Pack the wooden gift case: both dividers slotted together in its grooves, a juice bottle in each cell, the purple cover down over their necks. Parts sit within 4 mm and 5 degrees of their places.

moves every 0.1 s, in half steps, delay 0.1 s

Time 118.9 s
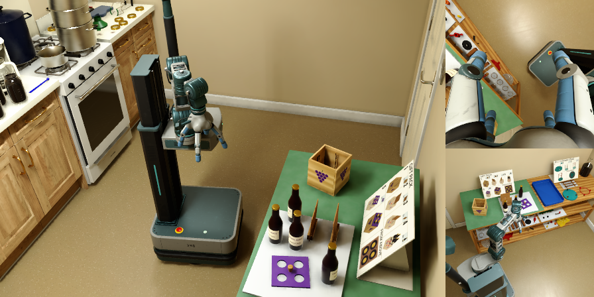C536 R459764622500600500513500599160t500407658i593500658m500593658r407500658e434707687

hold
R500494500
R500480500e500482500
R502464501e500464500
R500450500e501454503
R500448500e503456503
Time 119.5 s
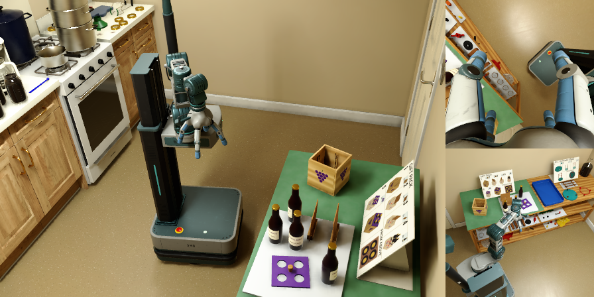C536 R459758622500600500513500599160t500407658i593500658m500593658r407500658e434703687

R500450500e502456501
R500460500e497456495
R500478500e495472494
hold
hold
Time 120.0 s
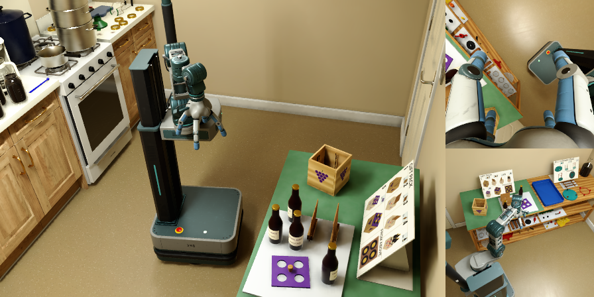C536 R459748622500600500513500599160t500407658i593500658m500593658r407500658e434692687

hold
hold
hold
B500500495
B500500486
B500500476
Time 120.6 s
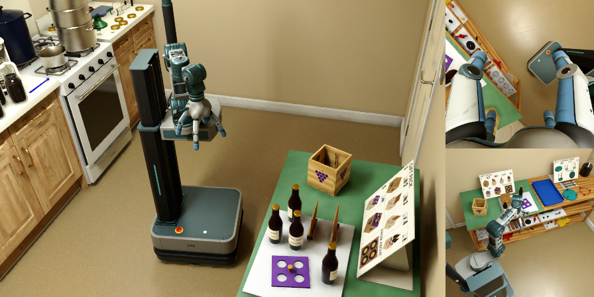C536 R458749622500600500514500599160t500407658i593500658m500593658r407500658e434692687

B500500468
R498500499 B500500460
B500500452
B500500445
B500500440
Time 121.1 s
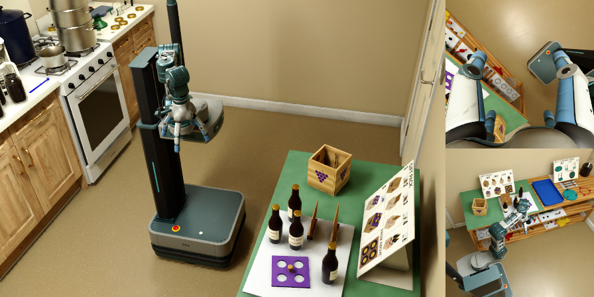C536 R440749618500600500529500596160t500407658i593500658m500593658r407500658e428692686

R499500502 B500500434
B500500429
B500500425
B500500423
B500500421
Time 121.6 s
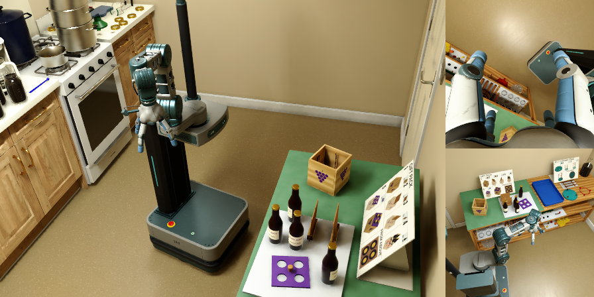C536 R409749619500600500553500585160t500407658i593500658m500593658r407500658e415692688

B500500420
R498498499 B500500419
B500500420
R500500500 B500500423
B500500427
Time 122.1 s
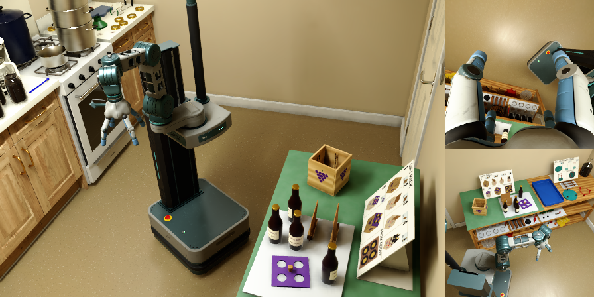C536 R375749630500600500576500564160t500407658i593500658m500593658r407500658e402692693

B500500431
B500500436
B500500442
B500500448
R503498499 B500500455
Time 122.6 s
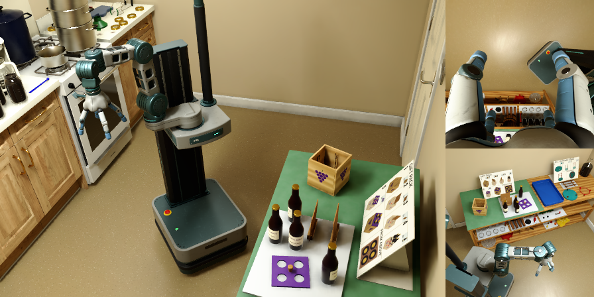C536 R351749646500600500590500544160t500407658i593500658m500593658r407500658e392692701

B500500464
B500500472
B500500481
B500500490
R503500499 B501500499
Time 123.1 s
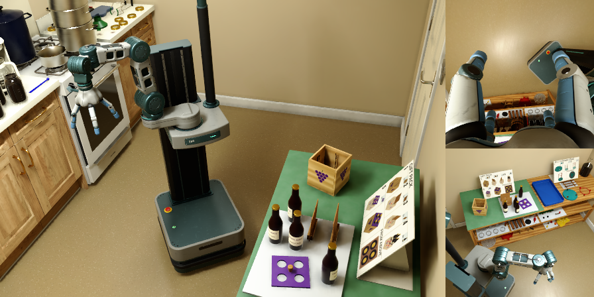C536 R341749655500600500594500533160t500407658i593500658m500593658r407500658e389692706

B505500508
B511500519
B516500530
R501498496 B522501539
R501498498 B527501548
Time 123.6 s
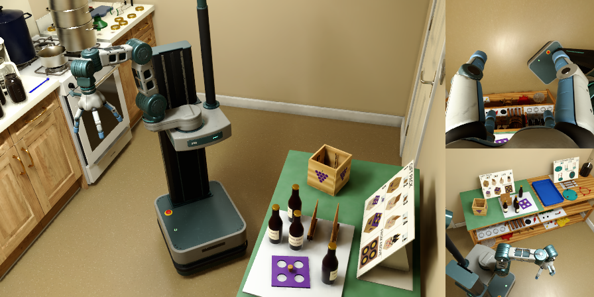C536 R349749645500600500592500539160t500407658i593500658m500593658r407500658e391692700

B531502555
R503500499 B535502561
B539502566
R503498499 B542503571
R503498499 B544503576
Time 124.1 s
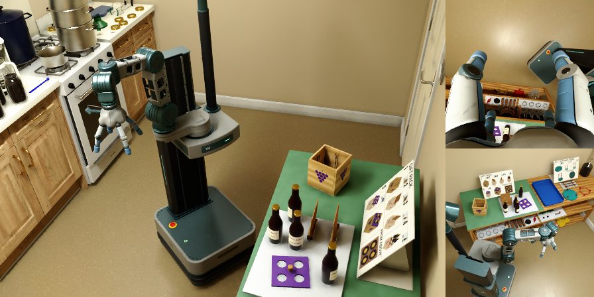C536 R380749612500600500581500559160t500407658i593500658m500593658r407500658e407692677

B546503576
B546503577
B545504578
B545504576
B543503571
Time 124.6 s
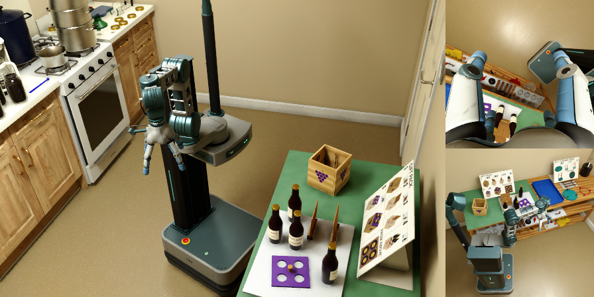C536 R431749580500600500559500581160t500407658i593500658m500593658r407500658e437692651

B540503567
B537503563
B534502556
B529502547
R497500501 B524501540
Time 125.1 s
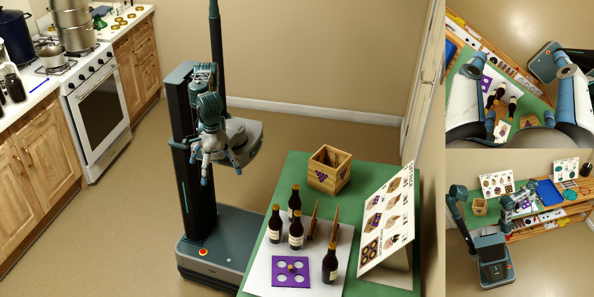C536 R478749567500600500538500593160t500407658i593500658m500593658r407500658e468692637

B519501531
B513501523
B507501514
R496500501
hold
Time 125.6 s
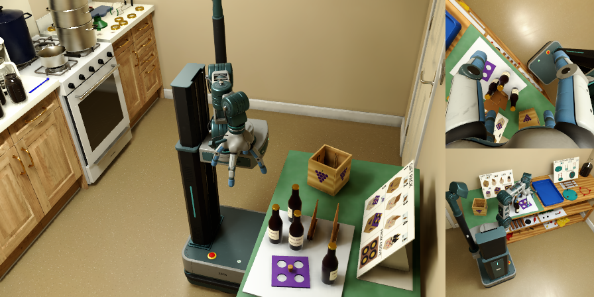C536 R496748566500600500529500596160t500407658i593500658m500593658r407500658e482692634

hold
hold
B500500500
hold
Re511500504
Rt500504500i496500500m500496500r504500500
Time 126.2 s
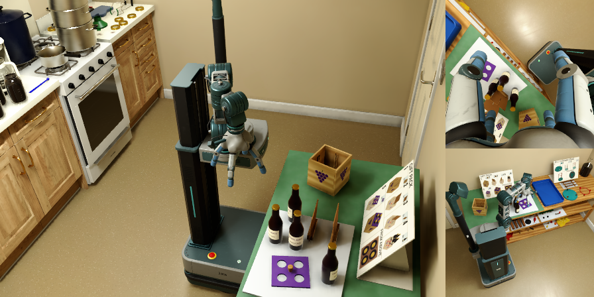C536 R495749566500600500529500596160t500407658i593500658m500593658r407500658e482692634

R509502497500502500500t500512500i488500500m500488500r512500500e511500512
R513506500500504500500t500512500e505500516
R524514505500508500500t500511499i489500499m500489499r511500499e501500509
R534518504500512500500t500511499i489500499m500490499r510500499e504500501
R548528500499518502500t500512500i489500500m500489500r511500500e514500496
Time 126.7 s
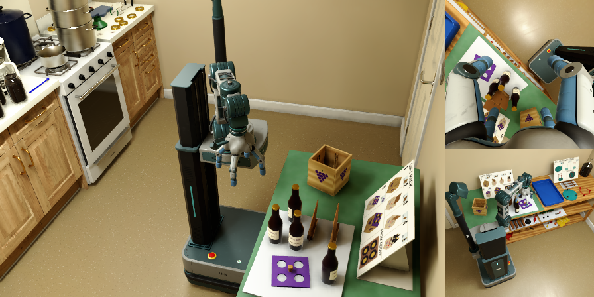C536 R498751566500600500532500595141t500420658i581500658m500581658r419500658e484692636

R561538500499520502500t500513500i488500500m500488500r512500500
R566540502500522500500t500513500i488500500m500488500r512500500
R566540502500522500500t500512500i488500500m500488500r512500500
R569540500498522499500t500512500i488500500m500488500r512500500
R571540501498522499500t500512500i488500500m500488500r512500500
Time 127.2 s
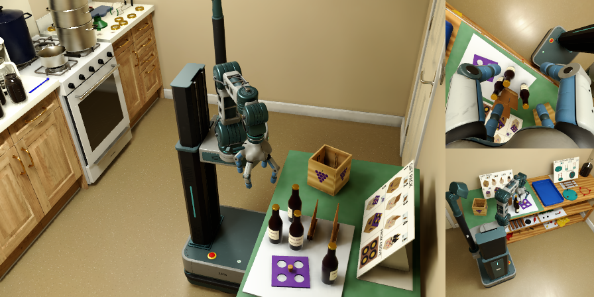C536 R515761566499600500551500586101t500442657i562500657m500562657r438500657e491692633

R568540502500522500500t500512500i488500500m500488500r512500500
R566540502501522498500t500512500i488500500m500488500r512500500
R569538500499524497500t500512500i488500500m500488500r512500500
R569538500498522499500t500512500i488500500m500488500r512500500
R569538500500522500500t500512500i488500500m500488500r512500500
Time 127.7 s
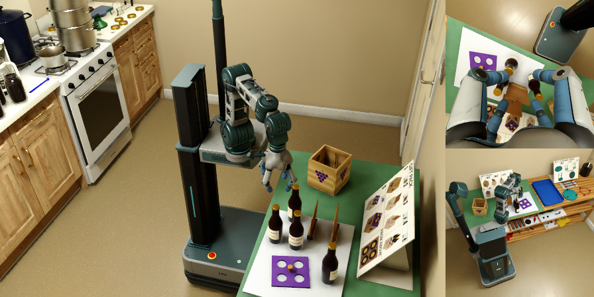C536 R532771566500600500567500574067t500460657i546500658m500546658r454500658e499693629

R569538500501522498500t500511500i488500500m500488500r512500500
R568536502499522497500t500505500i488500500m500488500r512500500
R568536502498522499500i497500499m500497499r503500499
R568538502500524500500t500510497i487500495m500487495r513500495
R569540500500524500500t500503499i496500499m500496499r504500499
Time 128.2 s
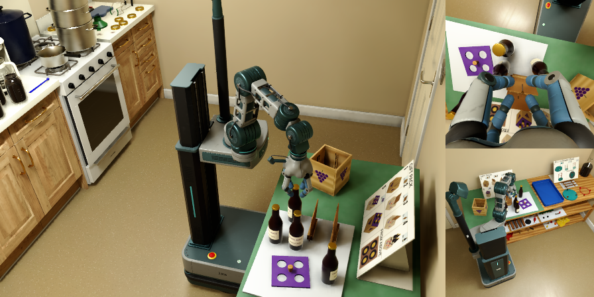C536 R551782567500600500581500559038t500473657i529500658m500530658r470500658e511694622

R561546500500520500500t500509496i484500494m500484494r516500494
R550552501498518499500t500496501i502500502m500502502r498500502
R534554500499512497500t500502499i498500499m500498499r502500499
R518548502t500495503i507500504m500506504r494500504
R508536500
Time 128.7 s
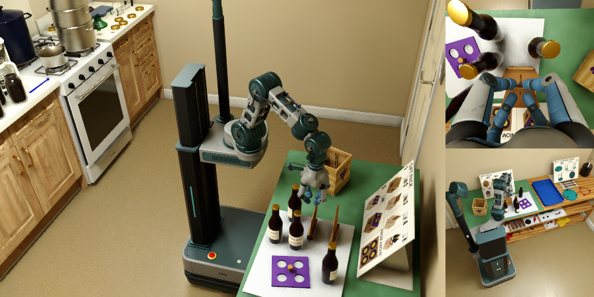C536 R566795567500600500590500543024t500478656i521500655m500521655r479500655e524698616

R502522501m500504502
R500510500
Rt500499500r499500500
hold
hold
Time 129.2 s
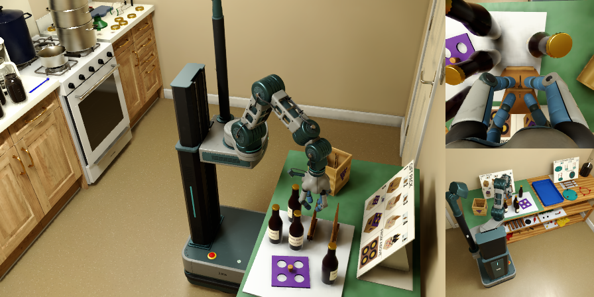C536 R567800567500600500590500543032t500475658i525500658m500526657r475500658e526699614

R502512501t500505500i495500500m500496500r505500500
R502526501499498502500
R502532501t500505500i494500500m500495500r505500500
R502528501t500505500i494500500m500495500r505500500
R500516500t500505500i495500500m500495500r505500500
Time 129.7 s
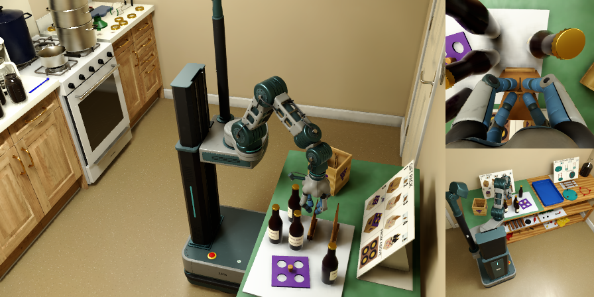C536 R567806567499600500590501544022t500480658i520500658m500521657r479500658e528700613

Rt500505500i494500500m500495500r505500500
R500500500t500506500i494500500m500495500r505500500
Rt500506500i494500500m500495500r505500500
Rt500506500i494500500m500495500r506500500
Rt500503498i495500498m500496498r505500498
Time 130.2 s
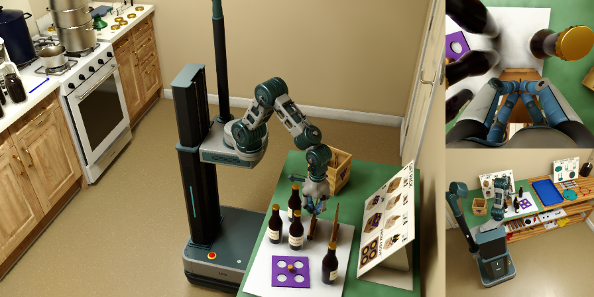C536 R567807567500600500590501544009t500487658i513500658m500515658r485500658e529701612

Rt500507495i489500493m500489494r511500493
Rt500511493i483500489m500483490r517500489
Rt500512493i482500489m500483490r518500489
Rr517500490
R500498500
R500486500
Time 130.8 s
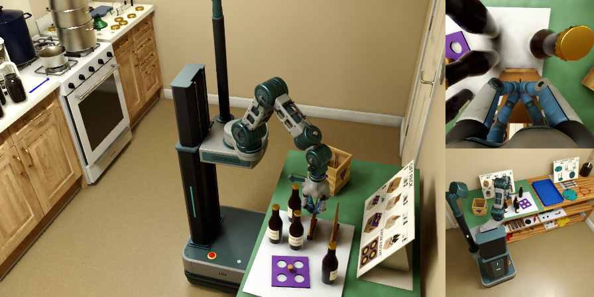C536 R567807567499600500590501544005t500489657i511500657m500513657r488500657e529701612

R500472500
R500454500
R501438503500502500500
R506420514500506500500
R510410528500510500500
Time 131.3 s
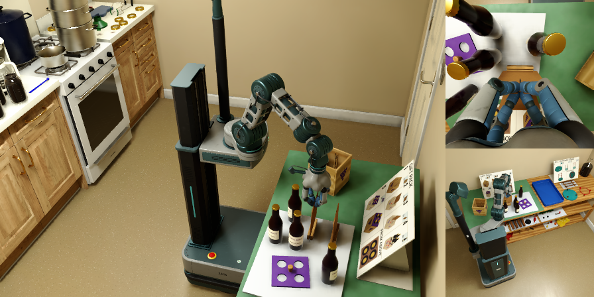C536 R567795567500600500590500543005t500489657i511500657m500513657r488500657e526698616

R519418552500512500500
R529432574502514501500e483484549
R535446588502512501500
R535454595502512501500
R537460597502512501500
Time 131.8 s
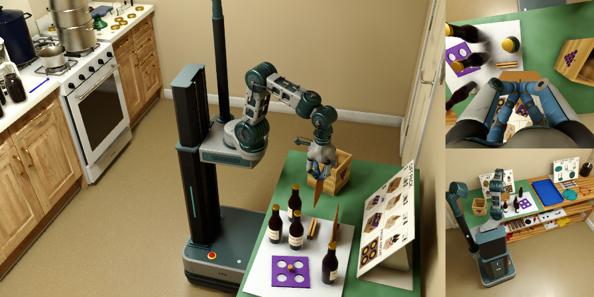C536 R574776584500600499595500532005t500489657i511500657m500513657r488500657e521694629

R538464600502512501500
R538468600502512501500
R539472602502512501500
R539478602502512501500
R539484602502512501500
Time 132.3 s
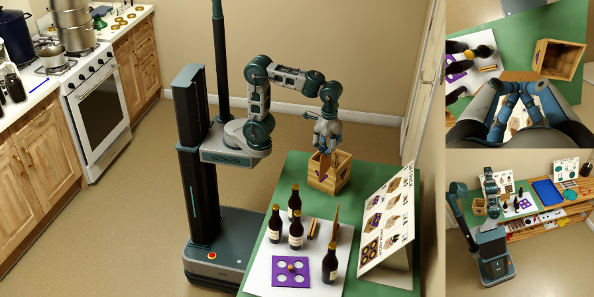C536 R584767611500600499598500521005t500489657i511500657m500513657r488500657e519692641

R539488604502512501500
R539492602502510501500
R537500595502510501500
R533510583502510501500
R521520555
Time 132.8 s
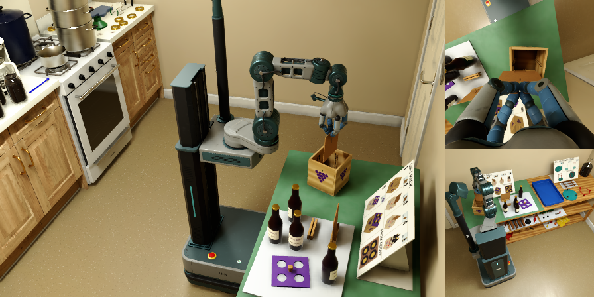C536 R595765638500600500599500511005t500489657i511500657m500513657r488500657e523692648

R509526524
R503518505
hold
Rt500510494i482499489m500485491
hold
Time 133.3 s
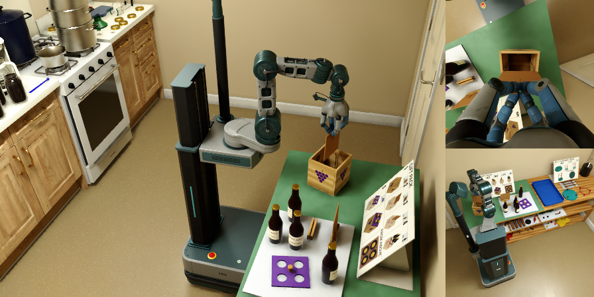C536 R597769644499600500600501509005t500489657i511500657m500513657r488500657e526692650

hold
hold
R498506499
R497516497
R497520497498500499500
R498522499
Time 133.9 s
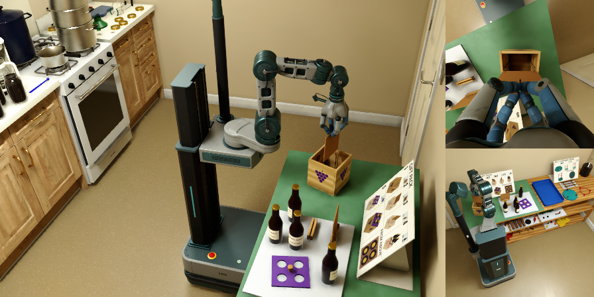C536 R596771643499600500600501509005t500489657i511500657m500513656r488500657e526692650

R499520502
R500522500
R501522498
R500522500
R500524500
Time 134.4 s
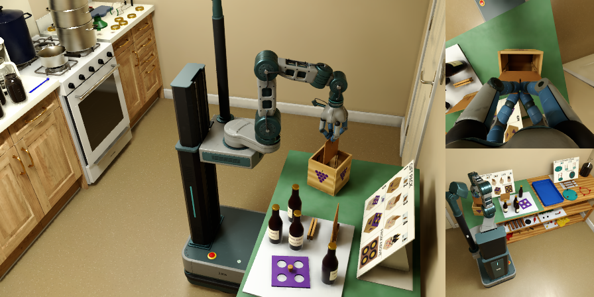C536 R596777643500600500600500509005t500489657i511500657m500513656r488500657e527692650

R500530500
R500546500
R500560500
R500568500t500510495i482499489r516499491
R500568500
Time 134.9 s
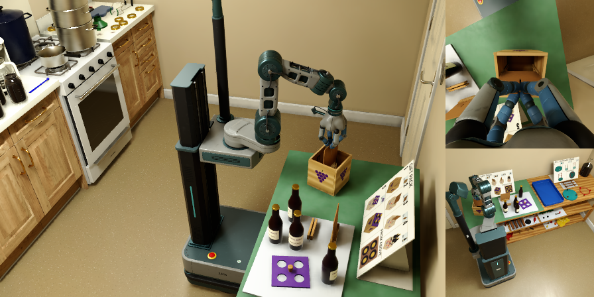C536 R596788643499600500600501509005t500489657i511500657m500513656r488500657e531692649

R498566499
R498564499501500498500i482499489r516499491
R500550500i482499489r516499491
R500532500i482499489r516499491
R500520500i482499489r516499491
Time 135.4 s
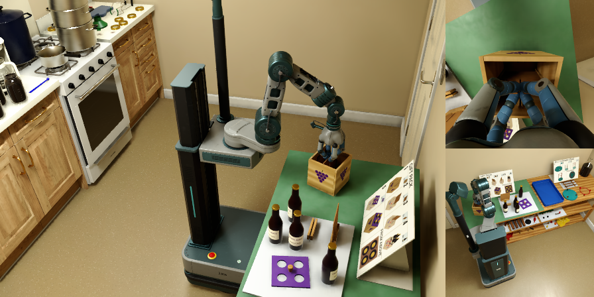C536 R596806643500600500600500509005t500489657i511500657m500513656r488500657e542694648

R500514500i482499489r516499491
Ri482499489r516499491
Ri482499489r516498491
Ri482498489r516498491
R500500500i482498489r516498491
Rt500508496i486499492m500489494r512499493
Rt500503499i495500498m500496498r504500498
R500498500t500499500i501500500m500501500r499500500
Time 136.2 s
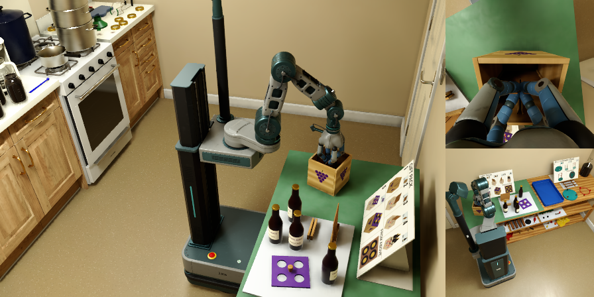C536 R596808643500600500600500509006t500488657i512500658m500513657r487500657e543694648

Rt500497500i503500500m500503500r497500500
Rt500495500i505500500m500505500r495500500
Rt500487500i514500499m500513500r487500500
Rt500488500i513500499m500513500r488500500
Rt500493500i508500500m500506501r493500500
R500498500
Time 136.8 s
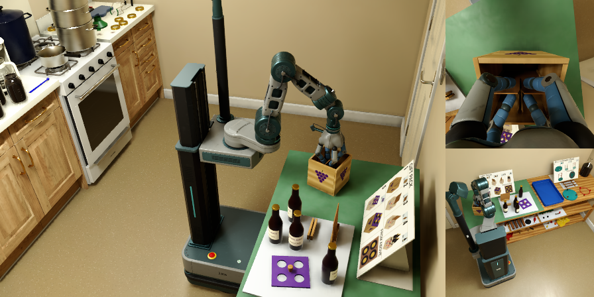C536 R596808643500600500600500509033t500474657i525500657m500527657r474500657e543694648

R500486500
R500472500r501500500
R499454497
R497444489500496500500e463496491
R495450456499492502500
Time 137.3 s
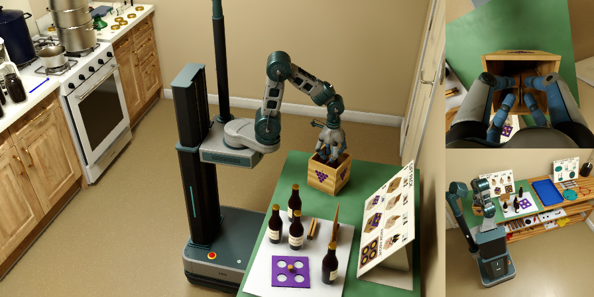C536 R596800643500600500600500510032t500474657i526500657m500525658r475500657e539693649

R490464419499488502500
R489480400502488501500
R486494395502488501500
R485500393500490500500
R488502391498490499500
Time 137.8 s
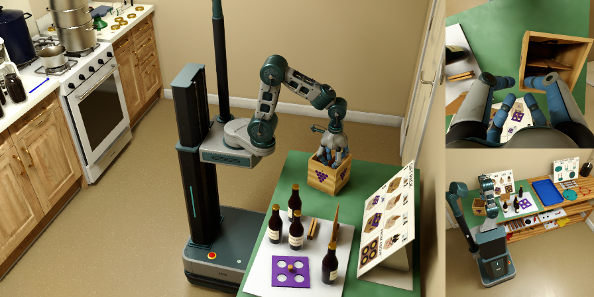C536 R593794620500600501598500520032t500474657i526500657m500525658r475500657e533693641

R488500391498488499500
R487500393498488499500
R487500393498490499500
R487500393500490500500
R487500393500490500500
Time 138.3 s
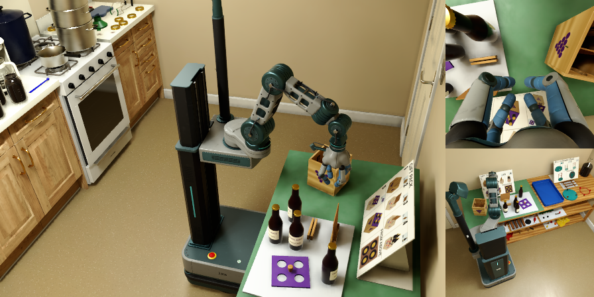C536 R590794591500600501595500530032t500474657i526500657m500525658r475500657e536696628

R487500393498490499500
R487500393498488499500
R486502395498488499500
R488512404498490499500
R491522420498492499500
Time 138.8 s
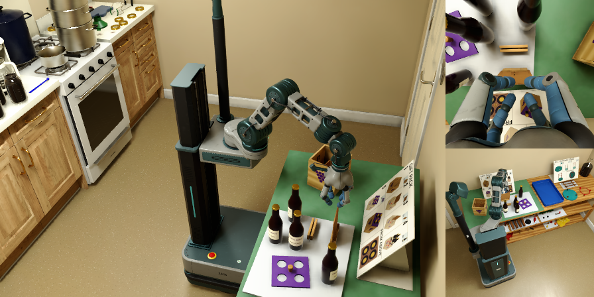C536 R586794562500600501591500540032t500474657i526500657m500525658r475500657e539704612

R496528451
R498528479
R499516496
R500504500498500499500
hold
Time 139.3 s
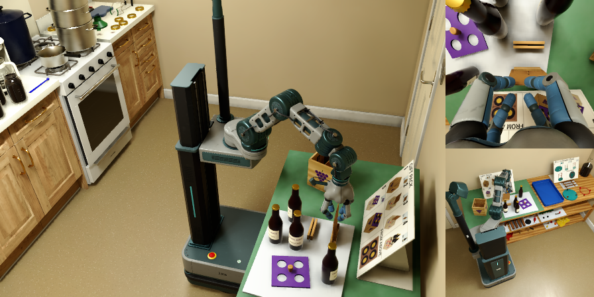C536 R585800553500600500590500543032t500474657i526500657m500525658r475500657e541710604

hold
R501514503t500504500i495500500m500494500r504500500
R501526503
R501532503t500505500i495500500m500494500r504500500
R500528500t500505500i495500500m500494500r504500500
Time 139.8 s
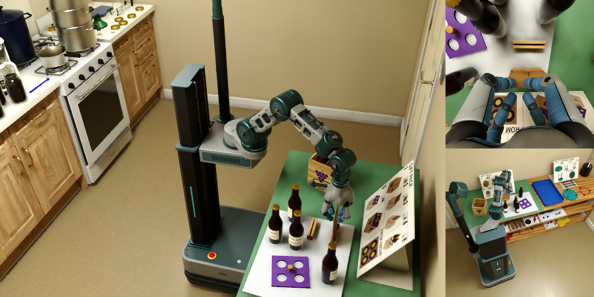C536 R585804553500600500590500543024t500478657i522500658m500521658r478500657e542710604

R500518500t500505500i495500500m500494500r504500500
Rt500505500i495500500m500494500r504500500
Rt500505500i495500500m500494500r505500500
Rt500505500i495500500m500494500r505500500
Rt500501500i495500500m500499499r505500500
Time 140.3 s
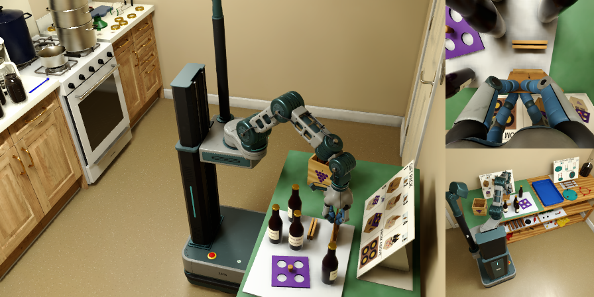C536 R585807553500600500590500543009t500485658i515500658m500513658r484500657e543711603

Rt500499500i499500500r505500500
Rt500501499i498500499m500496498r501500500
Rt500507497i491500495m500489495r506500496
Rt500511495i484500492m500483492r512500493
Rt500513494i480500489m500479489r517500490
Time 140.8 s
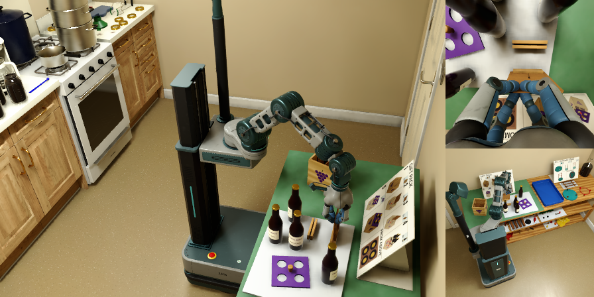C536 R585807553500600500590500543006t500487657i513500658m500512658r487500657e543711603

hold
Rt500511494
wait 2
R500488500
R500474500
R500456500500498500500
R500440500500494500500
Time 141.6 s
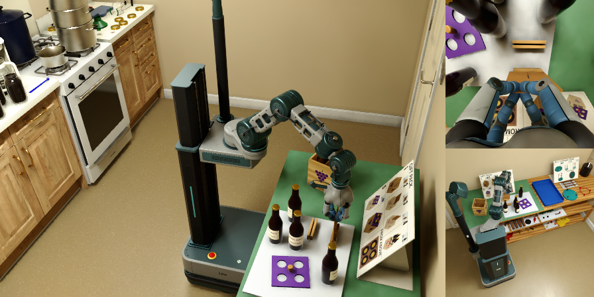C536 R585803553500600500590500543004t500488657i512500657m500511658r488500657e542711604

R500424506500484500500
R502414515500472500500
R508416536500466500500
R511424558502464501500
R516438578501464503500
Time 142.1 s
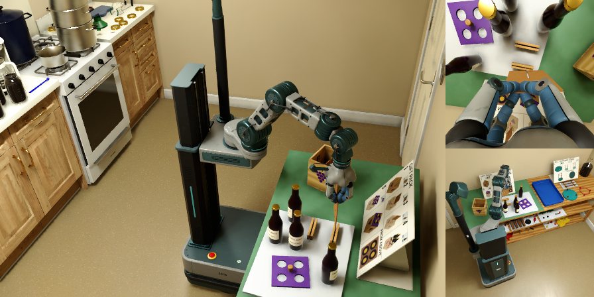C536 R586782558501600499579500561004t500488657i512500657m500511658r488500657e538704610

R516452591499464502500e478472550
R520464598500464500500e476476551
R517472600502464501500
R520478603502464501500
R520482603502464501500
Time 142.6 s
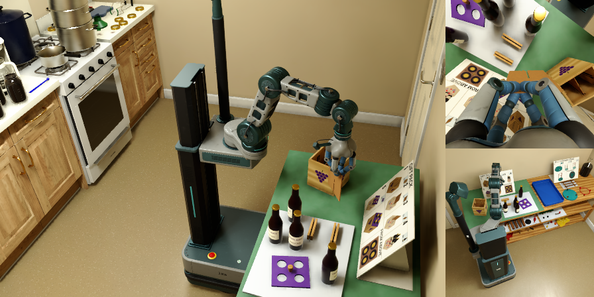C536 R591771583500600499554501584004t500488657i512500657m500511658r488500657e533697624

R519486602502464501500
R519490602501464503500
R520492603501466503500
R520494603502466501500
R519496602502466501500
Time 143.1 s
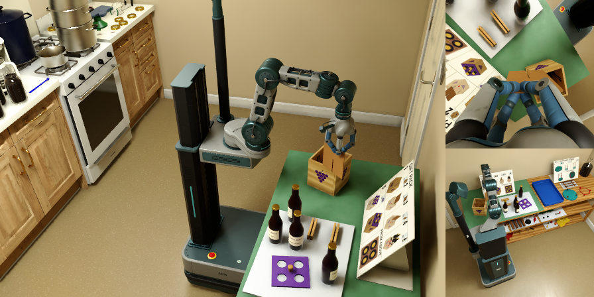C536 R596768611500600499524501597004t500488657i512500657m500511658r488500657e529694635

R519498602502466501500
R518500596502468501500
R516502584502470501500
R511506560500480500500
R506510535500490500500
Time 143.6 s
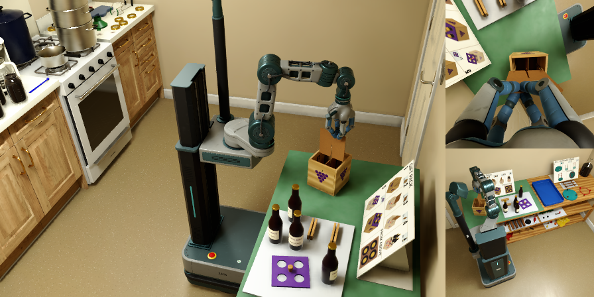C536 R601768636500600500494500600004t500488657i512500657m500511658r488500657e530693642

R502506513502496501500
R501502503
hold
hold
R500508500502502501500
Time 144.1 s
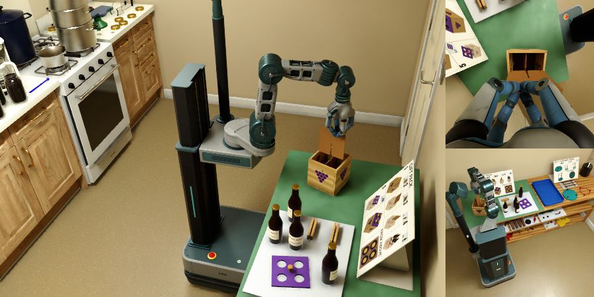C536 R601769639499600500491500600004t500488657i512500657m500511658r488500657e531693643

R500516500504502501500
R501520498
R501522498
R500522500
R500522500
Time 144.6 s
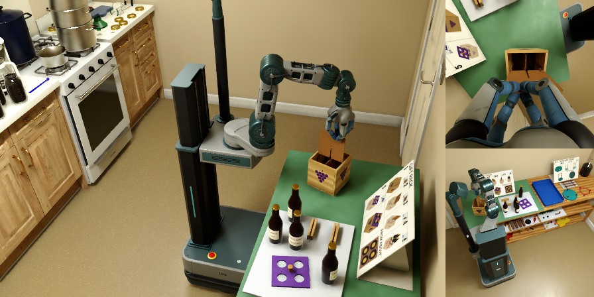C536 R601774639499600502492498600004t500488657i512500657m500511658r488500657e532693643

R500522500t500510495i482501489r516501490
R500522500
R500524500
R500530500
R500546500
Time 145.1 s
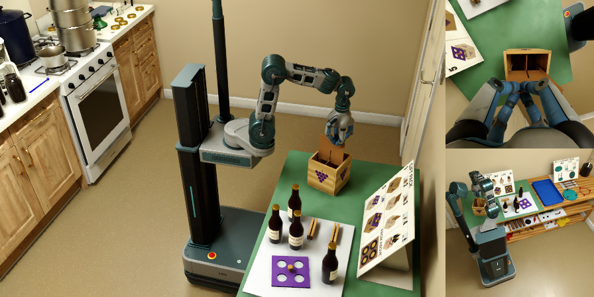C536 R601780639499600502492498600004t500488657i512500657m500511658r488500656e533693643

R500560500
R500566500
R500568500
R500568500
R498564499
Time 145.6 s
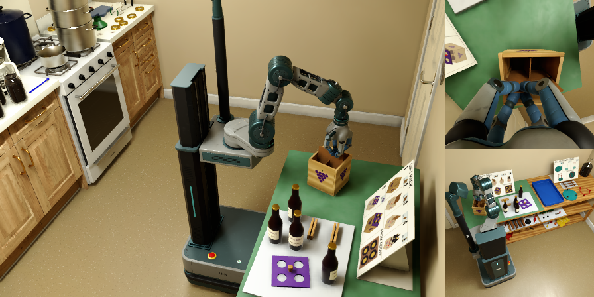C536 R601797639498600502492498600004t500488657i512500657m500511658r488500656e540695642

R500550500
R499532502
R499520502
R498512499
R500506500
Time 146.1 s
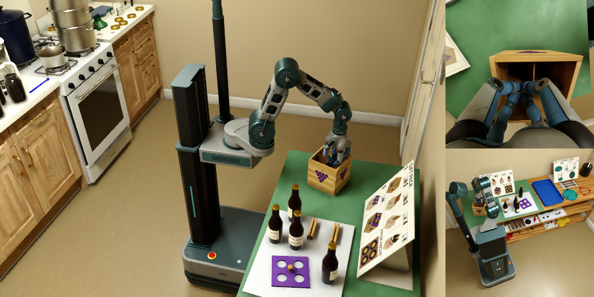C536 R601808639499600502492498600004t500488657i512500657m500511658r488500656e546697642

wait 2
R500500500t500505498i490501495m500490495r508501496
R500498500t500501500i500500501m500501500r501500500
Rt500498500i502500500m500502500r498500500
R500496500t500496499i504500499m500504499r496500499
R500490500t500495499i504500499m500504499r496500499
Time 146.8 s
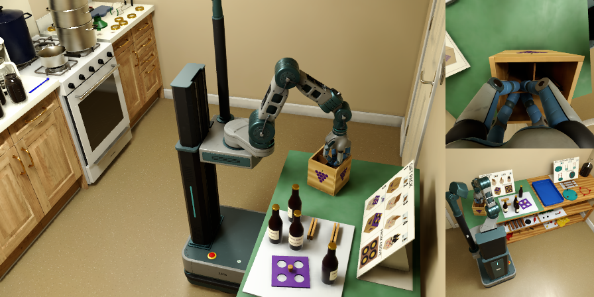C536 R601808639499600502492498600007t500487658i514500658m500513659r487500657e546697642

R500480500
R500470500t500499500i502500500m500504500
R498464499t500500501r499500501
R500466500t500500501i501500500m500502500r499500501
R500476500t500499501
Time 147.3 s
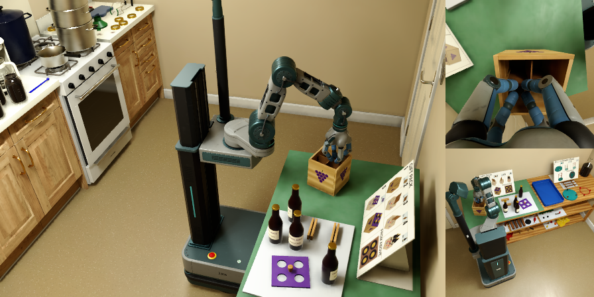C536 R601802639499600502492498600017t500482657i518500657m500518658r483500656e542696642

R502488501t500499500
R500496500
hold
hold
R492496491500506500500t500488500i512500500m500511500r488500500
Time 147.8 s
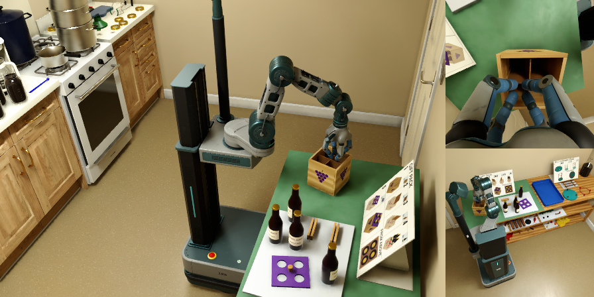C536 R601798639499600502492498600018t500481657i518500657m500519658r482500657e541695642

R481490480500512500500t500486500i515500500m500514500r485500500
R464480462500520500500
R451472447500530500500t500495500
R442470436498536499500
R437470432498538499500e435492480
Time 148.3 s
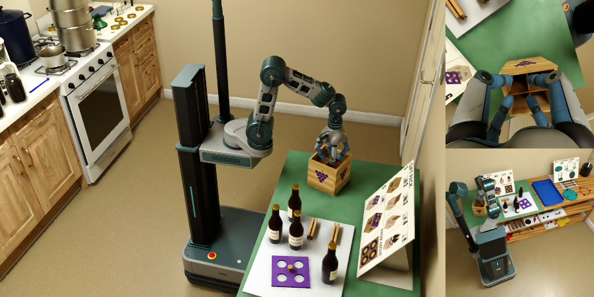C536 R593793630500600502511498599046t500467657i533500657m500532658r468500657e533694640

R437472432499536502500e438494483
R435474432499536502500
R437476432499538502500
R436478430500538500500
R434482429500538500500
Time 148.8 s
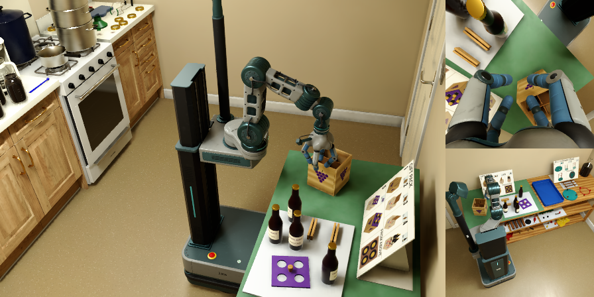C536 R576786612500600501544499590047t500467657i533500657m500533658r467500657e516692637

R436486430499538502500
R436488430497538501500
R434492429497536501500
R435498432499536502500
R444504439500534500500
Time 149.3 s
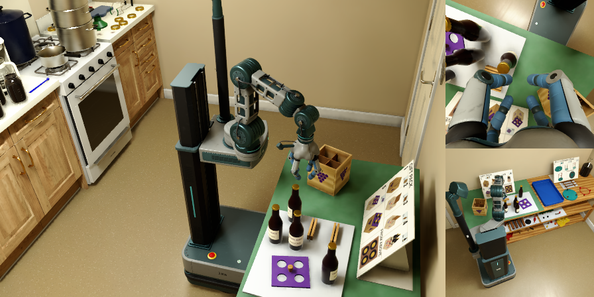C536 R558783592500600500572500569047t500467657i533500657m500533658r467500657e506692636

R462514459498522499500
R479518479497510501500
R494512494
hold
R500500500
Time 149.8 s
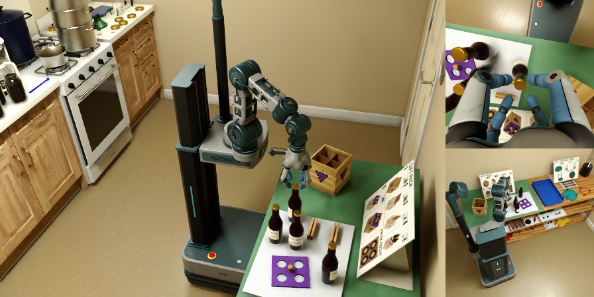C536 R551786585500600500582500558047t500467657i533500657m500533658r467500657e505692633

hold
R500502500t500505500i495500500m500494500r505500500
R500508500
R502518501t500505500i495500500m500494500
R502530501t500505500i495500500m500494500r505500500
R500538500t500505500i495500500m500494500r505500500
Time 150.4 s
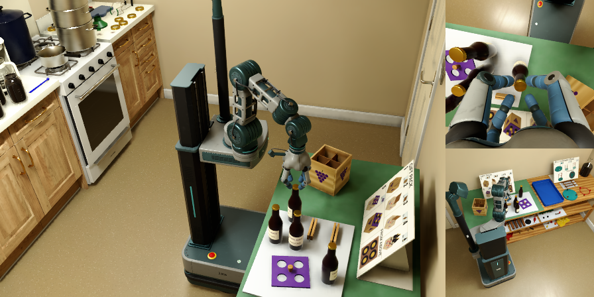C536 R551788585500600500581500558036t500472657i529500657m500527658r471500657e506692632

R499534502501502498500t500505500i495500500m500494500r505500500
R500522500t500505500i495500500m500497500r505500500
R498512499t500505500i495500500m500500499r505500500
Rt500503500i495500500r505500500
Rt500501500i499500500m500498500r501500500
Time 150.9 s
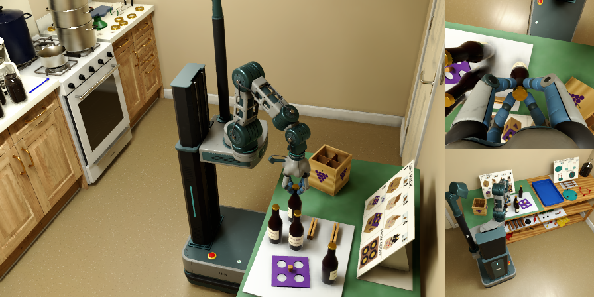C536 R551795585500600500582500557024t500480658i522500658m500523658r479500658e508693630

Rt500508496i488500494m500486494r511500494
Rt500515492i477500487m500475488r522500488
Rt500520488i470500481m500469481r529500482
Rt500519489i471500482m500470482r528500483
Rt500518490
R500496500
R500486500
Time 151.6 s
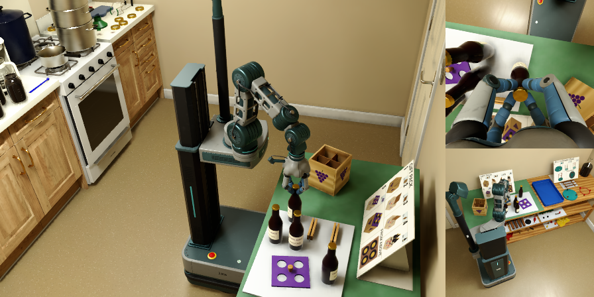C536 R551795585500600500582499557020t500482657i520500657m500521657r481500657e508693630

R502470501
R504442501
R506418502
R517402507
R529400515
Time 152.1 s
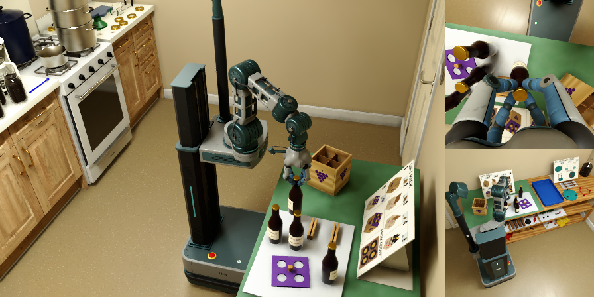C536 R552782585501600500582500557020t500482657i520500657m500521657r481500657e505692634

R544410533
R553426552
R557444572
R558458583e506502514
R557468587
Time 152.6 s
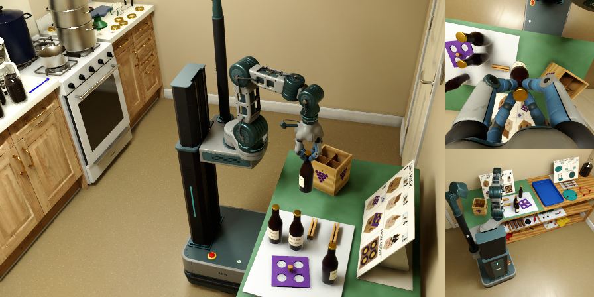C536 R564762598500600500582500557020t500482657i520500657m500521657r481500657e505692640

R554476590
R554482594
R553486594
R551488593
R550492595
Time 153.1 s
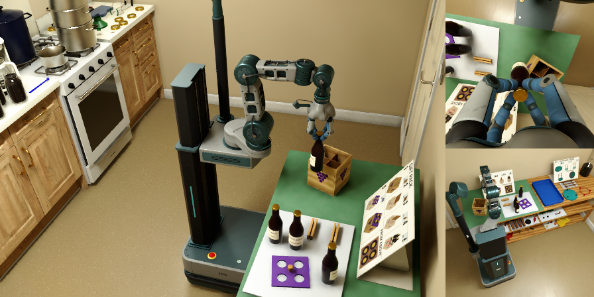C536 R579757623500600500582500557020t500482657i520500657m500521657r481500657e509693644

R549494597
R550496595
R546498588
R540502580
R528506557
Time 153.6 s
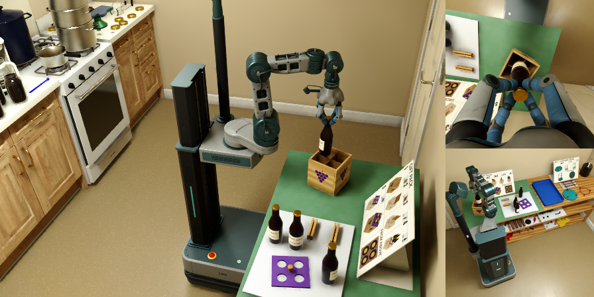C536 R592756648500600500582500557020t500482657i520500657m500521657r481500657e518693648

R517508533
R507504513t500517491i471501482r527501483
Ri471501482r527501483
Ri471501482r527501483
Ri471501482r527501483
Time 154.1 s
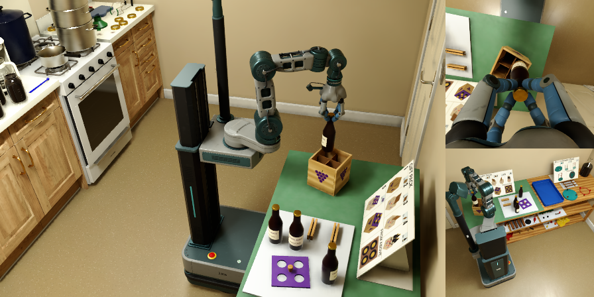C536 R595758654500600500582500557020t500482657i520500657m500521657r481500657e523693650

Ri471501482r527501483
Ri471502482r527502483
R498502499503500499500i471502482r527502483
R499508497503500497500i471502482r527502483
R499514497501500496500i471502482r527502483
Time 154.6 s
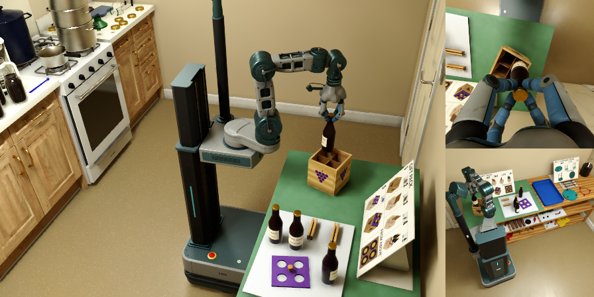C536 R595758654501600501582499557020t500482657i520500657m500521657r481500657e522693649

R500518500i471502482r527502483
R499518502i471502482r527502483
R500518500i471502482r527502483
R500518500i471502482r527502483
R498520499i471502482r527502483
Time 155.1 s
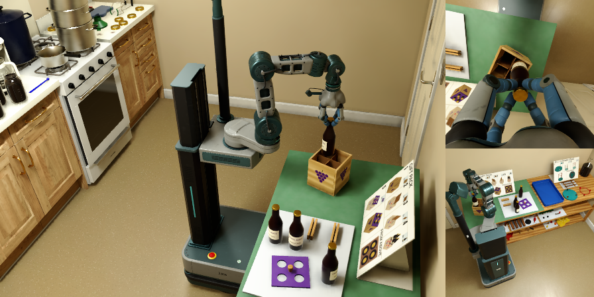C536 R595764654502600501582497557020t500482657i520500657m500521657r481500657e522693649

R498528499i471502482r527502483
R500542500i471502482r527502483
R500554500i471502482r527502483
R500560500i471502482r527502483
R498562499i471502482m501470482r527502483
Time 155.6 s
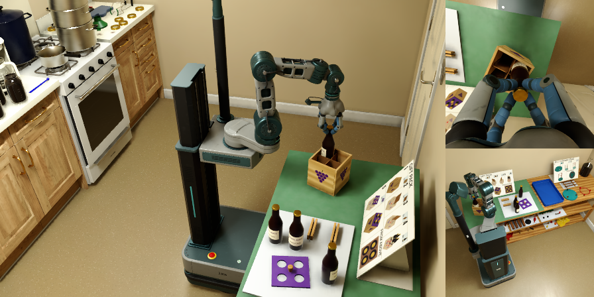C536 R595776654502600501582498557020t500482657i520500657m500521657r481500657e523692649

R498562499i471502482m501470482r527502483
R500560500i471502482m501470482r527502483
R500558500i471502482m501470482r527502483
R498546499i471502482m501470482r527502483
R498530499i471502482m501470482r527502483
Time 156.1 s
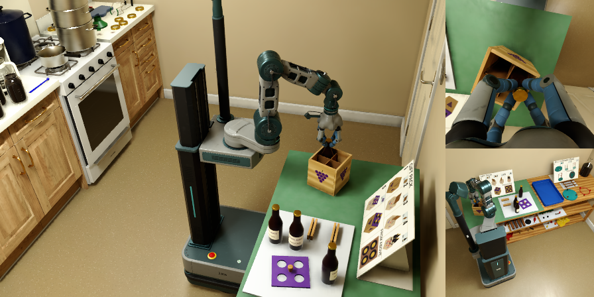C536 R595793654502600501582498557020t500482657i520500657m500521657r481500657e530692649

R499516502i471502482m501470482r527502483
R499510502i471502482m501470482r527502483
R500506500i471502482m501470482r527502483
Ri471502482m501470482r527502483
Ri471502482m501470482r527503483
Ri471503482m501470482r527503483
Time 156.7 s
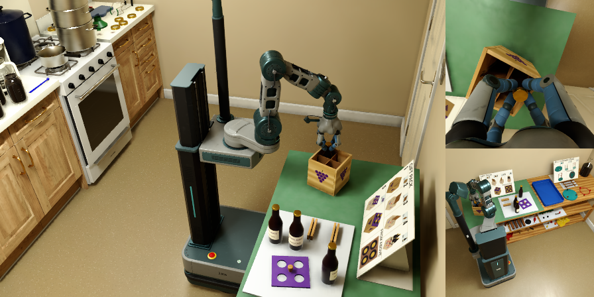C536 R595796654503600501582497557020t500482657i520500657m500521657r481500657e533692649

Ri471503482m501470482r527503483
R498504499t500508496i484501492m500484492r514501493
R498502499t500501500i501500500m500501500r501500500
Rt500498500i502500500m500502500r498500500
Rt500496500i504500500m500504500r496500500
Rt500489500i510500500m500509500r490500500
Rt500488500i510500500m500510499r488500500
Rt500492500i507500500m500506499r492500500
Rm500502500r497500500
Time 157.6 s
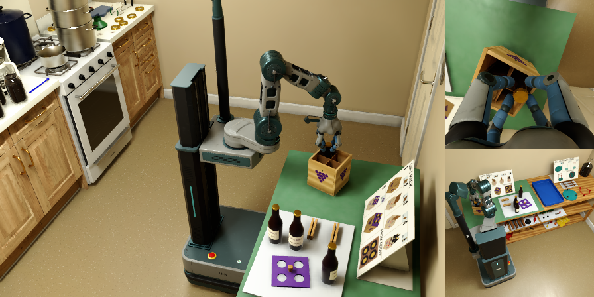C536 R595797654502600501582497557040t500471657i529500657m500530658r471500657e533693649

R500492500t500499500i502500500m500501500r499500500
R500480500i501500500
R500464500
R496446499500502500500
R481446481500508500500
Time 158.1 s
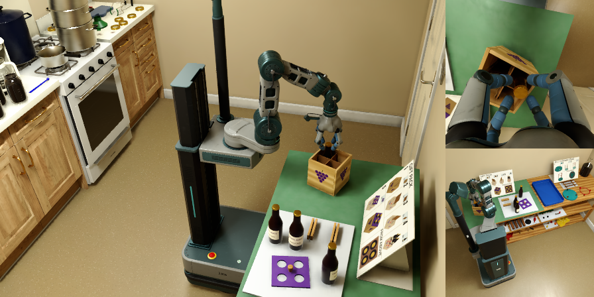C536 R595793654503600501582497557046t500468657i533500657m500533657r468500657e530692649

R458464453500512500500
R443484428501514503500
R443494413501514503500e449500476
R449500407499512502500
R452500404499512502500
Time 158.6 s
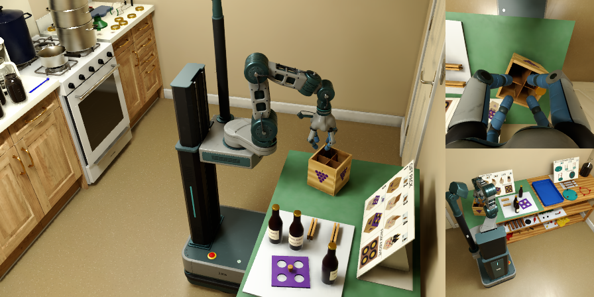C536 R584784640502600502587497548047t500468657i533500657m500533657r468500657e516693645

R457500403499514502500
R459500402499514502500
R459500402497514501500
R459500402497514501500
R460500400497514501500
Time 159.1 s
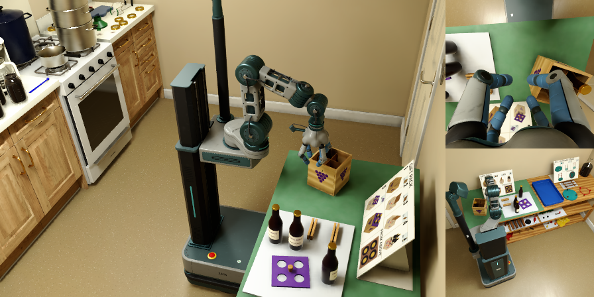C536 R572784614502600501593498538047t500468657i533500657m500533657r468500657e511692641

R462500400497512501500
R462500400500512500500
R462500400500514500500
R463500398497514501500
R464500401497512501500
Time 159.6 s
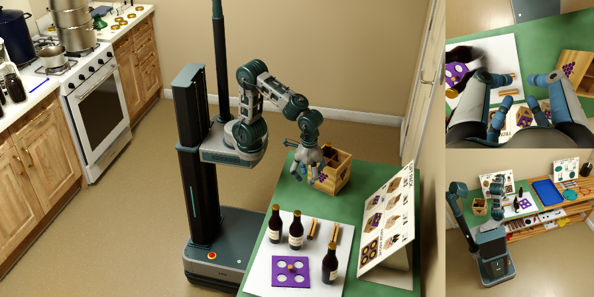C536 R562784587501600502597499526047t500468657i533500657m500533657r467500657e512693632

R466500401497512501500
R464500399497514501500
R465502403497514501500
R469504411498512499500
R476506430498510499500
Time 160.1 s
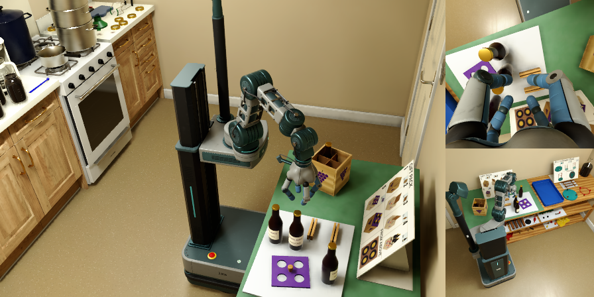C536 R552784560500600501599500514047t500468657i533500657m500533657r467500657e516696617

R485508453
R493506477
hold
R500502500498502499500
hold
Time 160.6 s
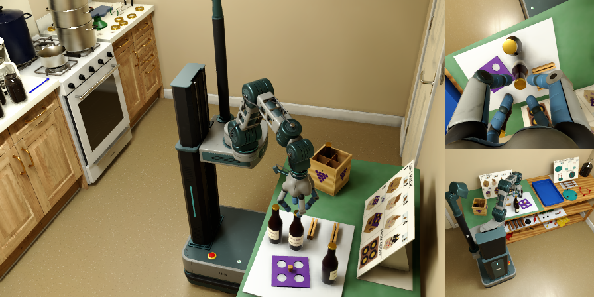C536 R548786548500600501600500510047t500468657i533500657m500533657r467500657e516699609

R502500501
R500504500t500503500i495500500m500496500r504500500
R500512500
R500524500t500503500i495500500m500496500r504500500
R502534501t500503500i495500500m500496500r504500500
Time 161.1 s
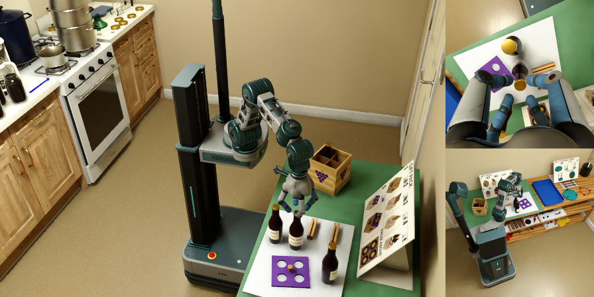C536 R548787548500600500600500509042t500470657i530500657m500531657r470500657e516699609

R502536501t500503500i495500500m500496500r504500500
R500528500t500503500i495500500m500496500r504500500
R500516500t500503500i495500500m500496500r504500500
R499506502t500503500i495500500m500496500r504500500
R499502502t500503501i499500500m500496501r504500501
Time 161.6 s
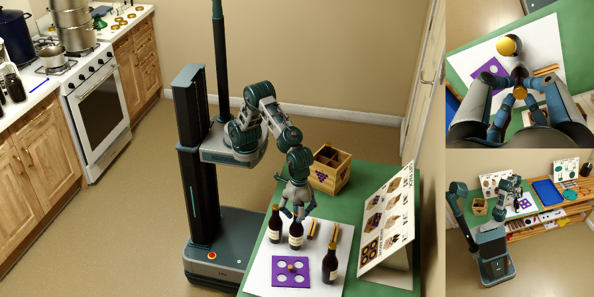C536 R548795548500600500600500509032t500474657i523500658m500525657r476500657e518701607

Rt500503501i501500500m500496501r504500501
Rt500504500m500495500r502500500
Rt500505500m500499500r500500499
Rt500501500i498500500m500497499r503500499
Rt500507496i487500494m500486493r514500493
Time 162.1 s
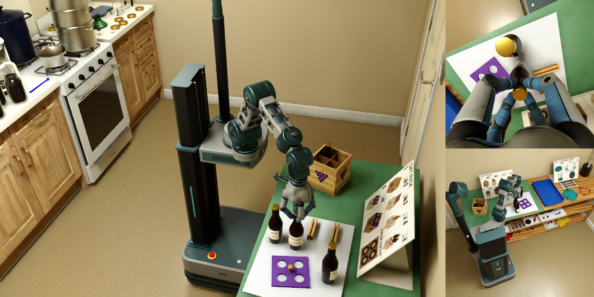C536 R548795548500600500600500509023t500479658i522500658m500521658r479500658e517701607

Rt500514492i476500488m500475486r525500487
Rt500519489i471500482m500469481r531500482
R500498500t500513493i479500488m500477487r522500488
Rt500512494i480500489m500478488r521500489
R500498500499500502500
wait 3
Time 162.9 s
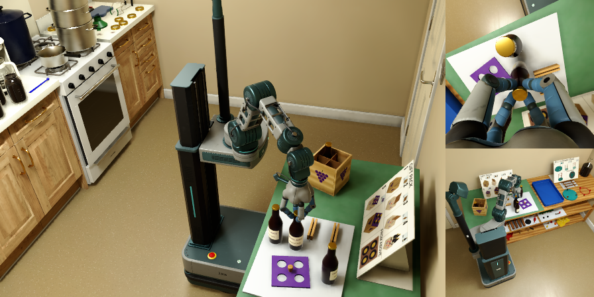C536 R548795548500600500600500509020t500480657i520500657m500520657r481500657e518701607

hold
hold
R500496500
hold
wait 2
R500484500
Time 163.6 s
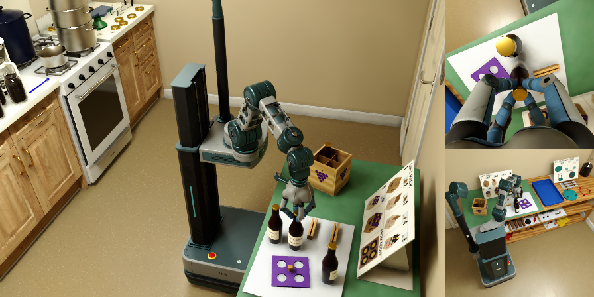C536 R548795548500600500600500509021t500480657i520500657m500520657r481500657e518701607

R499468502
R502442507
R508418513t500513493i479501488m499476487r523501488
R520406529t500515492i476501486m499474485r525501486e489484536
R531412549t500517491i473501484m499471482r528501483
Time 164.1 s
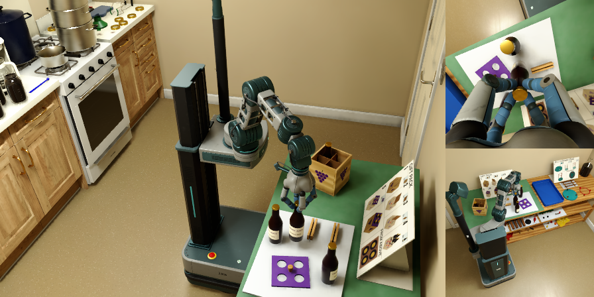C536 R549781550500600499600500509020t500480656i520500657m500520657r481500657e517698611

R540426567i472501483m499470481r529501482
R550438576i472501483m499470481
R554450584t500517491i472501483m499470481r529501483
R552460587
R554466590
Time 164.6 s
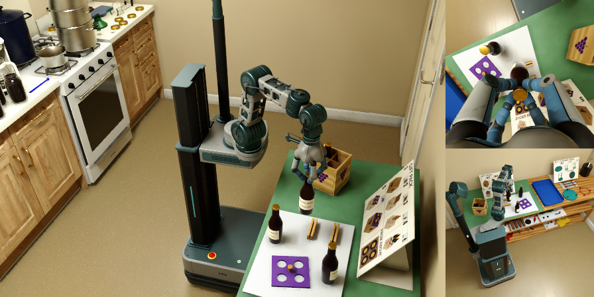C536 R561764569500600499600500509020t500480656i520500657m500519657r481500657e516694625

R556470591
R558476591
R558480591
R558482591
R556486591
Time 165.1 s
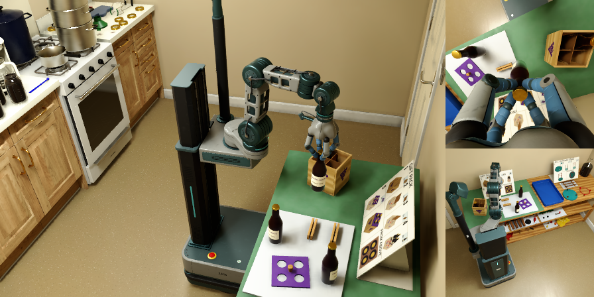C536 R576758594500600499600500509020t500480656i520500657m500519657r481500657e518692636

R555488593
R557490593
R558490591
R558492591
R557494593
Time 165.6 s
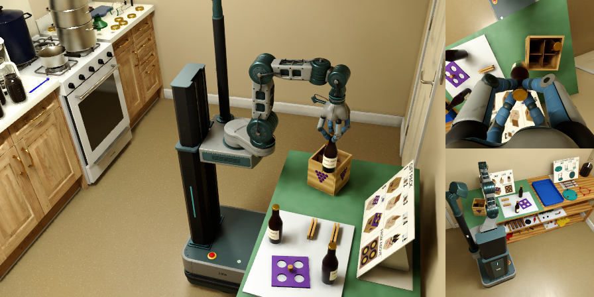C536 R592756619499600499600501509020t500480656i520500657m500519657r481500657e524692643

R558496591
R553500586e537502516
R548502576
R531504554i472501483m499470481r529501483
R520506531i472501483m499470481r529501483
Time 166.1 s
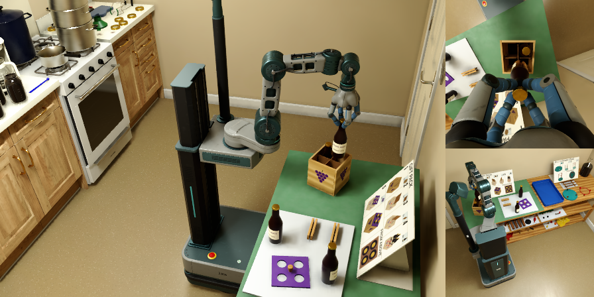C536 R606756641499600499600501509020t500480656i520500657m500519657r481500657e534693649

R507504513i472501483m499470481r529501483
R501500503i472501483m499470481r529501483
Ri472501483m499470481r529501483
Ri472501483m499470481r529501483
Ri472501483m499470481r529501483
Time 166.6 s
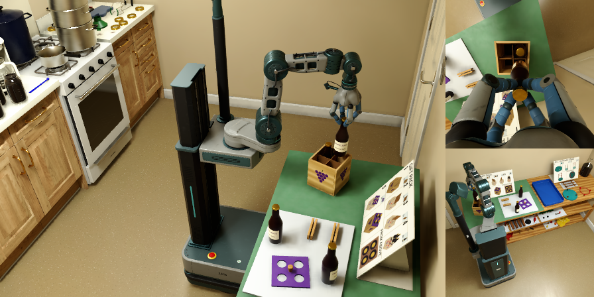C536 R607757644499600500600501509020t500480656i520500657m500519657r481500657e536693650

R500504500501498498500i472501483m499470481r529501483
R499512502499498496500i472501483m498470481r529502483
R497518501499500496500i472501483m498470481r529502483
R498518499i472501483m498470481r529502483
R500518500i472502483m498470481r529502483
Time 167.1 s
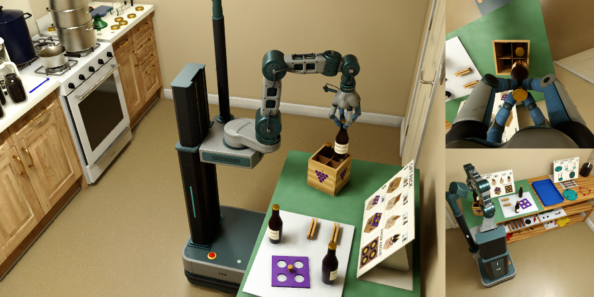C536 R607761644502600499600498509020t500480656i520500657m500519657r481500657e534693650

R500518500i472502483m498470481r529502483
R498518499i472502483m498470481r529502483
R498522499i472502483m498470481r529502483
R500534500i472502483m498470481r529502483
R500548500i472502483m498470481r529502483
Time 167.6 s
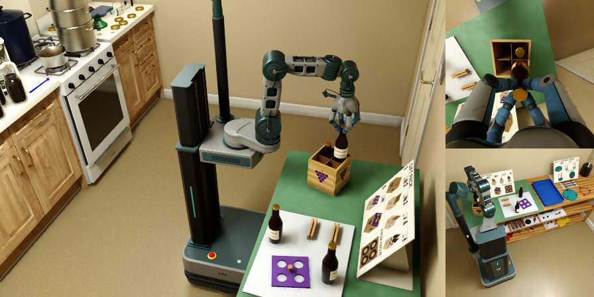C536 R607767644502600499600498509020t500480656i520500657m500519657r481500657e535693650

R500558500i472502483m498470481r529502483
R498562499i472502483m498470481r529502482
R500562500i472502483m498470481r529502482
R499562502i472502483m498470481r529502483
R499560502501500498500i472502483m498470481r529502483
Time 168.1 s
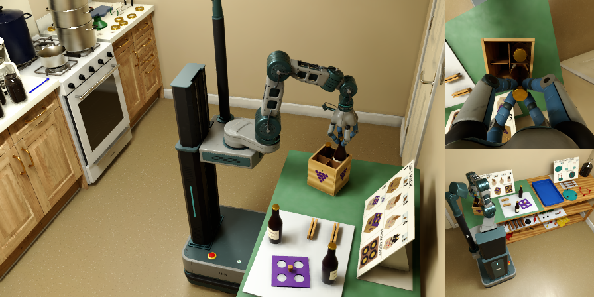C536 R608784644501600499600499509020t500480656i520500657m500519657r481500657e538693649

R498556499i472502483m498470481r529502483
R498538499i472502483m498470481r529502482
R500522500i472502483m498470481r529502482
R500512500i472502483m498469481r529502483
R498510499i472502483m498470481r529502483
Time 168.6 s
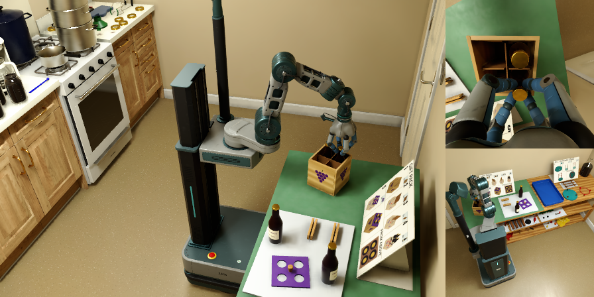C536 R608796644502600500600498509020t500480656i520500657m500519657r481500657e543694649

Ri472502483m498470481r529502483
Ri472502483m498470481r529502483
Ri472502483m498470481r529502483
Ri472502483m498470481r529502483
R500504500t500513494i478502488m498476487r522502488
R500502500t500504498i492501496m499492496r508501496
Rt500499500i501500500m500501500r499500500
Rt500497500i503500500m500503500r497500500
Rt500495500i505500500m500505500r495500500
Rt500488501i511500500m500512500r487500500
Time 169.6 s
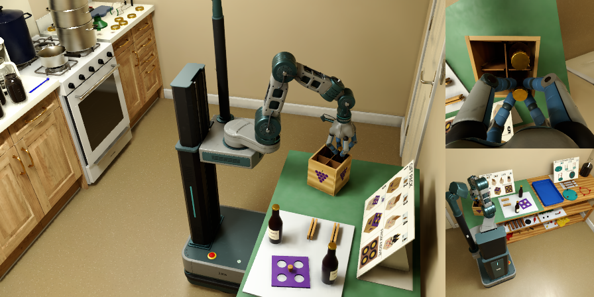C536 R607796644502600500600498509026t500478657i523500657m500522658r478500658e544694649

Rt500491501i510500500r489500500
R500498500i506500500m500506500r493500500
R500496500t500498500m500502500r497500500
R500486500r499500500
R500474500
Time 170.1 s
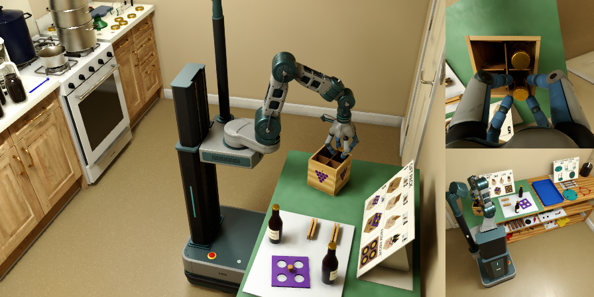C536 R607796644502600500600498509046t500467658i533500657m500532658r467500658e544694649

R497454497
R491442489
R468454463
R444474439499500502500
R429490424
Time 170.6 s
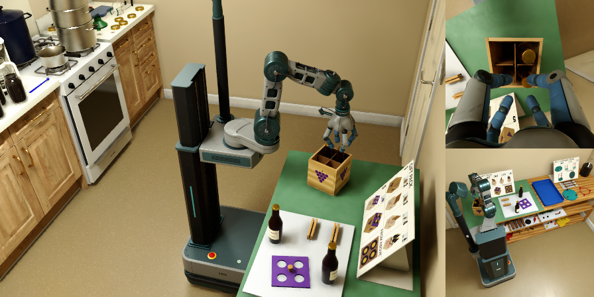C536 R603785639503600500600497509046t500467658i533500657m500533658r467500658e536693648

R428496421
R428500421
R429500419
R429500419e455500476
R428500421501500503500
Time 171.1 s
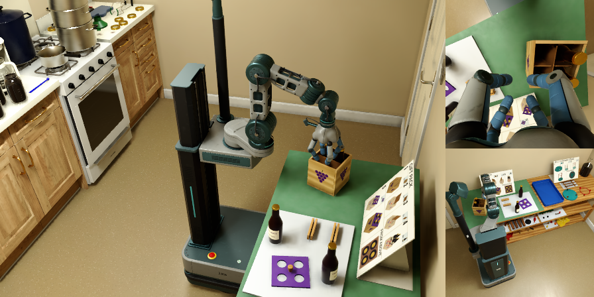C536 R583784617502600500600498509046t500467658i533500657m500532658r467500658e520692643

R428500421
R430500422499500502500
R428500421
R426500421
R428500421
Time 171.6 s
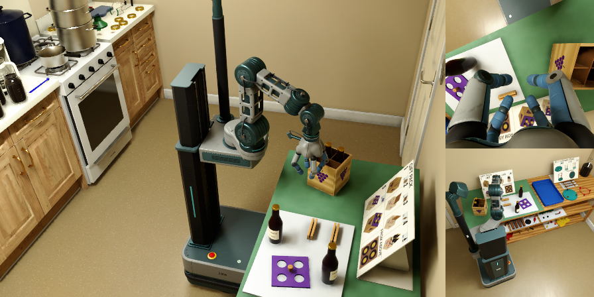C536 R564784596501600500600499510046t500467658i533500657m500532658r467500658e511692638

R430500422
R428500421
R428500421
R428500421499502502500
R430500422
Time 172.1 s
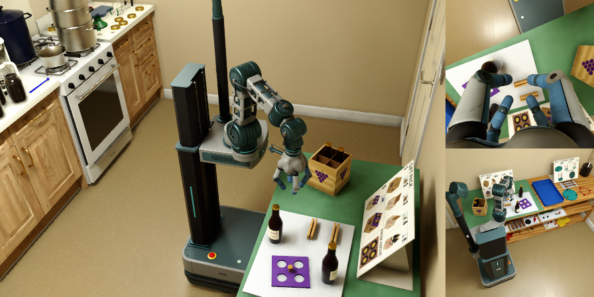C536 R542784572501600501600499509046t500467658i533500657m500532658r467500658e505693628

R435502427
R440504435497500501500
R458508453
R477510474
R491506489
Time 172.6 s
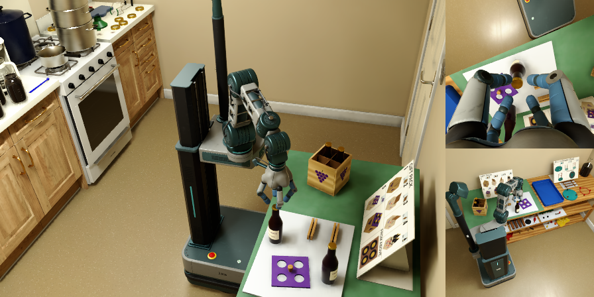C536 R529785558500600501600500509047t500467658i533500657m500532658r467500658e503694620

hold
hold
R500500500
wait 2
R499508502t500505500i495500500m500494500r505500500
R499518502
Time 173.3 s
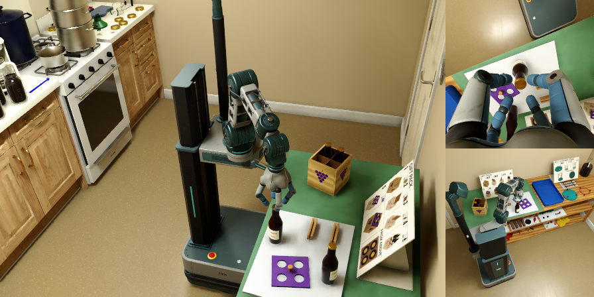C536 R529786557500600500600500509047t500467658i533500657m500532658r467500658e503694619

R499530502502500501500t500505500m500494500r505500500
R499538502t500505500i495500500m500494500r505500500
R499534502t500505500m500494500r505500500
R501522503t500505500i495500500m500494500r505500500
R500512500t500505500i495500500m500499499r505500500
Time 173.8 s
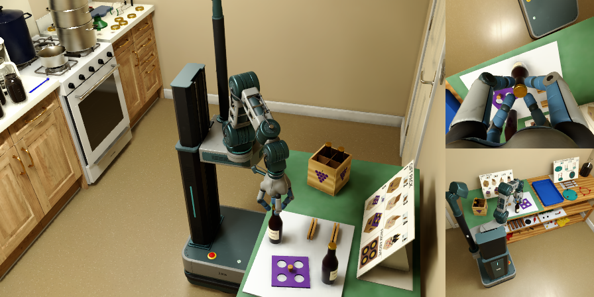C536 R528794558500600501600500509028t500476658i525500657m500523658r475500658e504695616

R500504500t500505500i495500500r505500500
Rt500503500i495500500r505500500
Rt500501500i499500500m500499500r501500500
Rt500508496i489500495m500488495r512500494
Rt500515492i478500488m500477489r523500487
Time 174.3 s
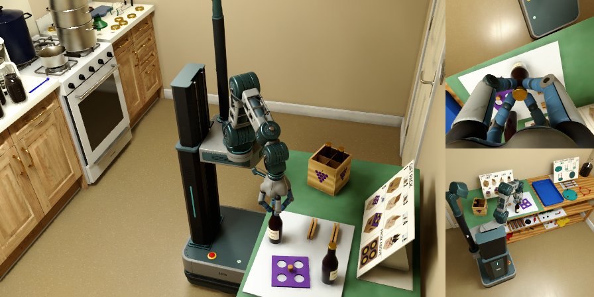C536 R528795558500600501600500509024t500480658i521500658m500523657r478500658e504696616

Rt500520488i471500482m500471483r530500481
Rt500519489
R500496500t500513493i480500488m500480489r522500488
R500486500i481500489m500481490r520500489
R502470501t500513494
R508446509
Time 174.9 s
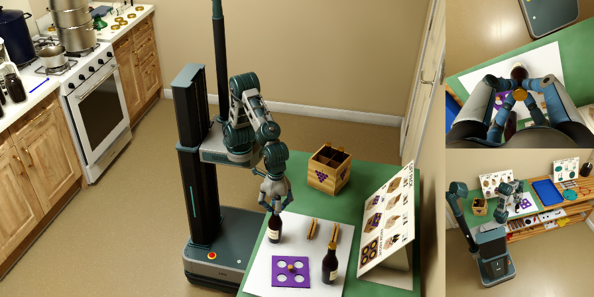C536 R528794558500600501600500509020t500481657i520500657m500521657r480500657e504695616

R516424522t500514493i479500488m500479489r522500488
R533422542t500516492i476500486m500477487r525500486
R549430557t500518490i474500484m500474485r527500483
R560446571i472500483m500473484r529500482e498494547
R564458577
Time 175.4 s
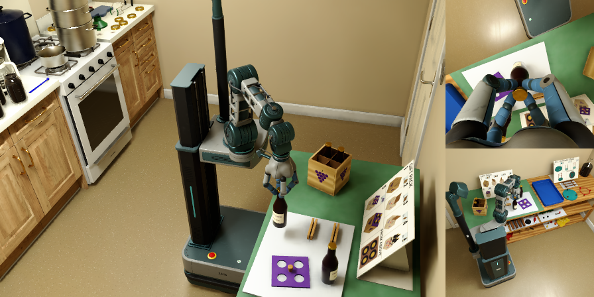C536 R535777566500600500600500509020t500481657i519500657m500520657r480500657e503693627

R564464578
R565464581
R564466583
R562468582
R560470582
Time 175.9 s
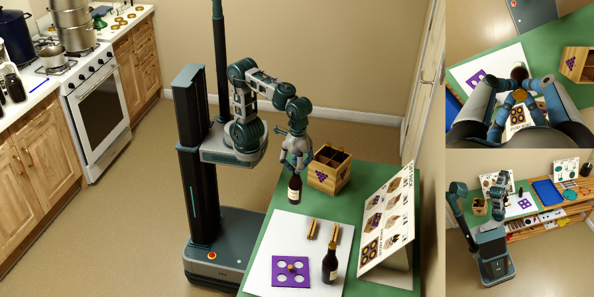C536 R552767587500600500600500509020t500481657i519500657m500520657r480500657e503692639

R562470584
R559470585
R559472587
R556476589
R554478588
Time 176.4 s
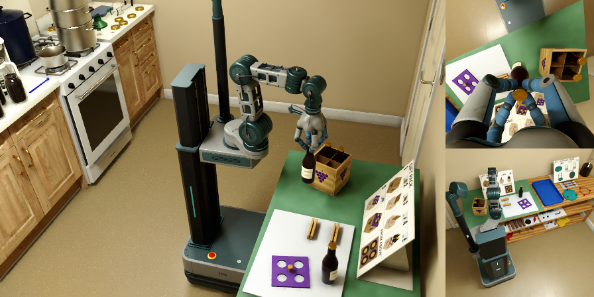C536 R568760609500600500600500509020t500481657i519500657m500520657r480500657e506693645

R551480591
R549484593
R542490588
R534498580e520498504
R523506555
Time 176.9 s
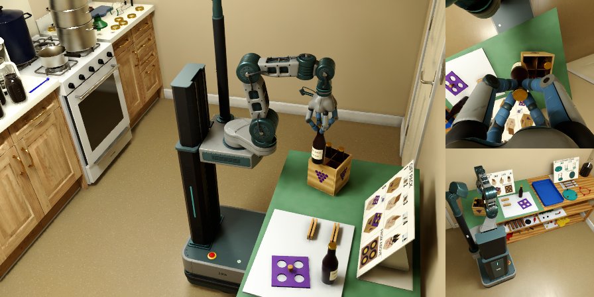C536 R582755634500600500600500509020t500481657i519500657m500520657r480500657e511694649

R511510531
R505506512
hold
hold
hold
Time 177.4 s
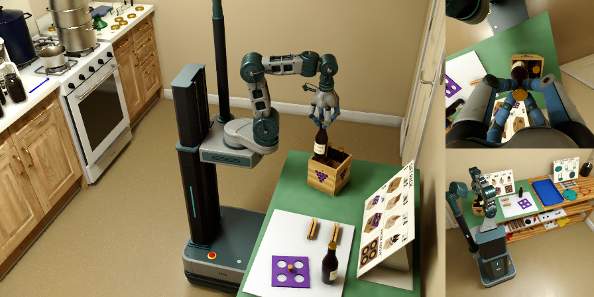C536 R585757642500600500600500509020t500481657i519500657m500520657r480500657e513693649

hold
hold
R500506500501500498500
R500516500501500496500
R500518500
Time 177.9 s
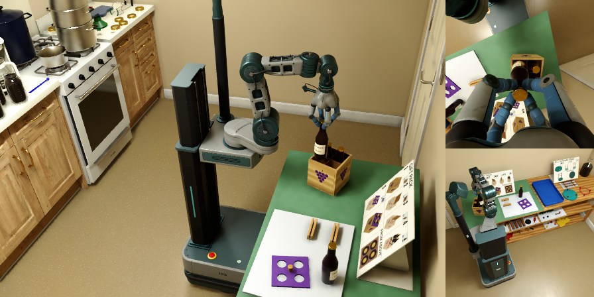C536 R585758642501600501600499509020t500481657i519500657m500520657r480500657e513693649

R498518499501500498500
R500518500
R500518500
R500520500
R500522500t500517491i472499483m500472484r529499483
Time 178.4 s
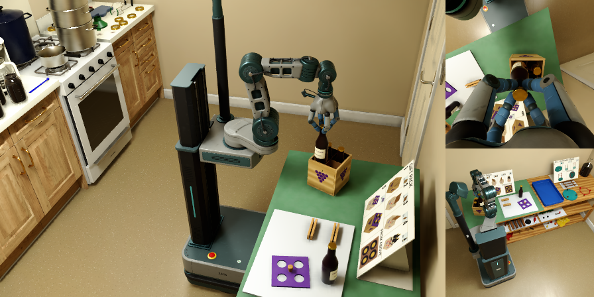C536 R585764642502600501600498509020t500481657i519500657m500520657r480500657e512693649

R498532499i472499483r529499482
R498546499i472499483r529499482
R500558500i472499483r529499482
R500562500i472499483r529499482
R500564500i472499483r529499482
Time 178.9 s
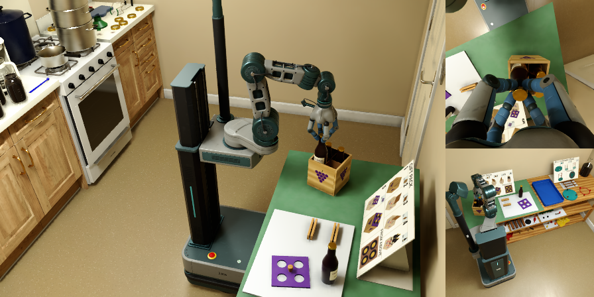C536 R585777642502600501600498509020t500481657i519500657m500520657r480500657e514693649

R498564499i472499483r529499482
R500560500i472499483r529498482
R500554500i472498483r529498482
R500540500i472498483m500472483r529498482
R497524501i472498483r529498482
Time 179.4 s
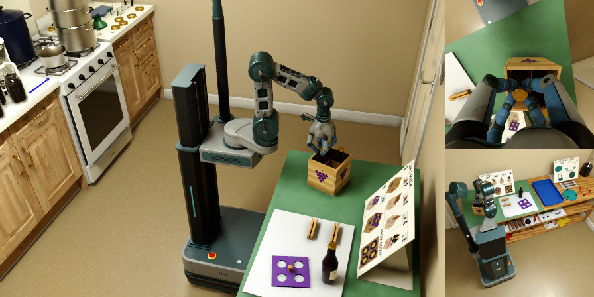C536 R585794642501600501600498509020t500481657i519500657m500520657r480500657e521692648

R497512501i472498482r529498482
R498508499i472498482r529498482
R500504500i472498482r529498482
Ri472498483r529498482
Ri472498483r529498482
Ri472498483r529498482
R500506500t500513494i479499488m500479489r522499488
Rt500504498i492499496m500492496r508499496
R499504497t500499500i501500500m500501500r499500500
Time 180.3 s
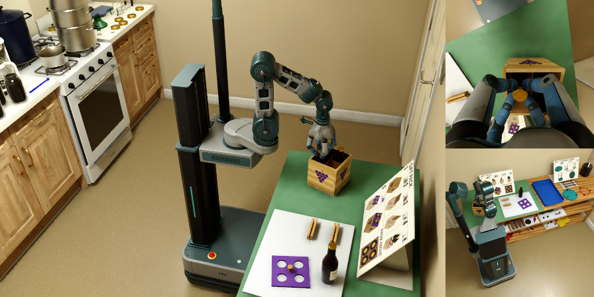C536 R585796642502600501600498509020t500481657i519500657m500520657r480500657e523692648

Rt500497500i503500500m500503500r497500500
Rt500495500i505500500m500505500r495500500
Rt500488500i511500500m500511500r489500500
R500500500i511500500
Rt500494500i507500500m500505500r494500500
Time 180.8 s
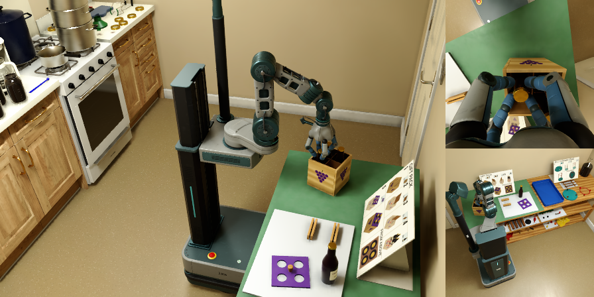C536 R585797642502600501600498509042t500470657i530500657m500531657r470500657e524692648

R500498500t500496500i504500500m500504500r495500500
R500488500r497500500
R500474500
R500456500498498499500
R499444491497492501500
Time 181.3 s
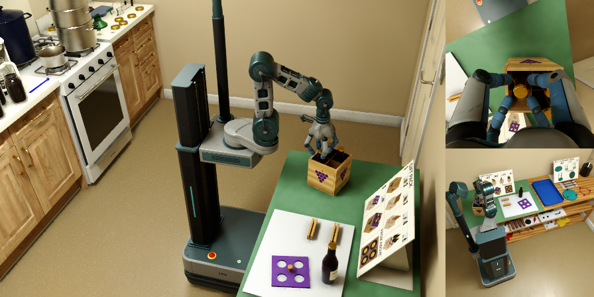C536 R585793642502600501600498509050t500466657i534500657m500534657r466500657e522692648

R497446463496484501500
R495458429494478500500
R491478407493476502500
R492494399493478502500
R492500397493478502500
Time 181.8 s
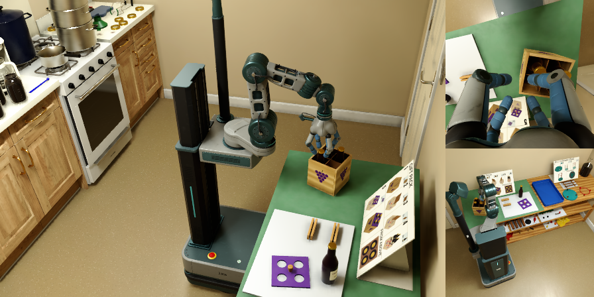C536 R584782626502600497596499526050t500466657i534500657m500535657r466500657e516692646

R490500396493478502500
R488500396494478500500
R488502396494480500500
R490500396492480500500
R492500397492478500500
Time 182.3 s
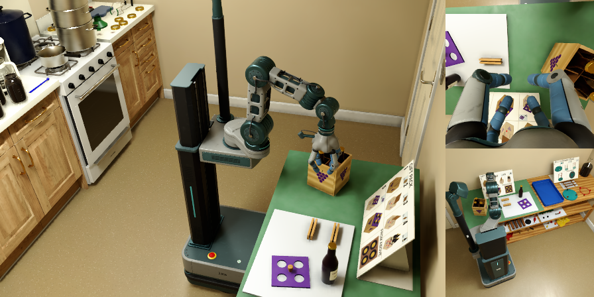C536 R581782598502600493589502545050t500466657i534500657m500535657r466500657e520692638

R490500396491478501500
R489500394491478501500
R490500396492478500500
R492500397494480500500
R492502397494480500500
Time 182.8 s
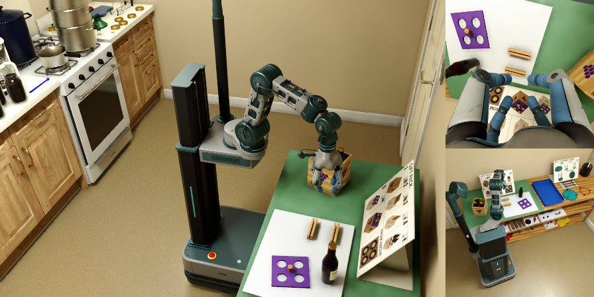C536 R578782570503599487578506563050t500466657i534500657m500535657r466500657e525695626

R492502397492478500500
R490500396492478500500
R490500396492478500500
R492500397492478500500
R492500397492478500500
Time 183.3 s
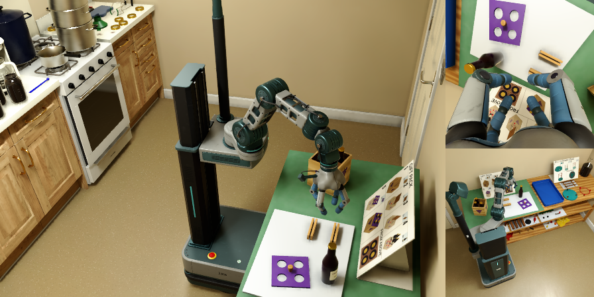C536 R576782542506598483563510577050t500466657i534500657m500535657r466500657e530701611

R490500396492478500500
R490502396492478500500
R492502403494480500500
R495504415494482500500
R498508441494488500500
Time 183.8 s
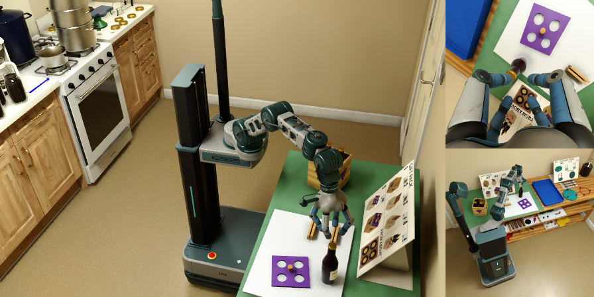C536 R573783515509597480547514587050t500466657i534500657m500535657r466500657e533715593

R500510466496494499500
R502504486
R502502494498500499500
hold
hold
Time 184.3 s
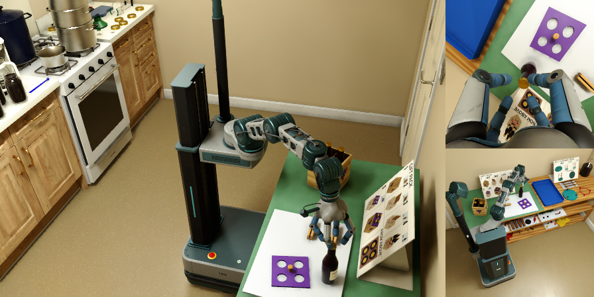C536 R572784508510597478543516589050t500466657i534500657m500535657r466500657e534723587

hold
hold
R499510502t500504500i496500500m500496500r505500500
R499522504
R499534502i496500500m500496500r505500500
R501542503t500504500i496500500m500496500r505500500
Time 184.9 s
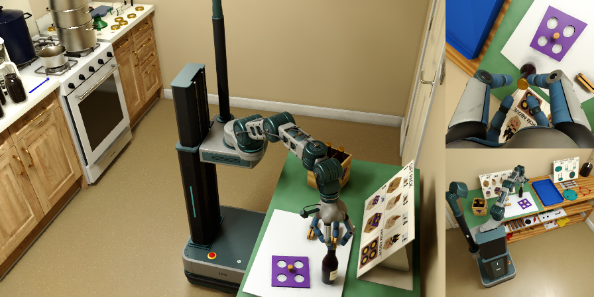C536 R572786508510597478543516589045t500469657i531500657m500532657r469500657e534723587

R502540501i496500500m500496500r505500500
R500528500t500504500i496500500m500496500r505500500
R500514500t500504500i496500500m500496500r505500500
Ri496500500m500496500r505500500
R500500500t500504500i496500500m500496500r505500500
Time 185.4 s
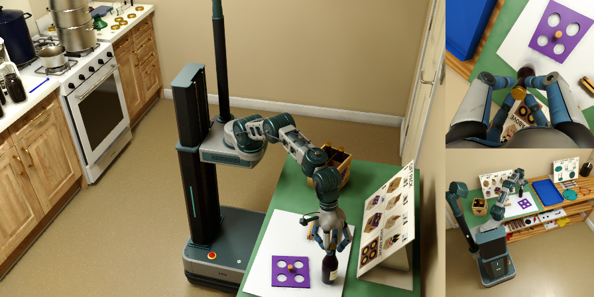C536 R573795508510597478543516589034t500474657i526500657m500527657r476500657e534723587

Rt500504501i496500501m500496501r505500500
Rt500504501i496500501m500496501r500500499
Rt500499500i501500500m500495500r499500499
Rt500502499i497500499m500498499r504500499
Rt500509496i487500494m500488494r516500494
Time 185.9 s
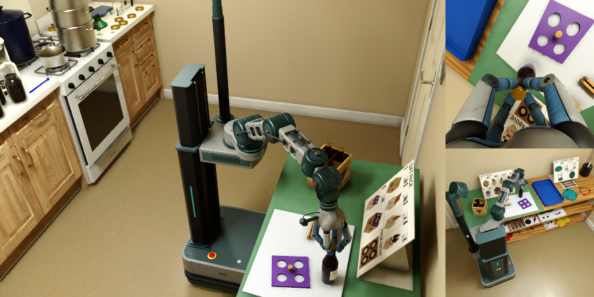C536 R573795508510597478543516589025t500478658i522500658m500522658r477500658e534723587

Rt500517492i476500487m500478487r526500487
Rt500520489i470500482m500471482r531500481
Ri470500482r530500482
Rm500472483
hold
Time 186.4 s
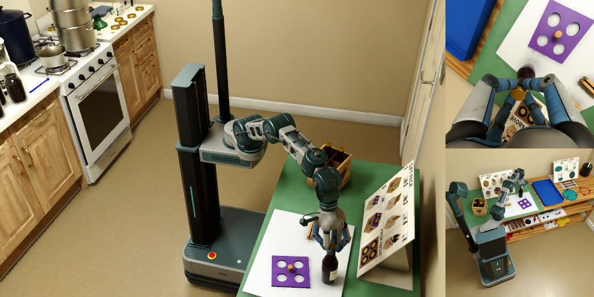C536 R573795508510597478543516589021t500480657i521500657m500520657r481500657e534724587

R500498500498500499500
hold
hold
hold
R500486500
R501470503
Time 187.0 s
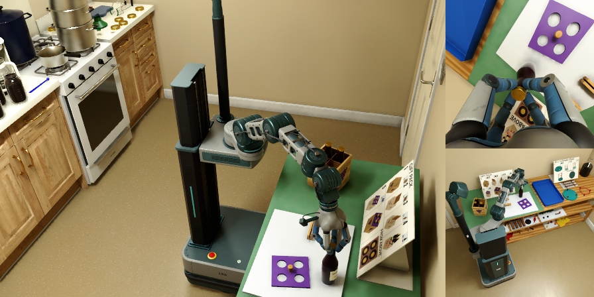C536 R572795508510597478543516589020t500480657i521500657m500520657r481500657e534723587

R503444516500494500500e490482512
R506426533500490500500
R507426557500488500500
R516436578502488501500
R519450594502488501500
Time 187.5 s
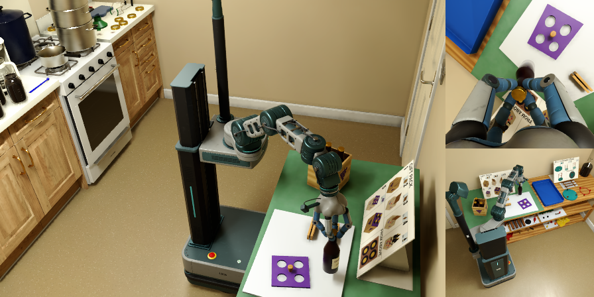C536 R574781515511597478537516591020t500481656i521500657m500520657r481500657e531715592

R518460598502488501500
R519468602502488501500
R520470603502488501500
R520472603501488503500
R519472602501488503500
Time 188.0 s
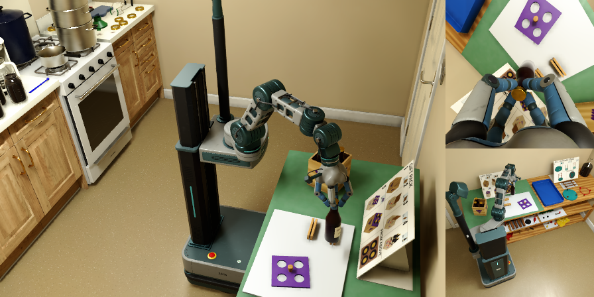C536 R579771541514597480527516595020t500481656i521500657m500520657r481500657e526701611

R520472603502488501500
R520472603504488501500
R520474603504488501500e478486545
R521476601502490501500e477490541
R521474601502490501500
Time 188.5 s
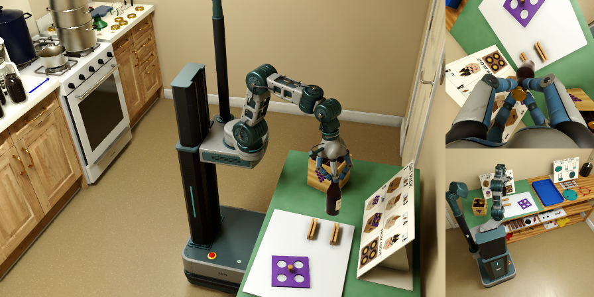C536 R584765569515597482516516597020t500481656i521500657m500520657r481500657e520694627

R522474603501488503500
R522476603501488503500
R520478603502488501500t500517491
R520480603502488501500
R520482603502488501500
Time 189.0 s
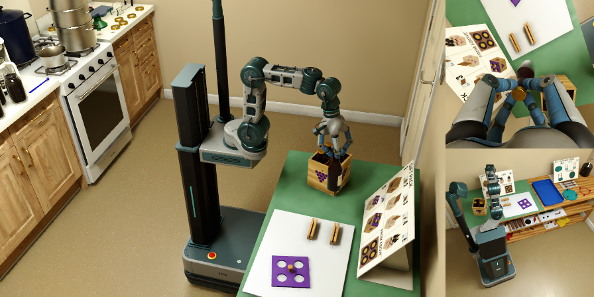C536 R590759596516597484506515599020t500480656i521500657m500520657r481500657e515692638

R520484605501488503500
R520486603501490503500
R518492596502490501500
R518496585502490501500
R511502560502492501500
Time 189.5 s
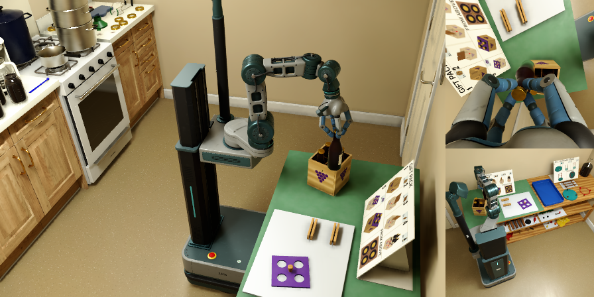C536 R596756623517598486496515599020t500480656i521500657m500520657r481500657e514693643

R506508533
R502506513
hold
hold
hold
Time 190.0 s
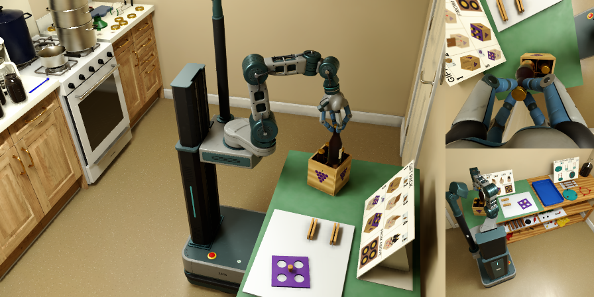C536 R597757632517598487492514599020t500480656i521500657m500520657r481500657e515693644

hold
hold
R500506500502500501500
R501514498503500503500
R499518497503500503500
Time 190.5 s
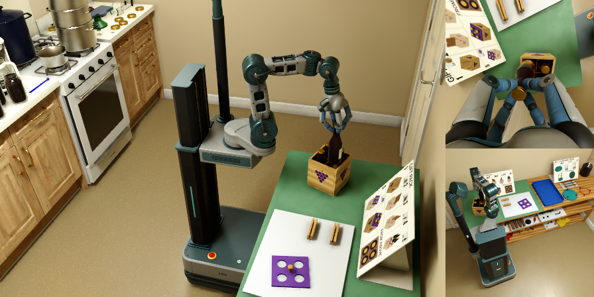C536 R597758632517598488492514599020t500480656i521500657m500520657r481500657e515693644

R498518499
R497518501
R500518500
R500518500
R498522499
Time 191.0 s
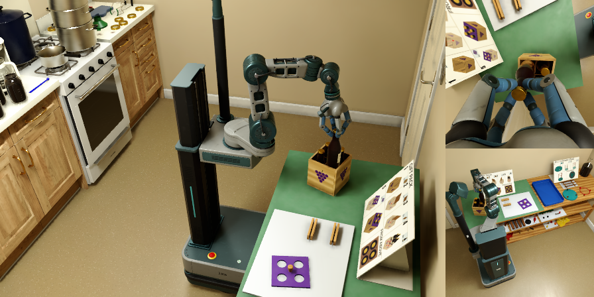C536 R597763632516598489492512599020t500480656i521500657m500520657r481500657e516693644

R498534499
R500548500
R500558500
R499562502
R499562502
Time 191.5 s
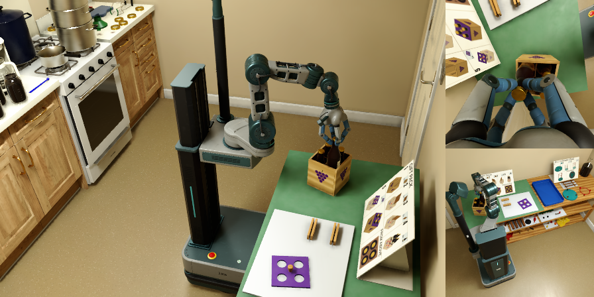C536 R597775632516598489492512599020t500480656i521500657m500520657r481500657e518692643

R500562500
R498560499
R498556499t500516492i470500482m501472483
R498540499501500498500m501472483
R500524500m501472483
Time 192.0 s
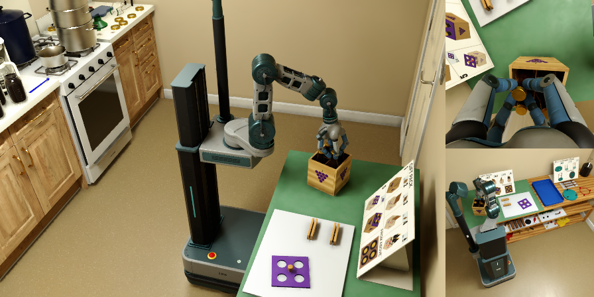C536 R597792632515598489492512599020t500480656i521500657m500520657r481500657e525692643

R498512499m501472483
R499508502m501472483
Rm501472483r529500482
R498502499m501472483
Rm501472483
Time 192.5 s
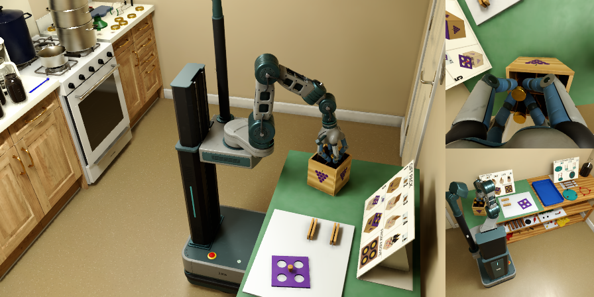C536 R597796632516598490492512599020t500480656i520500657m500520657r481500657e527693643

Rm501472482
R500504500t500512494i477500487m501478487r523500487
R500502500t500504498i492500496m500492496r508500496
Rt500499500i501500500m500501500r499500500
Rt500497500i503500500m500503500r497500500
Rt500495500i505500500m500505500r495500500
Rt500489500i511500500m500511500r488500499
Rt500491501i509500500r490500500
Ri505500500m500506500
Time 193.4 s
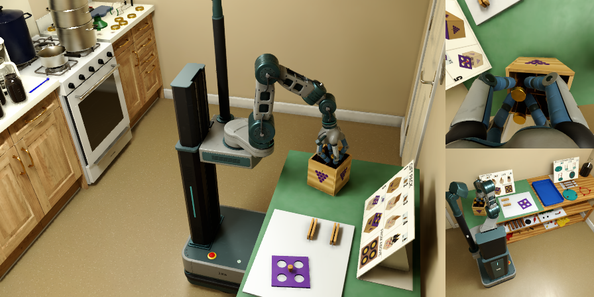C536 R597797632516598490492512599034t500473657i527500657m500526657r474500657e527693643

hold
R500492500t500502499i496500499m500496499r504500499
R500480500t500509496i487500495m500487495r514500495
R500464500500502500500t500503499i496500499m500497499r504500499
R499448497500506500500t500508497i488500495m500489495r512500495
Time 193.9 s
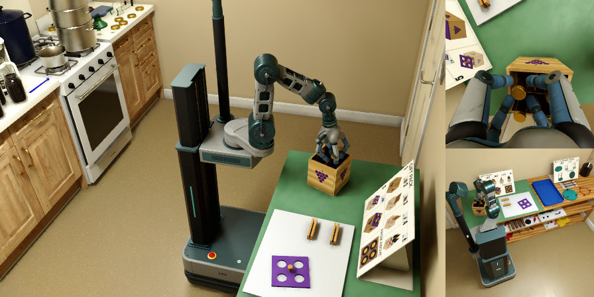C536 R597795632516598490492512599037t500471656i528500656m500528656r473500656e526692643

R492446485502514501500t500498501i500500501m500501501r500500501e471498491
R482454463504526501500t500506498i490500496m500490496r510500496
R471472439506534502500t500498502i502500502m500502502r498500502
R462490421506538502500t500505499i493500498m500493498r507500498
R456506411504538501500t500495503i510500505m500509505r489500505
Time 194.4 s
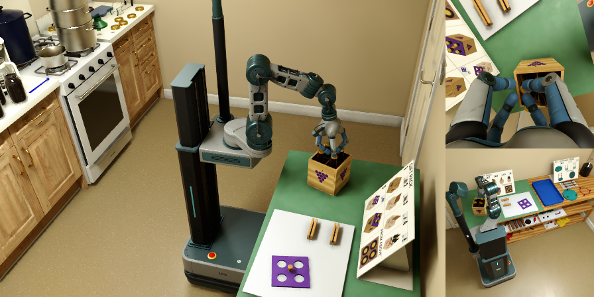C536 R592783623514598489513509599025t500476655i519500654m500520653r481500654e517692640

R455514409504536501500i510500504m500509504r490500504
R455518410504536501500r490500503
R455518410504536501500
R455520410504538501500
R456522411504538501500
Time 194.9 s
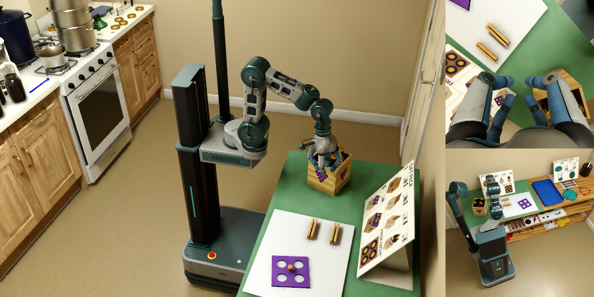C536 R581786601509599490543505590037t500472658i528500658m500528657r472500657e516692636

R456526411504536501500
R456526411503536499500
R456526413503536499500
R456526413504536501500
R456528411504536501500
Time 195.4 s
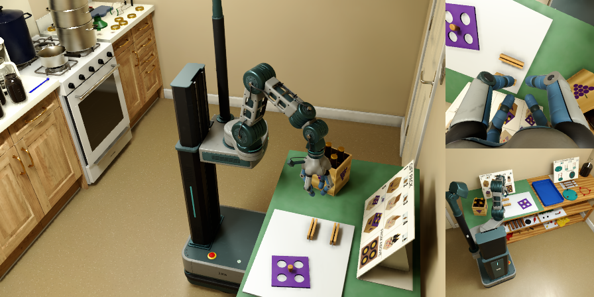C536 R569793577506599492571502570037t500472658i528500658m500528657r472500657e519694626

R456530411502536501500
R456528413502538501500
R456528413504538501500
R456530413504536501500
R456532413502536501500
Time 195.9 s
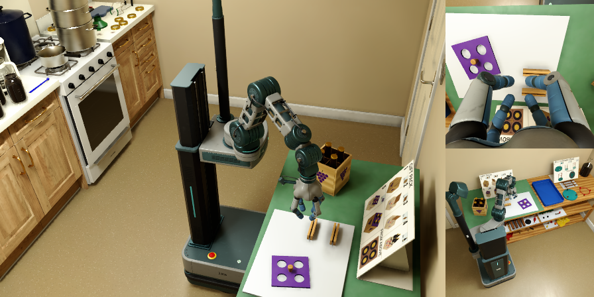C536 R557801553502600495591500542037t500472658i528500658m500528657r472500657e522700609

R458530414502536501500
R456530413502536501500
R458534414502536501500
R460538420503536499500
R466546433503532499500
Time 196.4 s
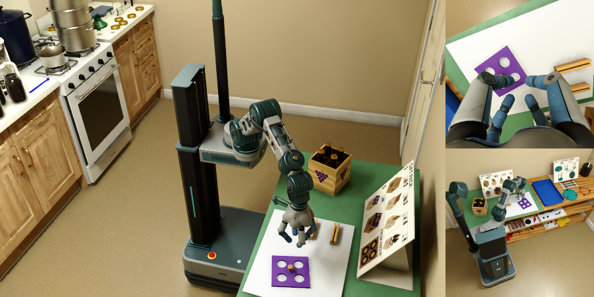C536 R545809529500600498600500509037t500472658i528500658m500528657r472500657e522713591

R474556448502522501500
R485554466499512502500
R495542484
R499524496
R500510500
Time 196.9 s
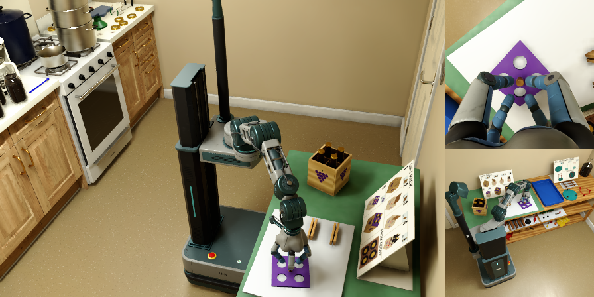C536 R539822517499600501600501491037t500472658i528500658m500528657r472500657e521727580

hold
hold
hold
R502506501501500498500t500505500i495500500m500495500r504500500
R502514501
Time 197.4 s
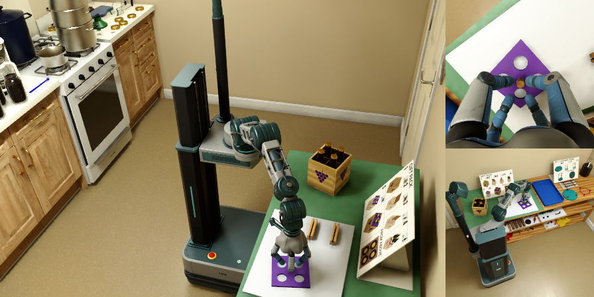C536 R539824517500600500600500491037t500472658i528500658m500528657r472500657e521728580

R501524503t500505500i494500500m500495500r504500500
R501532503t500505500i494500500m500495500r505500500
R502528501t500505500i494500500m500495500
R500520500t500505500i494500500m500495500r505500500
Rt500505500i494500500m500495500r505500500
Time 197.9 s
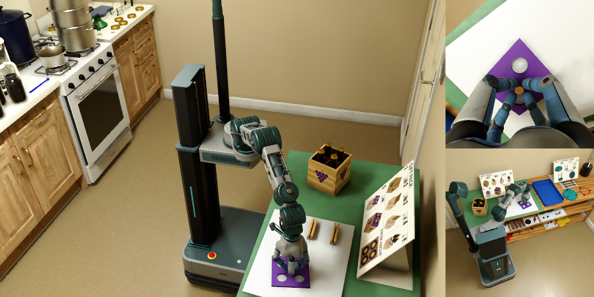C536 R539831517500600501600500491020t500481658i519500658m500520658r478500657e521731578

Rt500506500i494500500m500495500r505500500
R500500500t500500499i499500499m500500499r505500500
Rt500506496i491500495m500491495r508500496
Rt500511493i482500490m500482490r516500491
hold
Rt500510495
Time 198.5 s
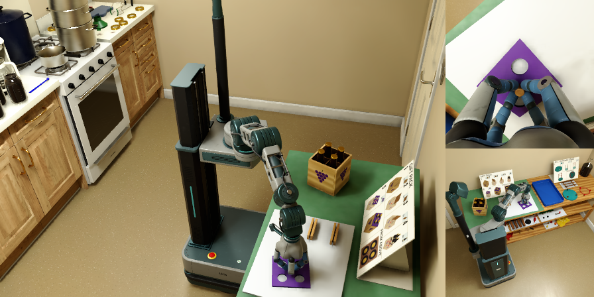C536 R539831517500600500600500491014t500484657i516500657m500517657r483500657e521731578

Rm500484492
R500498500
R500486500i484500491
R501470503500498500500
R505444512500492500500
R511424524500484500500
R521418546500480500500i483500491m500483491r516500491
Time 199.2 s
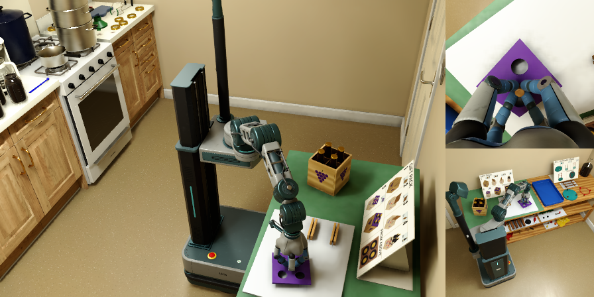C536 R540825518500600500600500494014t500484657i515500657m500517657r482500657e521727580

R530424566500480500500t500512494i481500489m500480489r518500489e497432556
R536436578502480501500t500513494i479500488m500478488r520500488
R536444587502480501500t500514493i478500486m500477487r521500487
R541450590502480501500i478500487r521500488
R542454593502480501500
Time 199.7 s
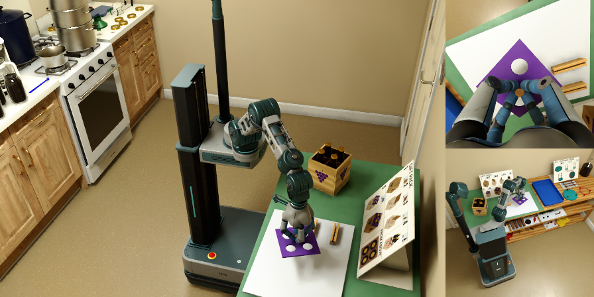C536 R547806536501600500599500513013t500485657i515500657m500517657r483500657e521709595

R542458593502480501500
R542460593502480501500
R544460595502480501500
R542464595502482501500
R544466595502482501500
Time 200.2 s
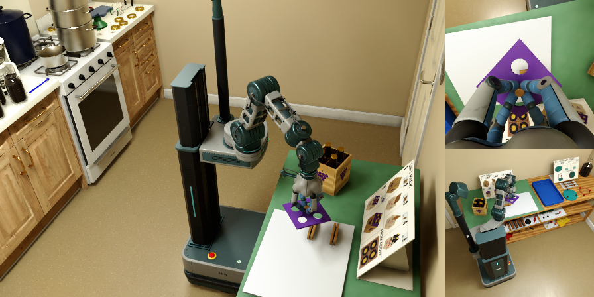C536 R559795561500600499595500531013t500485657i515500657m500517657r483500657e521698614

R543470597502480501500
R545472598502480501500
R545474598502480501500
R545476598502480501500
R544480600502480501500
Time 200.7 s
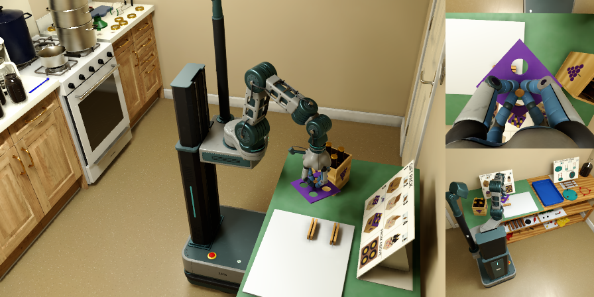C536 R571786587500600499588500547013t500485657i515500657m500517657r483500657e520693630

R544484600502480501500e497496529
R545486598502480501500
R545488598502480501500
R544490600502480501500
R544492600502482501500
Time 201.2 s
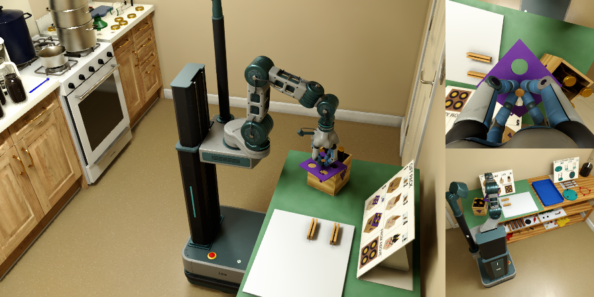C536 R583782613500600500578500563013t500485657i515500657m500517657r483500657e520692639

R545496598500482500500
R542500593500482500500
R537504583502484501500
R526506558503488499500t500513494i478501487r522501487
R517508534t500511495i481501489m500480489r519501489
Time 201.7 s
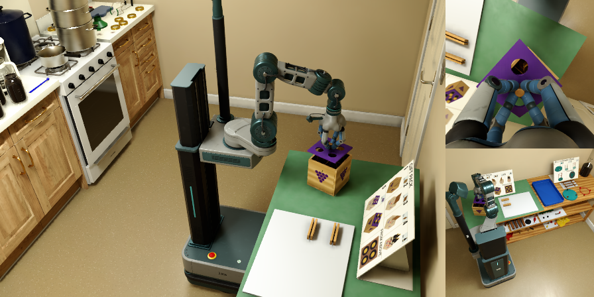C536 R594782639499600500566501575013t500485657i515500657m500517657r483500657e527692645

R506506514501496498500t500509496i483501491m500483491r516501491
R501502504500498500500t500511495i481501490m500480490r519501490
R500500500t500512494i479501488m500478488r521501488
Rt500513493i478501487m500477487r522501487
Ri478501487r522501487
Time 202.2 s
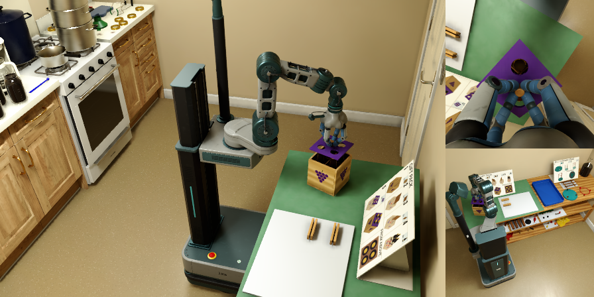C536 R596783643500600500564500577013t500485657i515500657m500517657r483500657e529692647

Ri478501487r522501487
R500504500502500501500
R500510500
R501516498502502501500
R500520500502502501500
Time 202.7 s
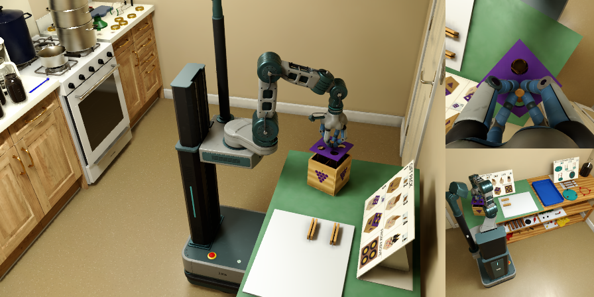C536 R596784643499600501564500577013t500485657i515500657m500517657r483500657e529692646

R500522500
R500522500
R499524497t500510495i481501489m500480489r519501489
R498530499t500508496i484501491m500484491r516501491
R500530500i484501491r516501491
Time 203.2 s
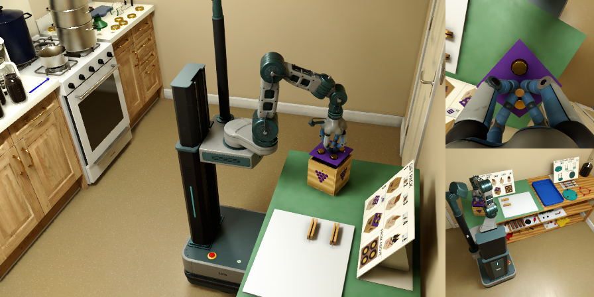C536 R596791643499600502564499576013t500485657i515500657m500517657r483500657e532693646

R502524501t500509496i483501491m500482491r517501491
R500518500t500508496i484501491m500484491r516501491
R498514499i484501491r516501491
R500508500i484501491r516501491
Ri484501491r516501491
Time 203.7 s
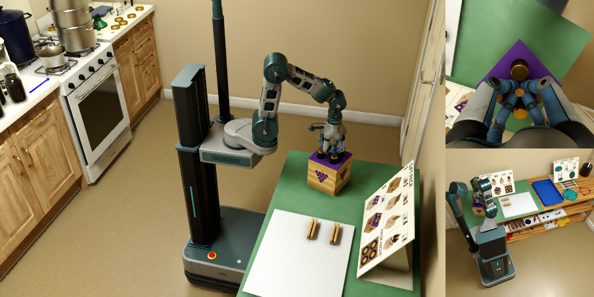C536 R596796643499600502564499576014t500484657i515500657m500517657r483500657e536693646

Rt500510495i482501490m500481490r518501490
Rt500511495i480501489m500479489r520501489
Rt500513494i478501487m500477487r522501487
Rt500506497i488501494m500488494r512501494
R500500500t500499500i501500500m500501500r499500500
Rt500498500i502500500m500502500r498500500
Rt500496500i504500500m500504500r496500500
Rt500489500i512500500m500510500r490500500
Rt500489500i512500500m500511500r489500500
Ri508500500m500506500r494500500
R500498500i504500500m500503500r497500500
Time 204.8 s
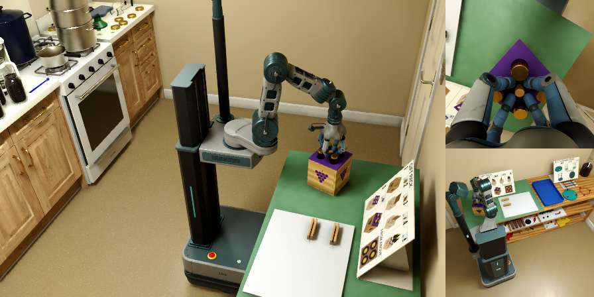C536 R596797643499600502564499576036t500473657i527500658m500528657r472500657e536693646

R500488500
R500474500
R500454500
R497438501
R484420505
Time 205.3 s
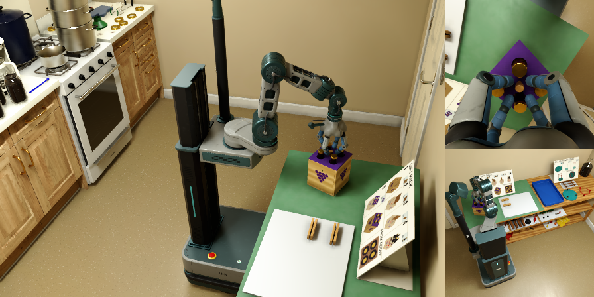C536 R596791643499600502564499576039t500471657i530500658m500529657r470500657e532693646

R467410511
R451418516
R442434520
R451456516
R465474512
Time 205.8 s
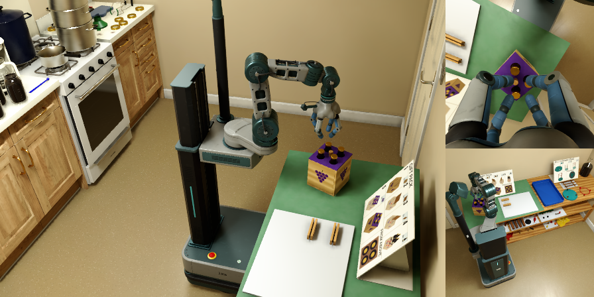C536 R587770646500600501565499576039t500471657i530500658m500529657r470500657e515693647

R483490507
R495498503
hold
hold
hold
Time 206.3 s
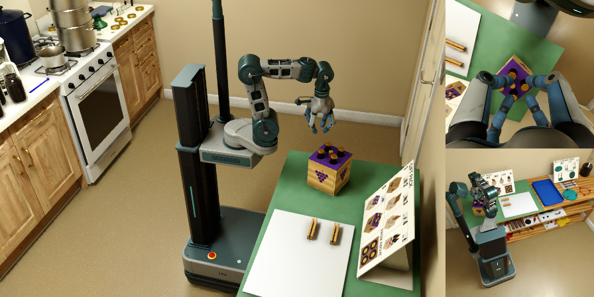C536 R582767648499600502564499576039t500471657i530500658m500529657r470500657e511694647

hold
hold
hold
hold
hold
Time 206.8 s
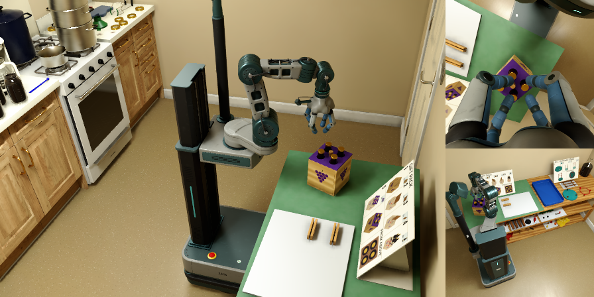C536 R582767648499600502565499576039t500471657i530500658m500529657r470500657e511694647

hold
hold
hold
hold
hold
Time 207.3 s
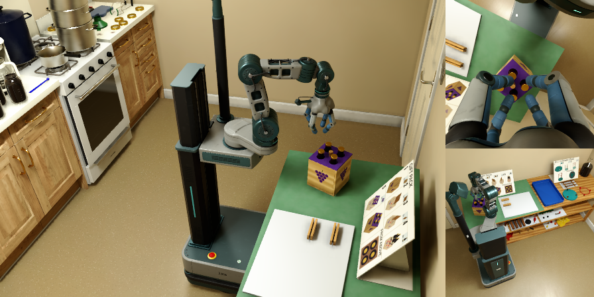C536 R582767648499600502564499576039t500471657i530500658m500529657r470500657e511694647

done
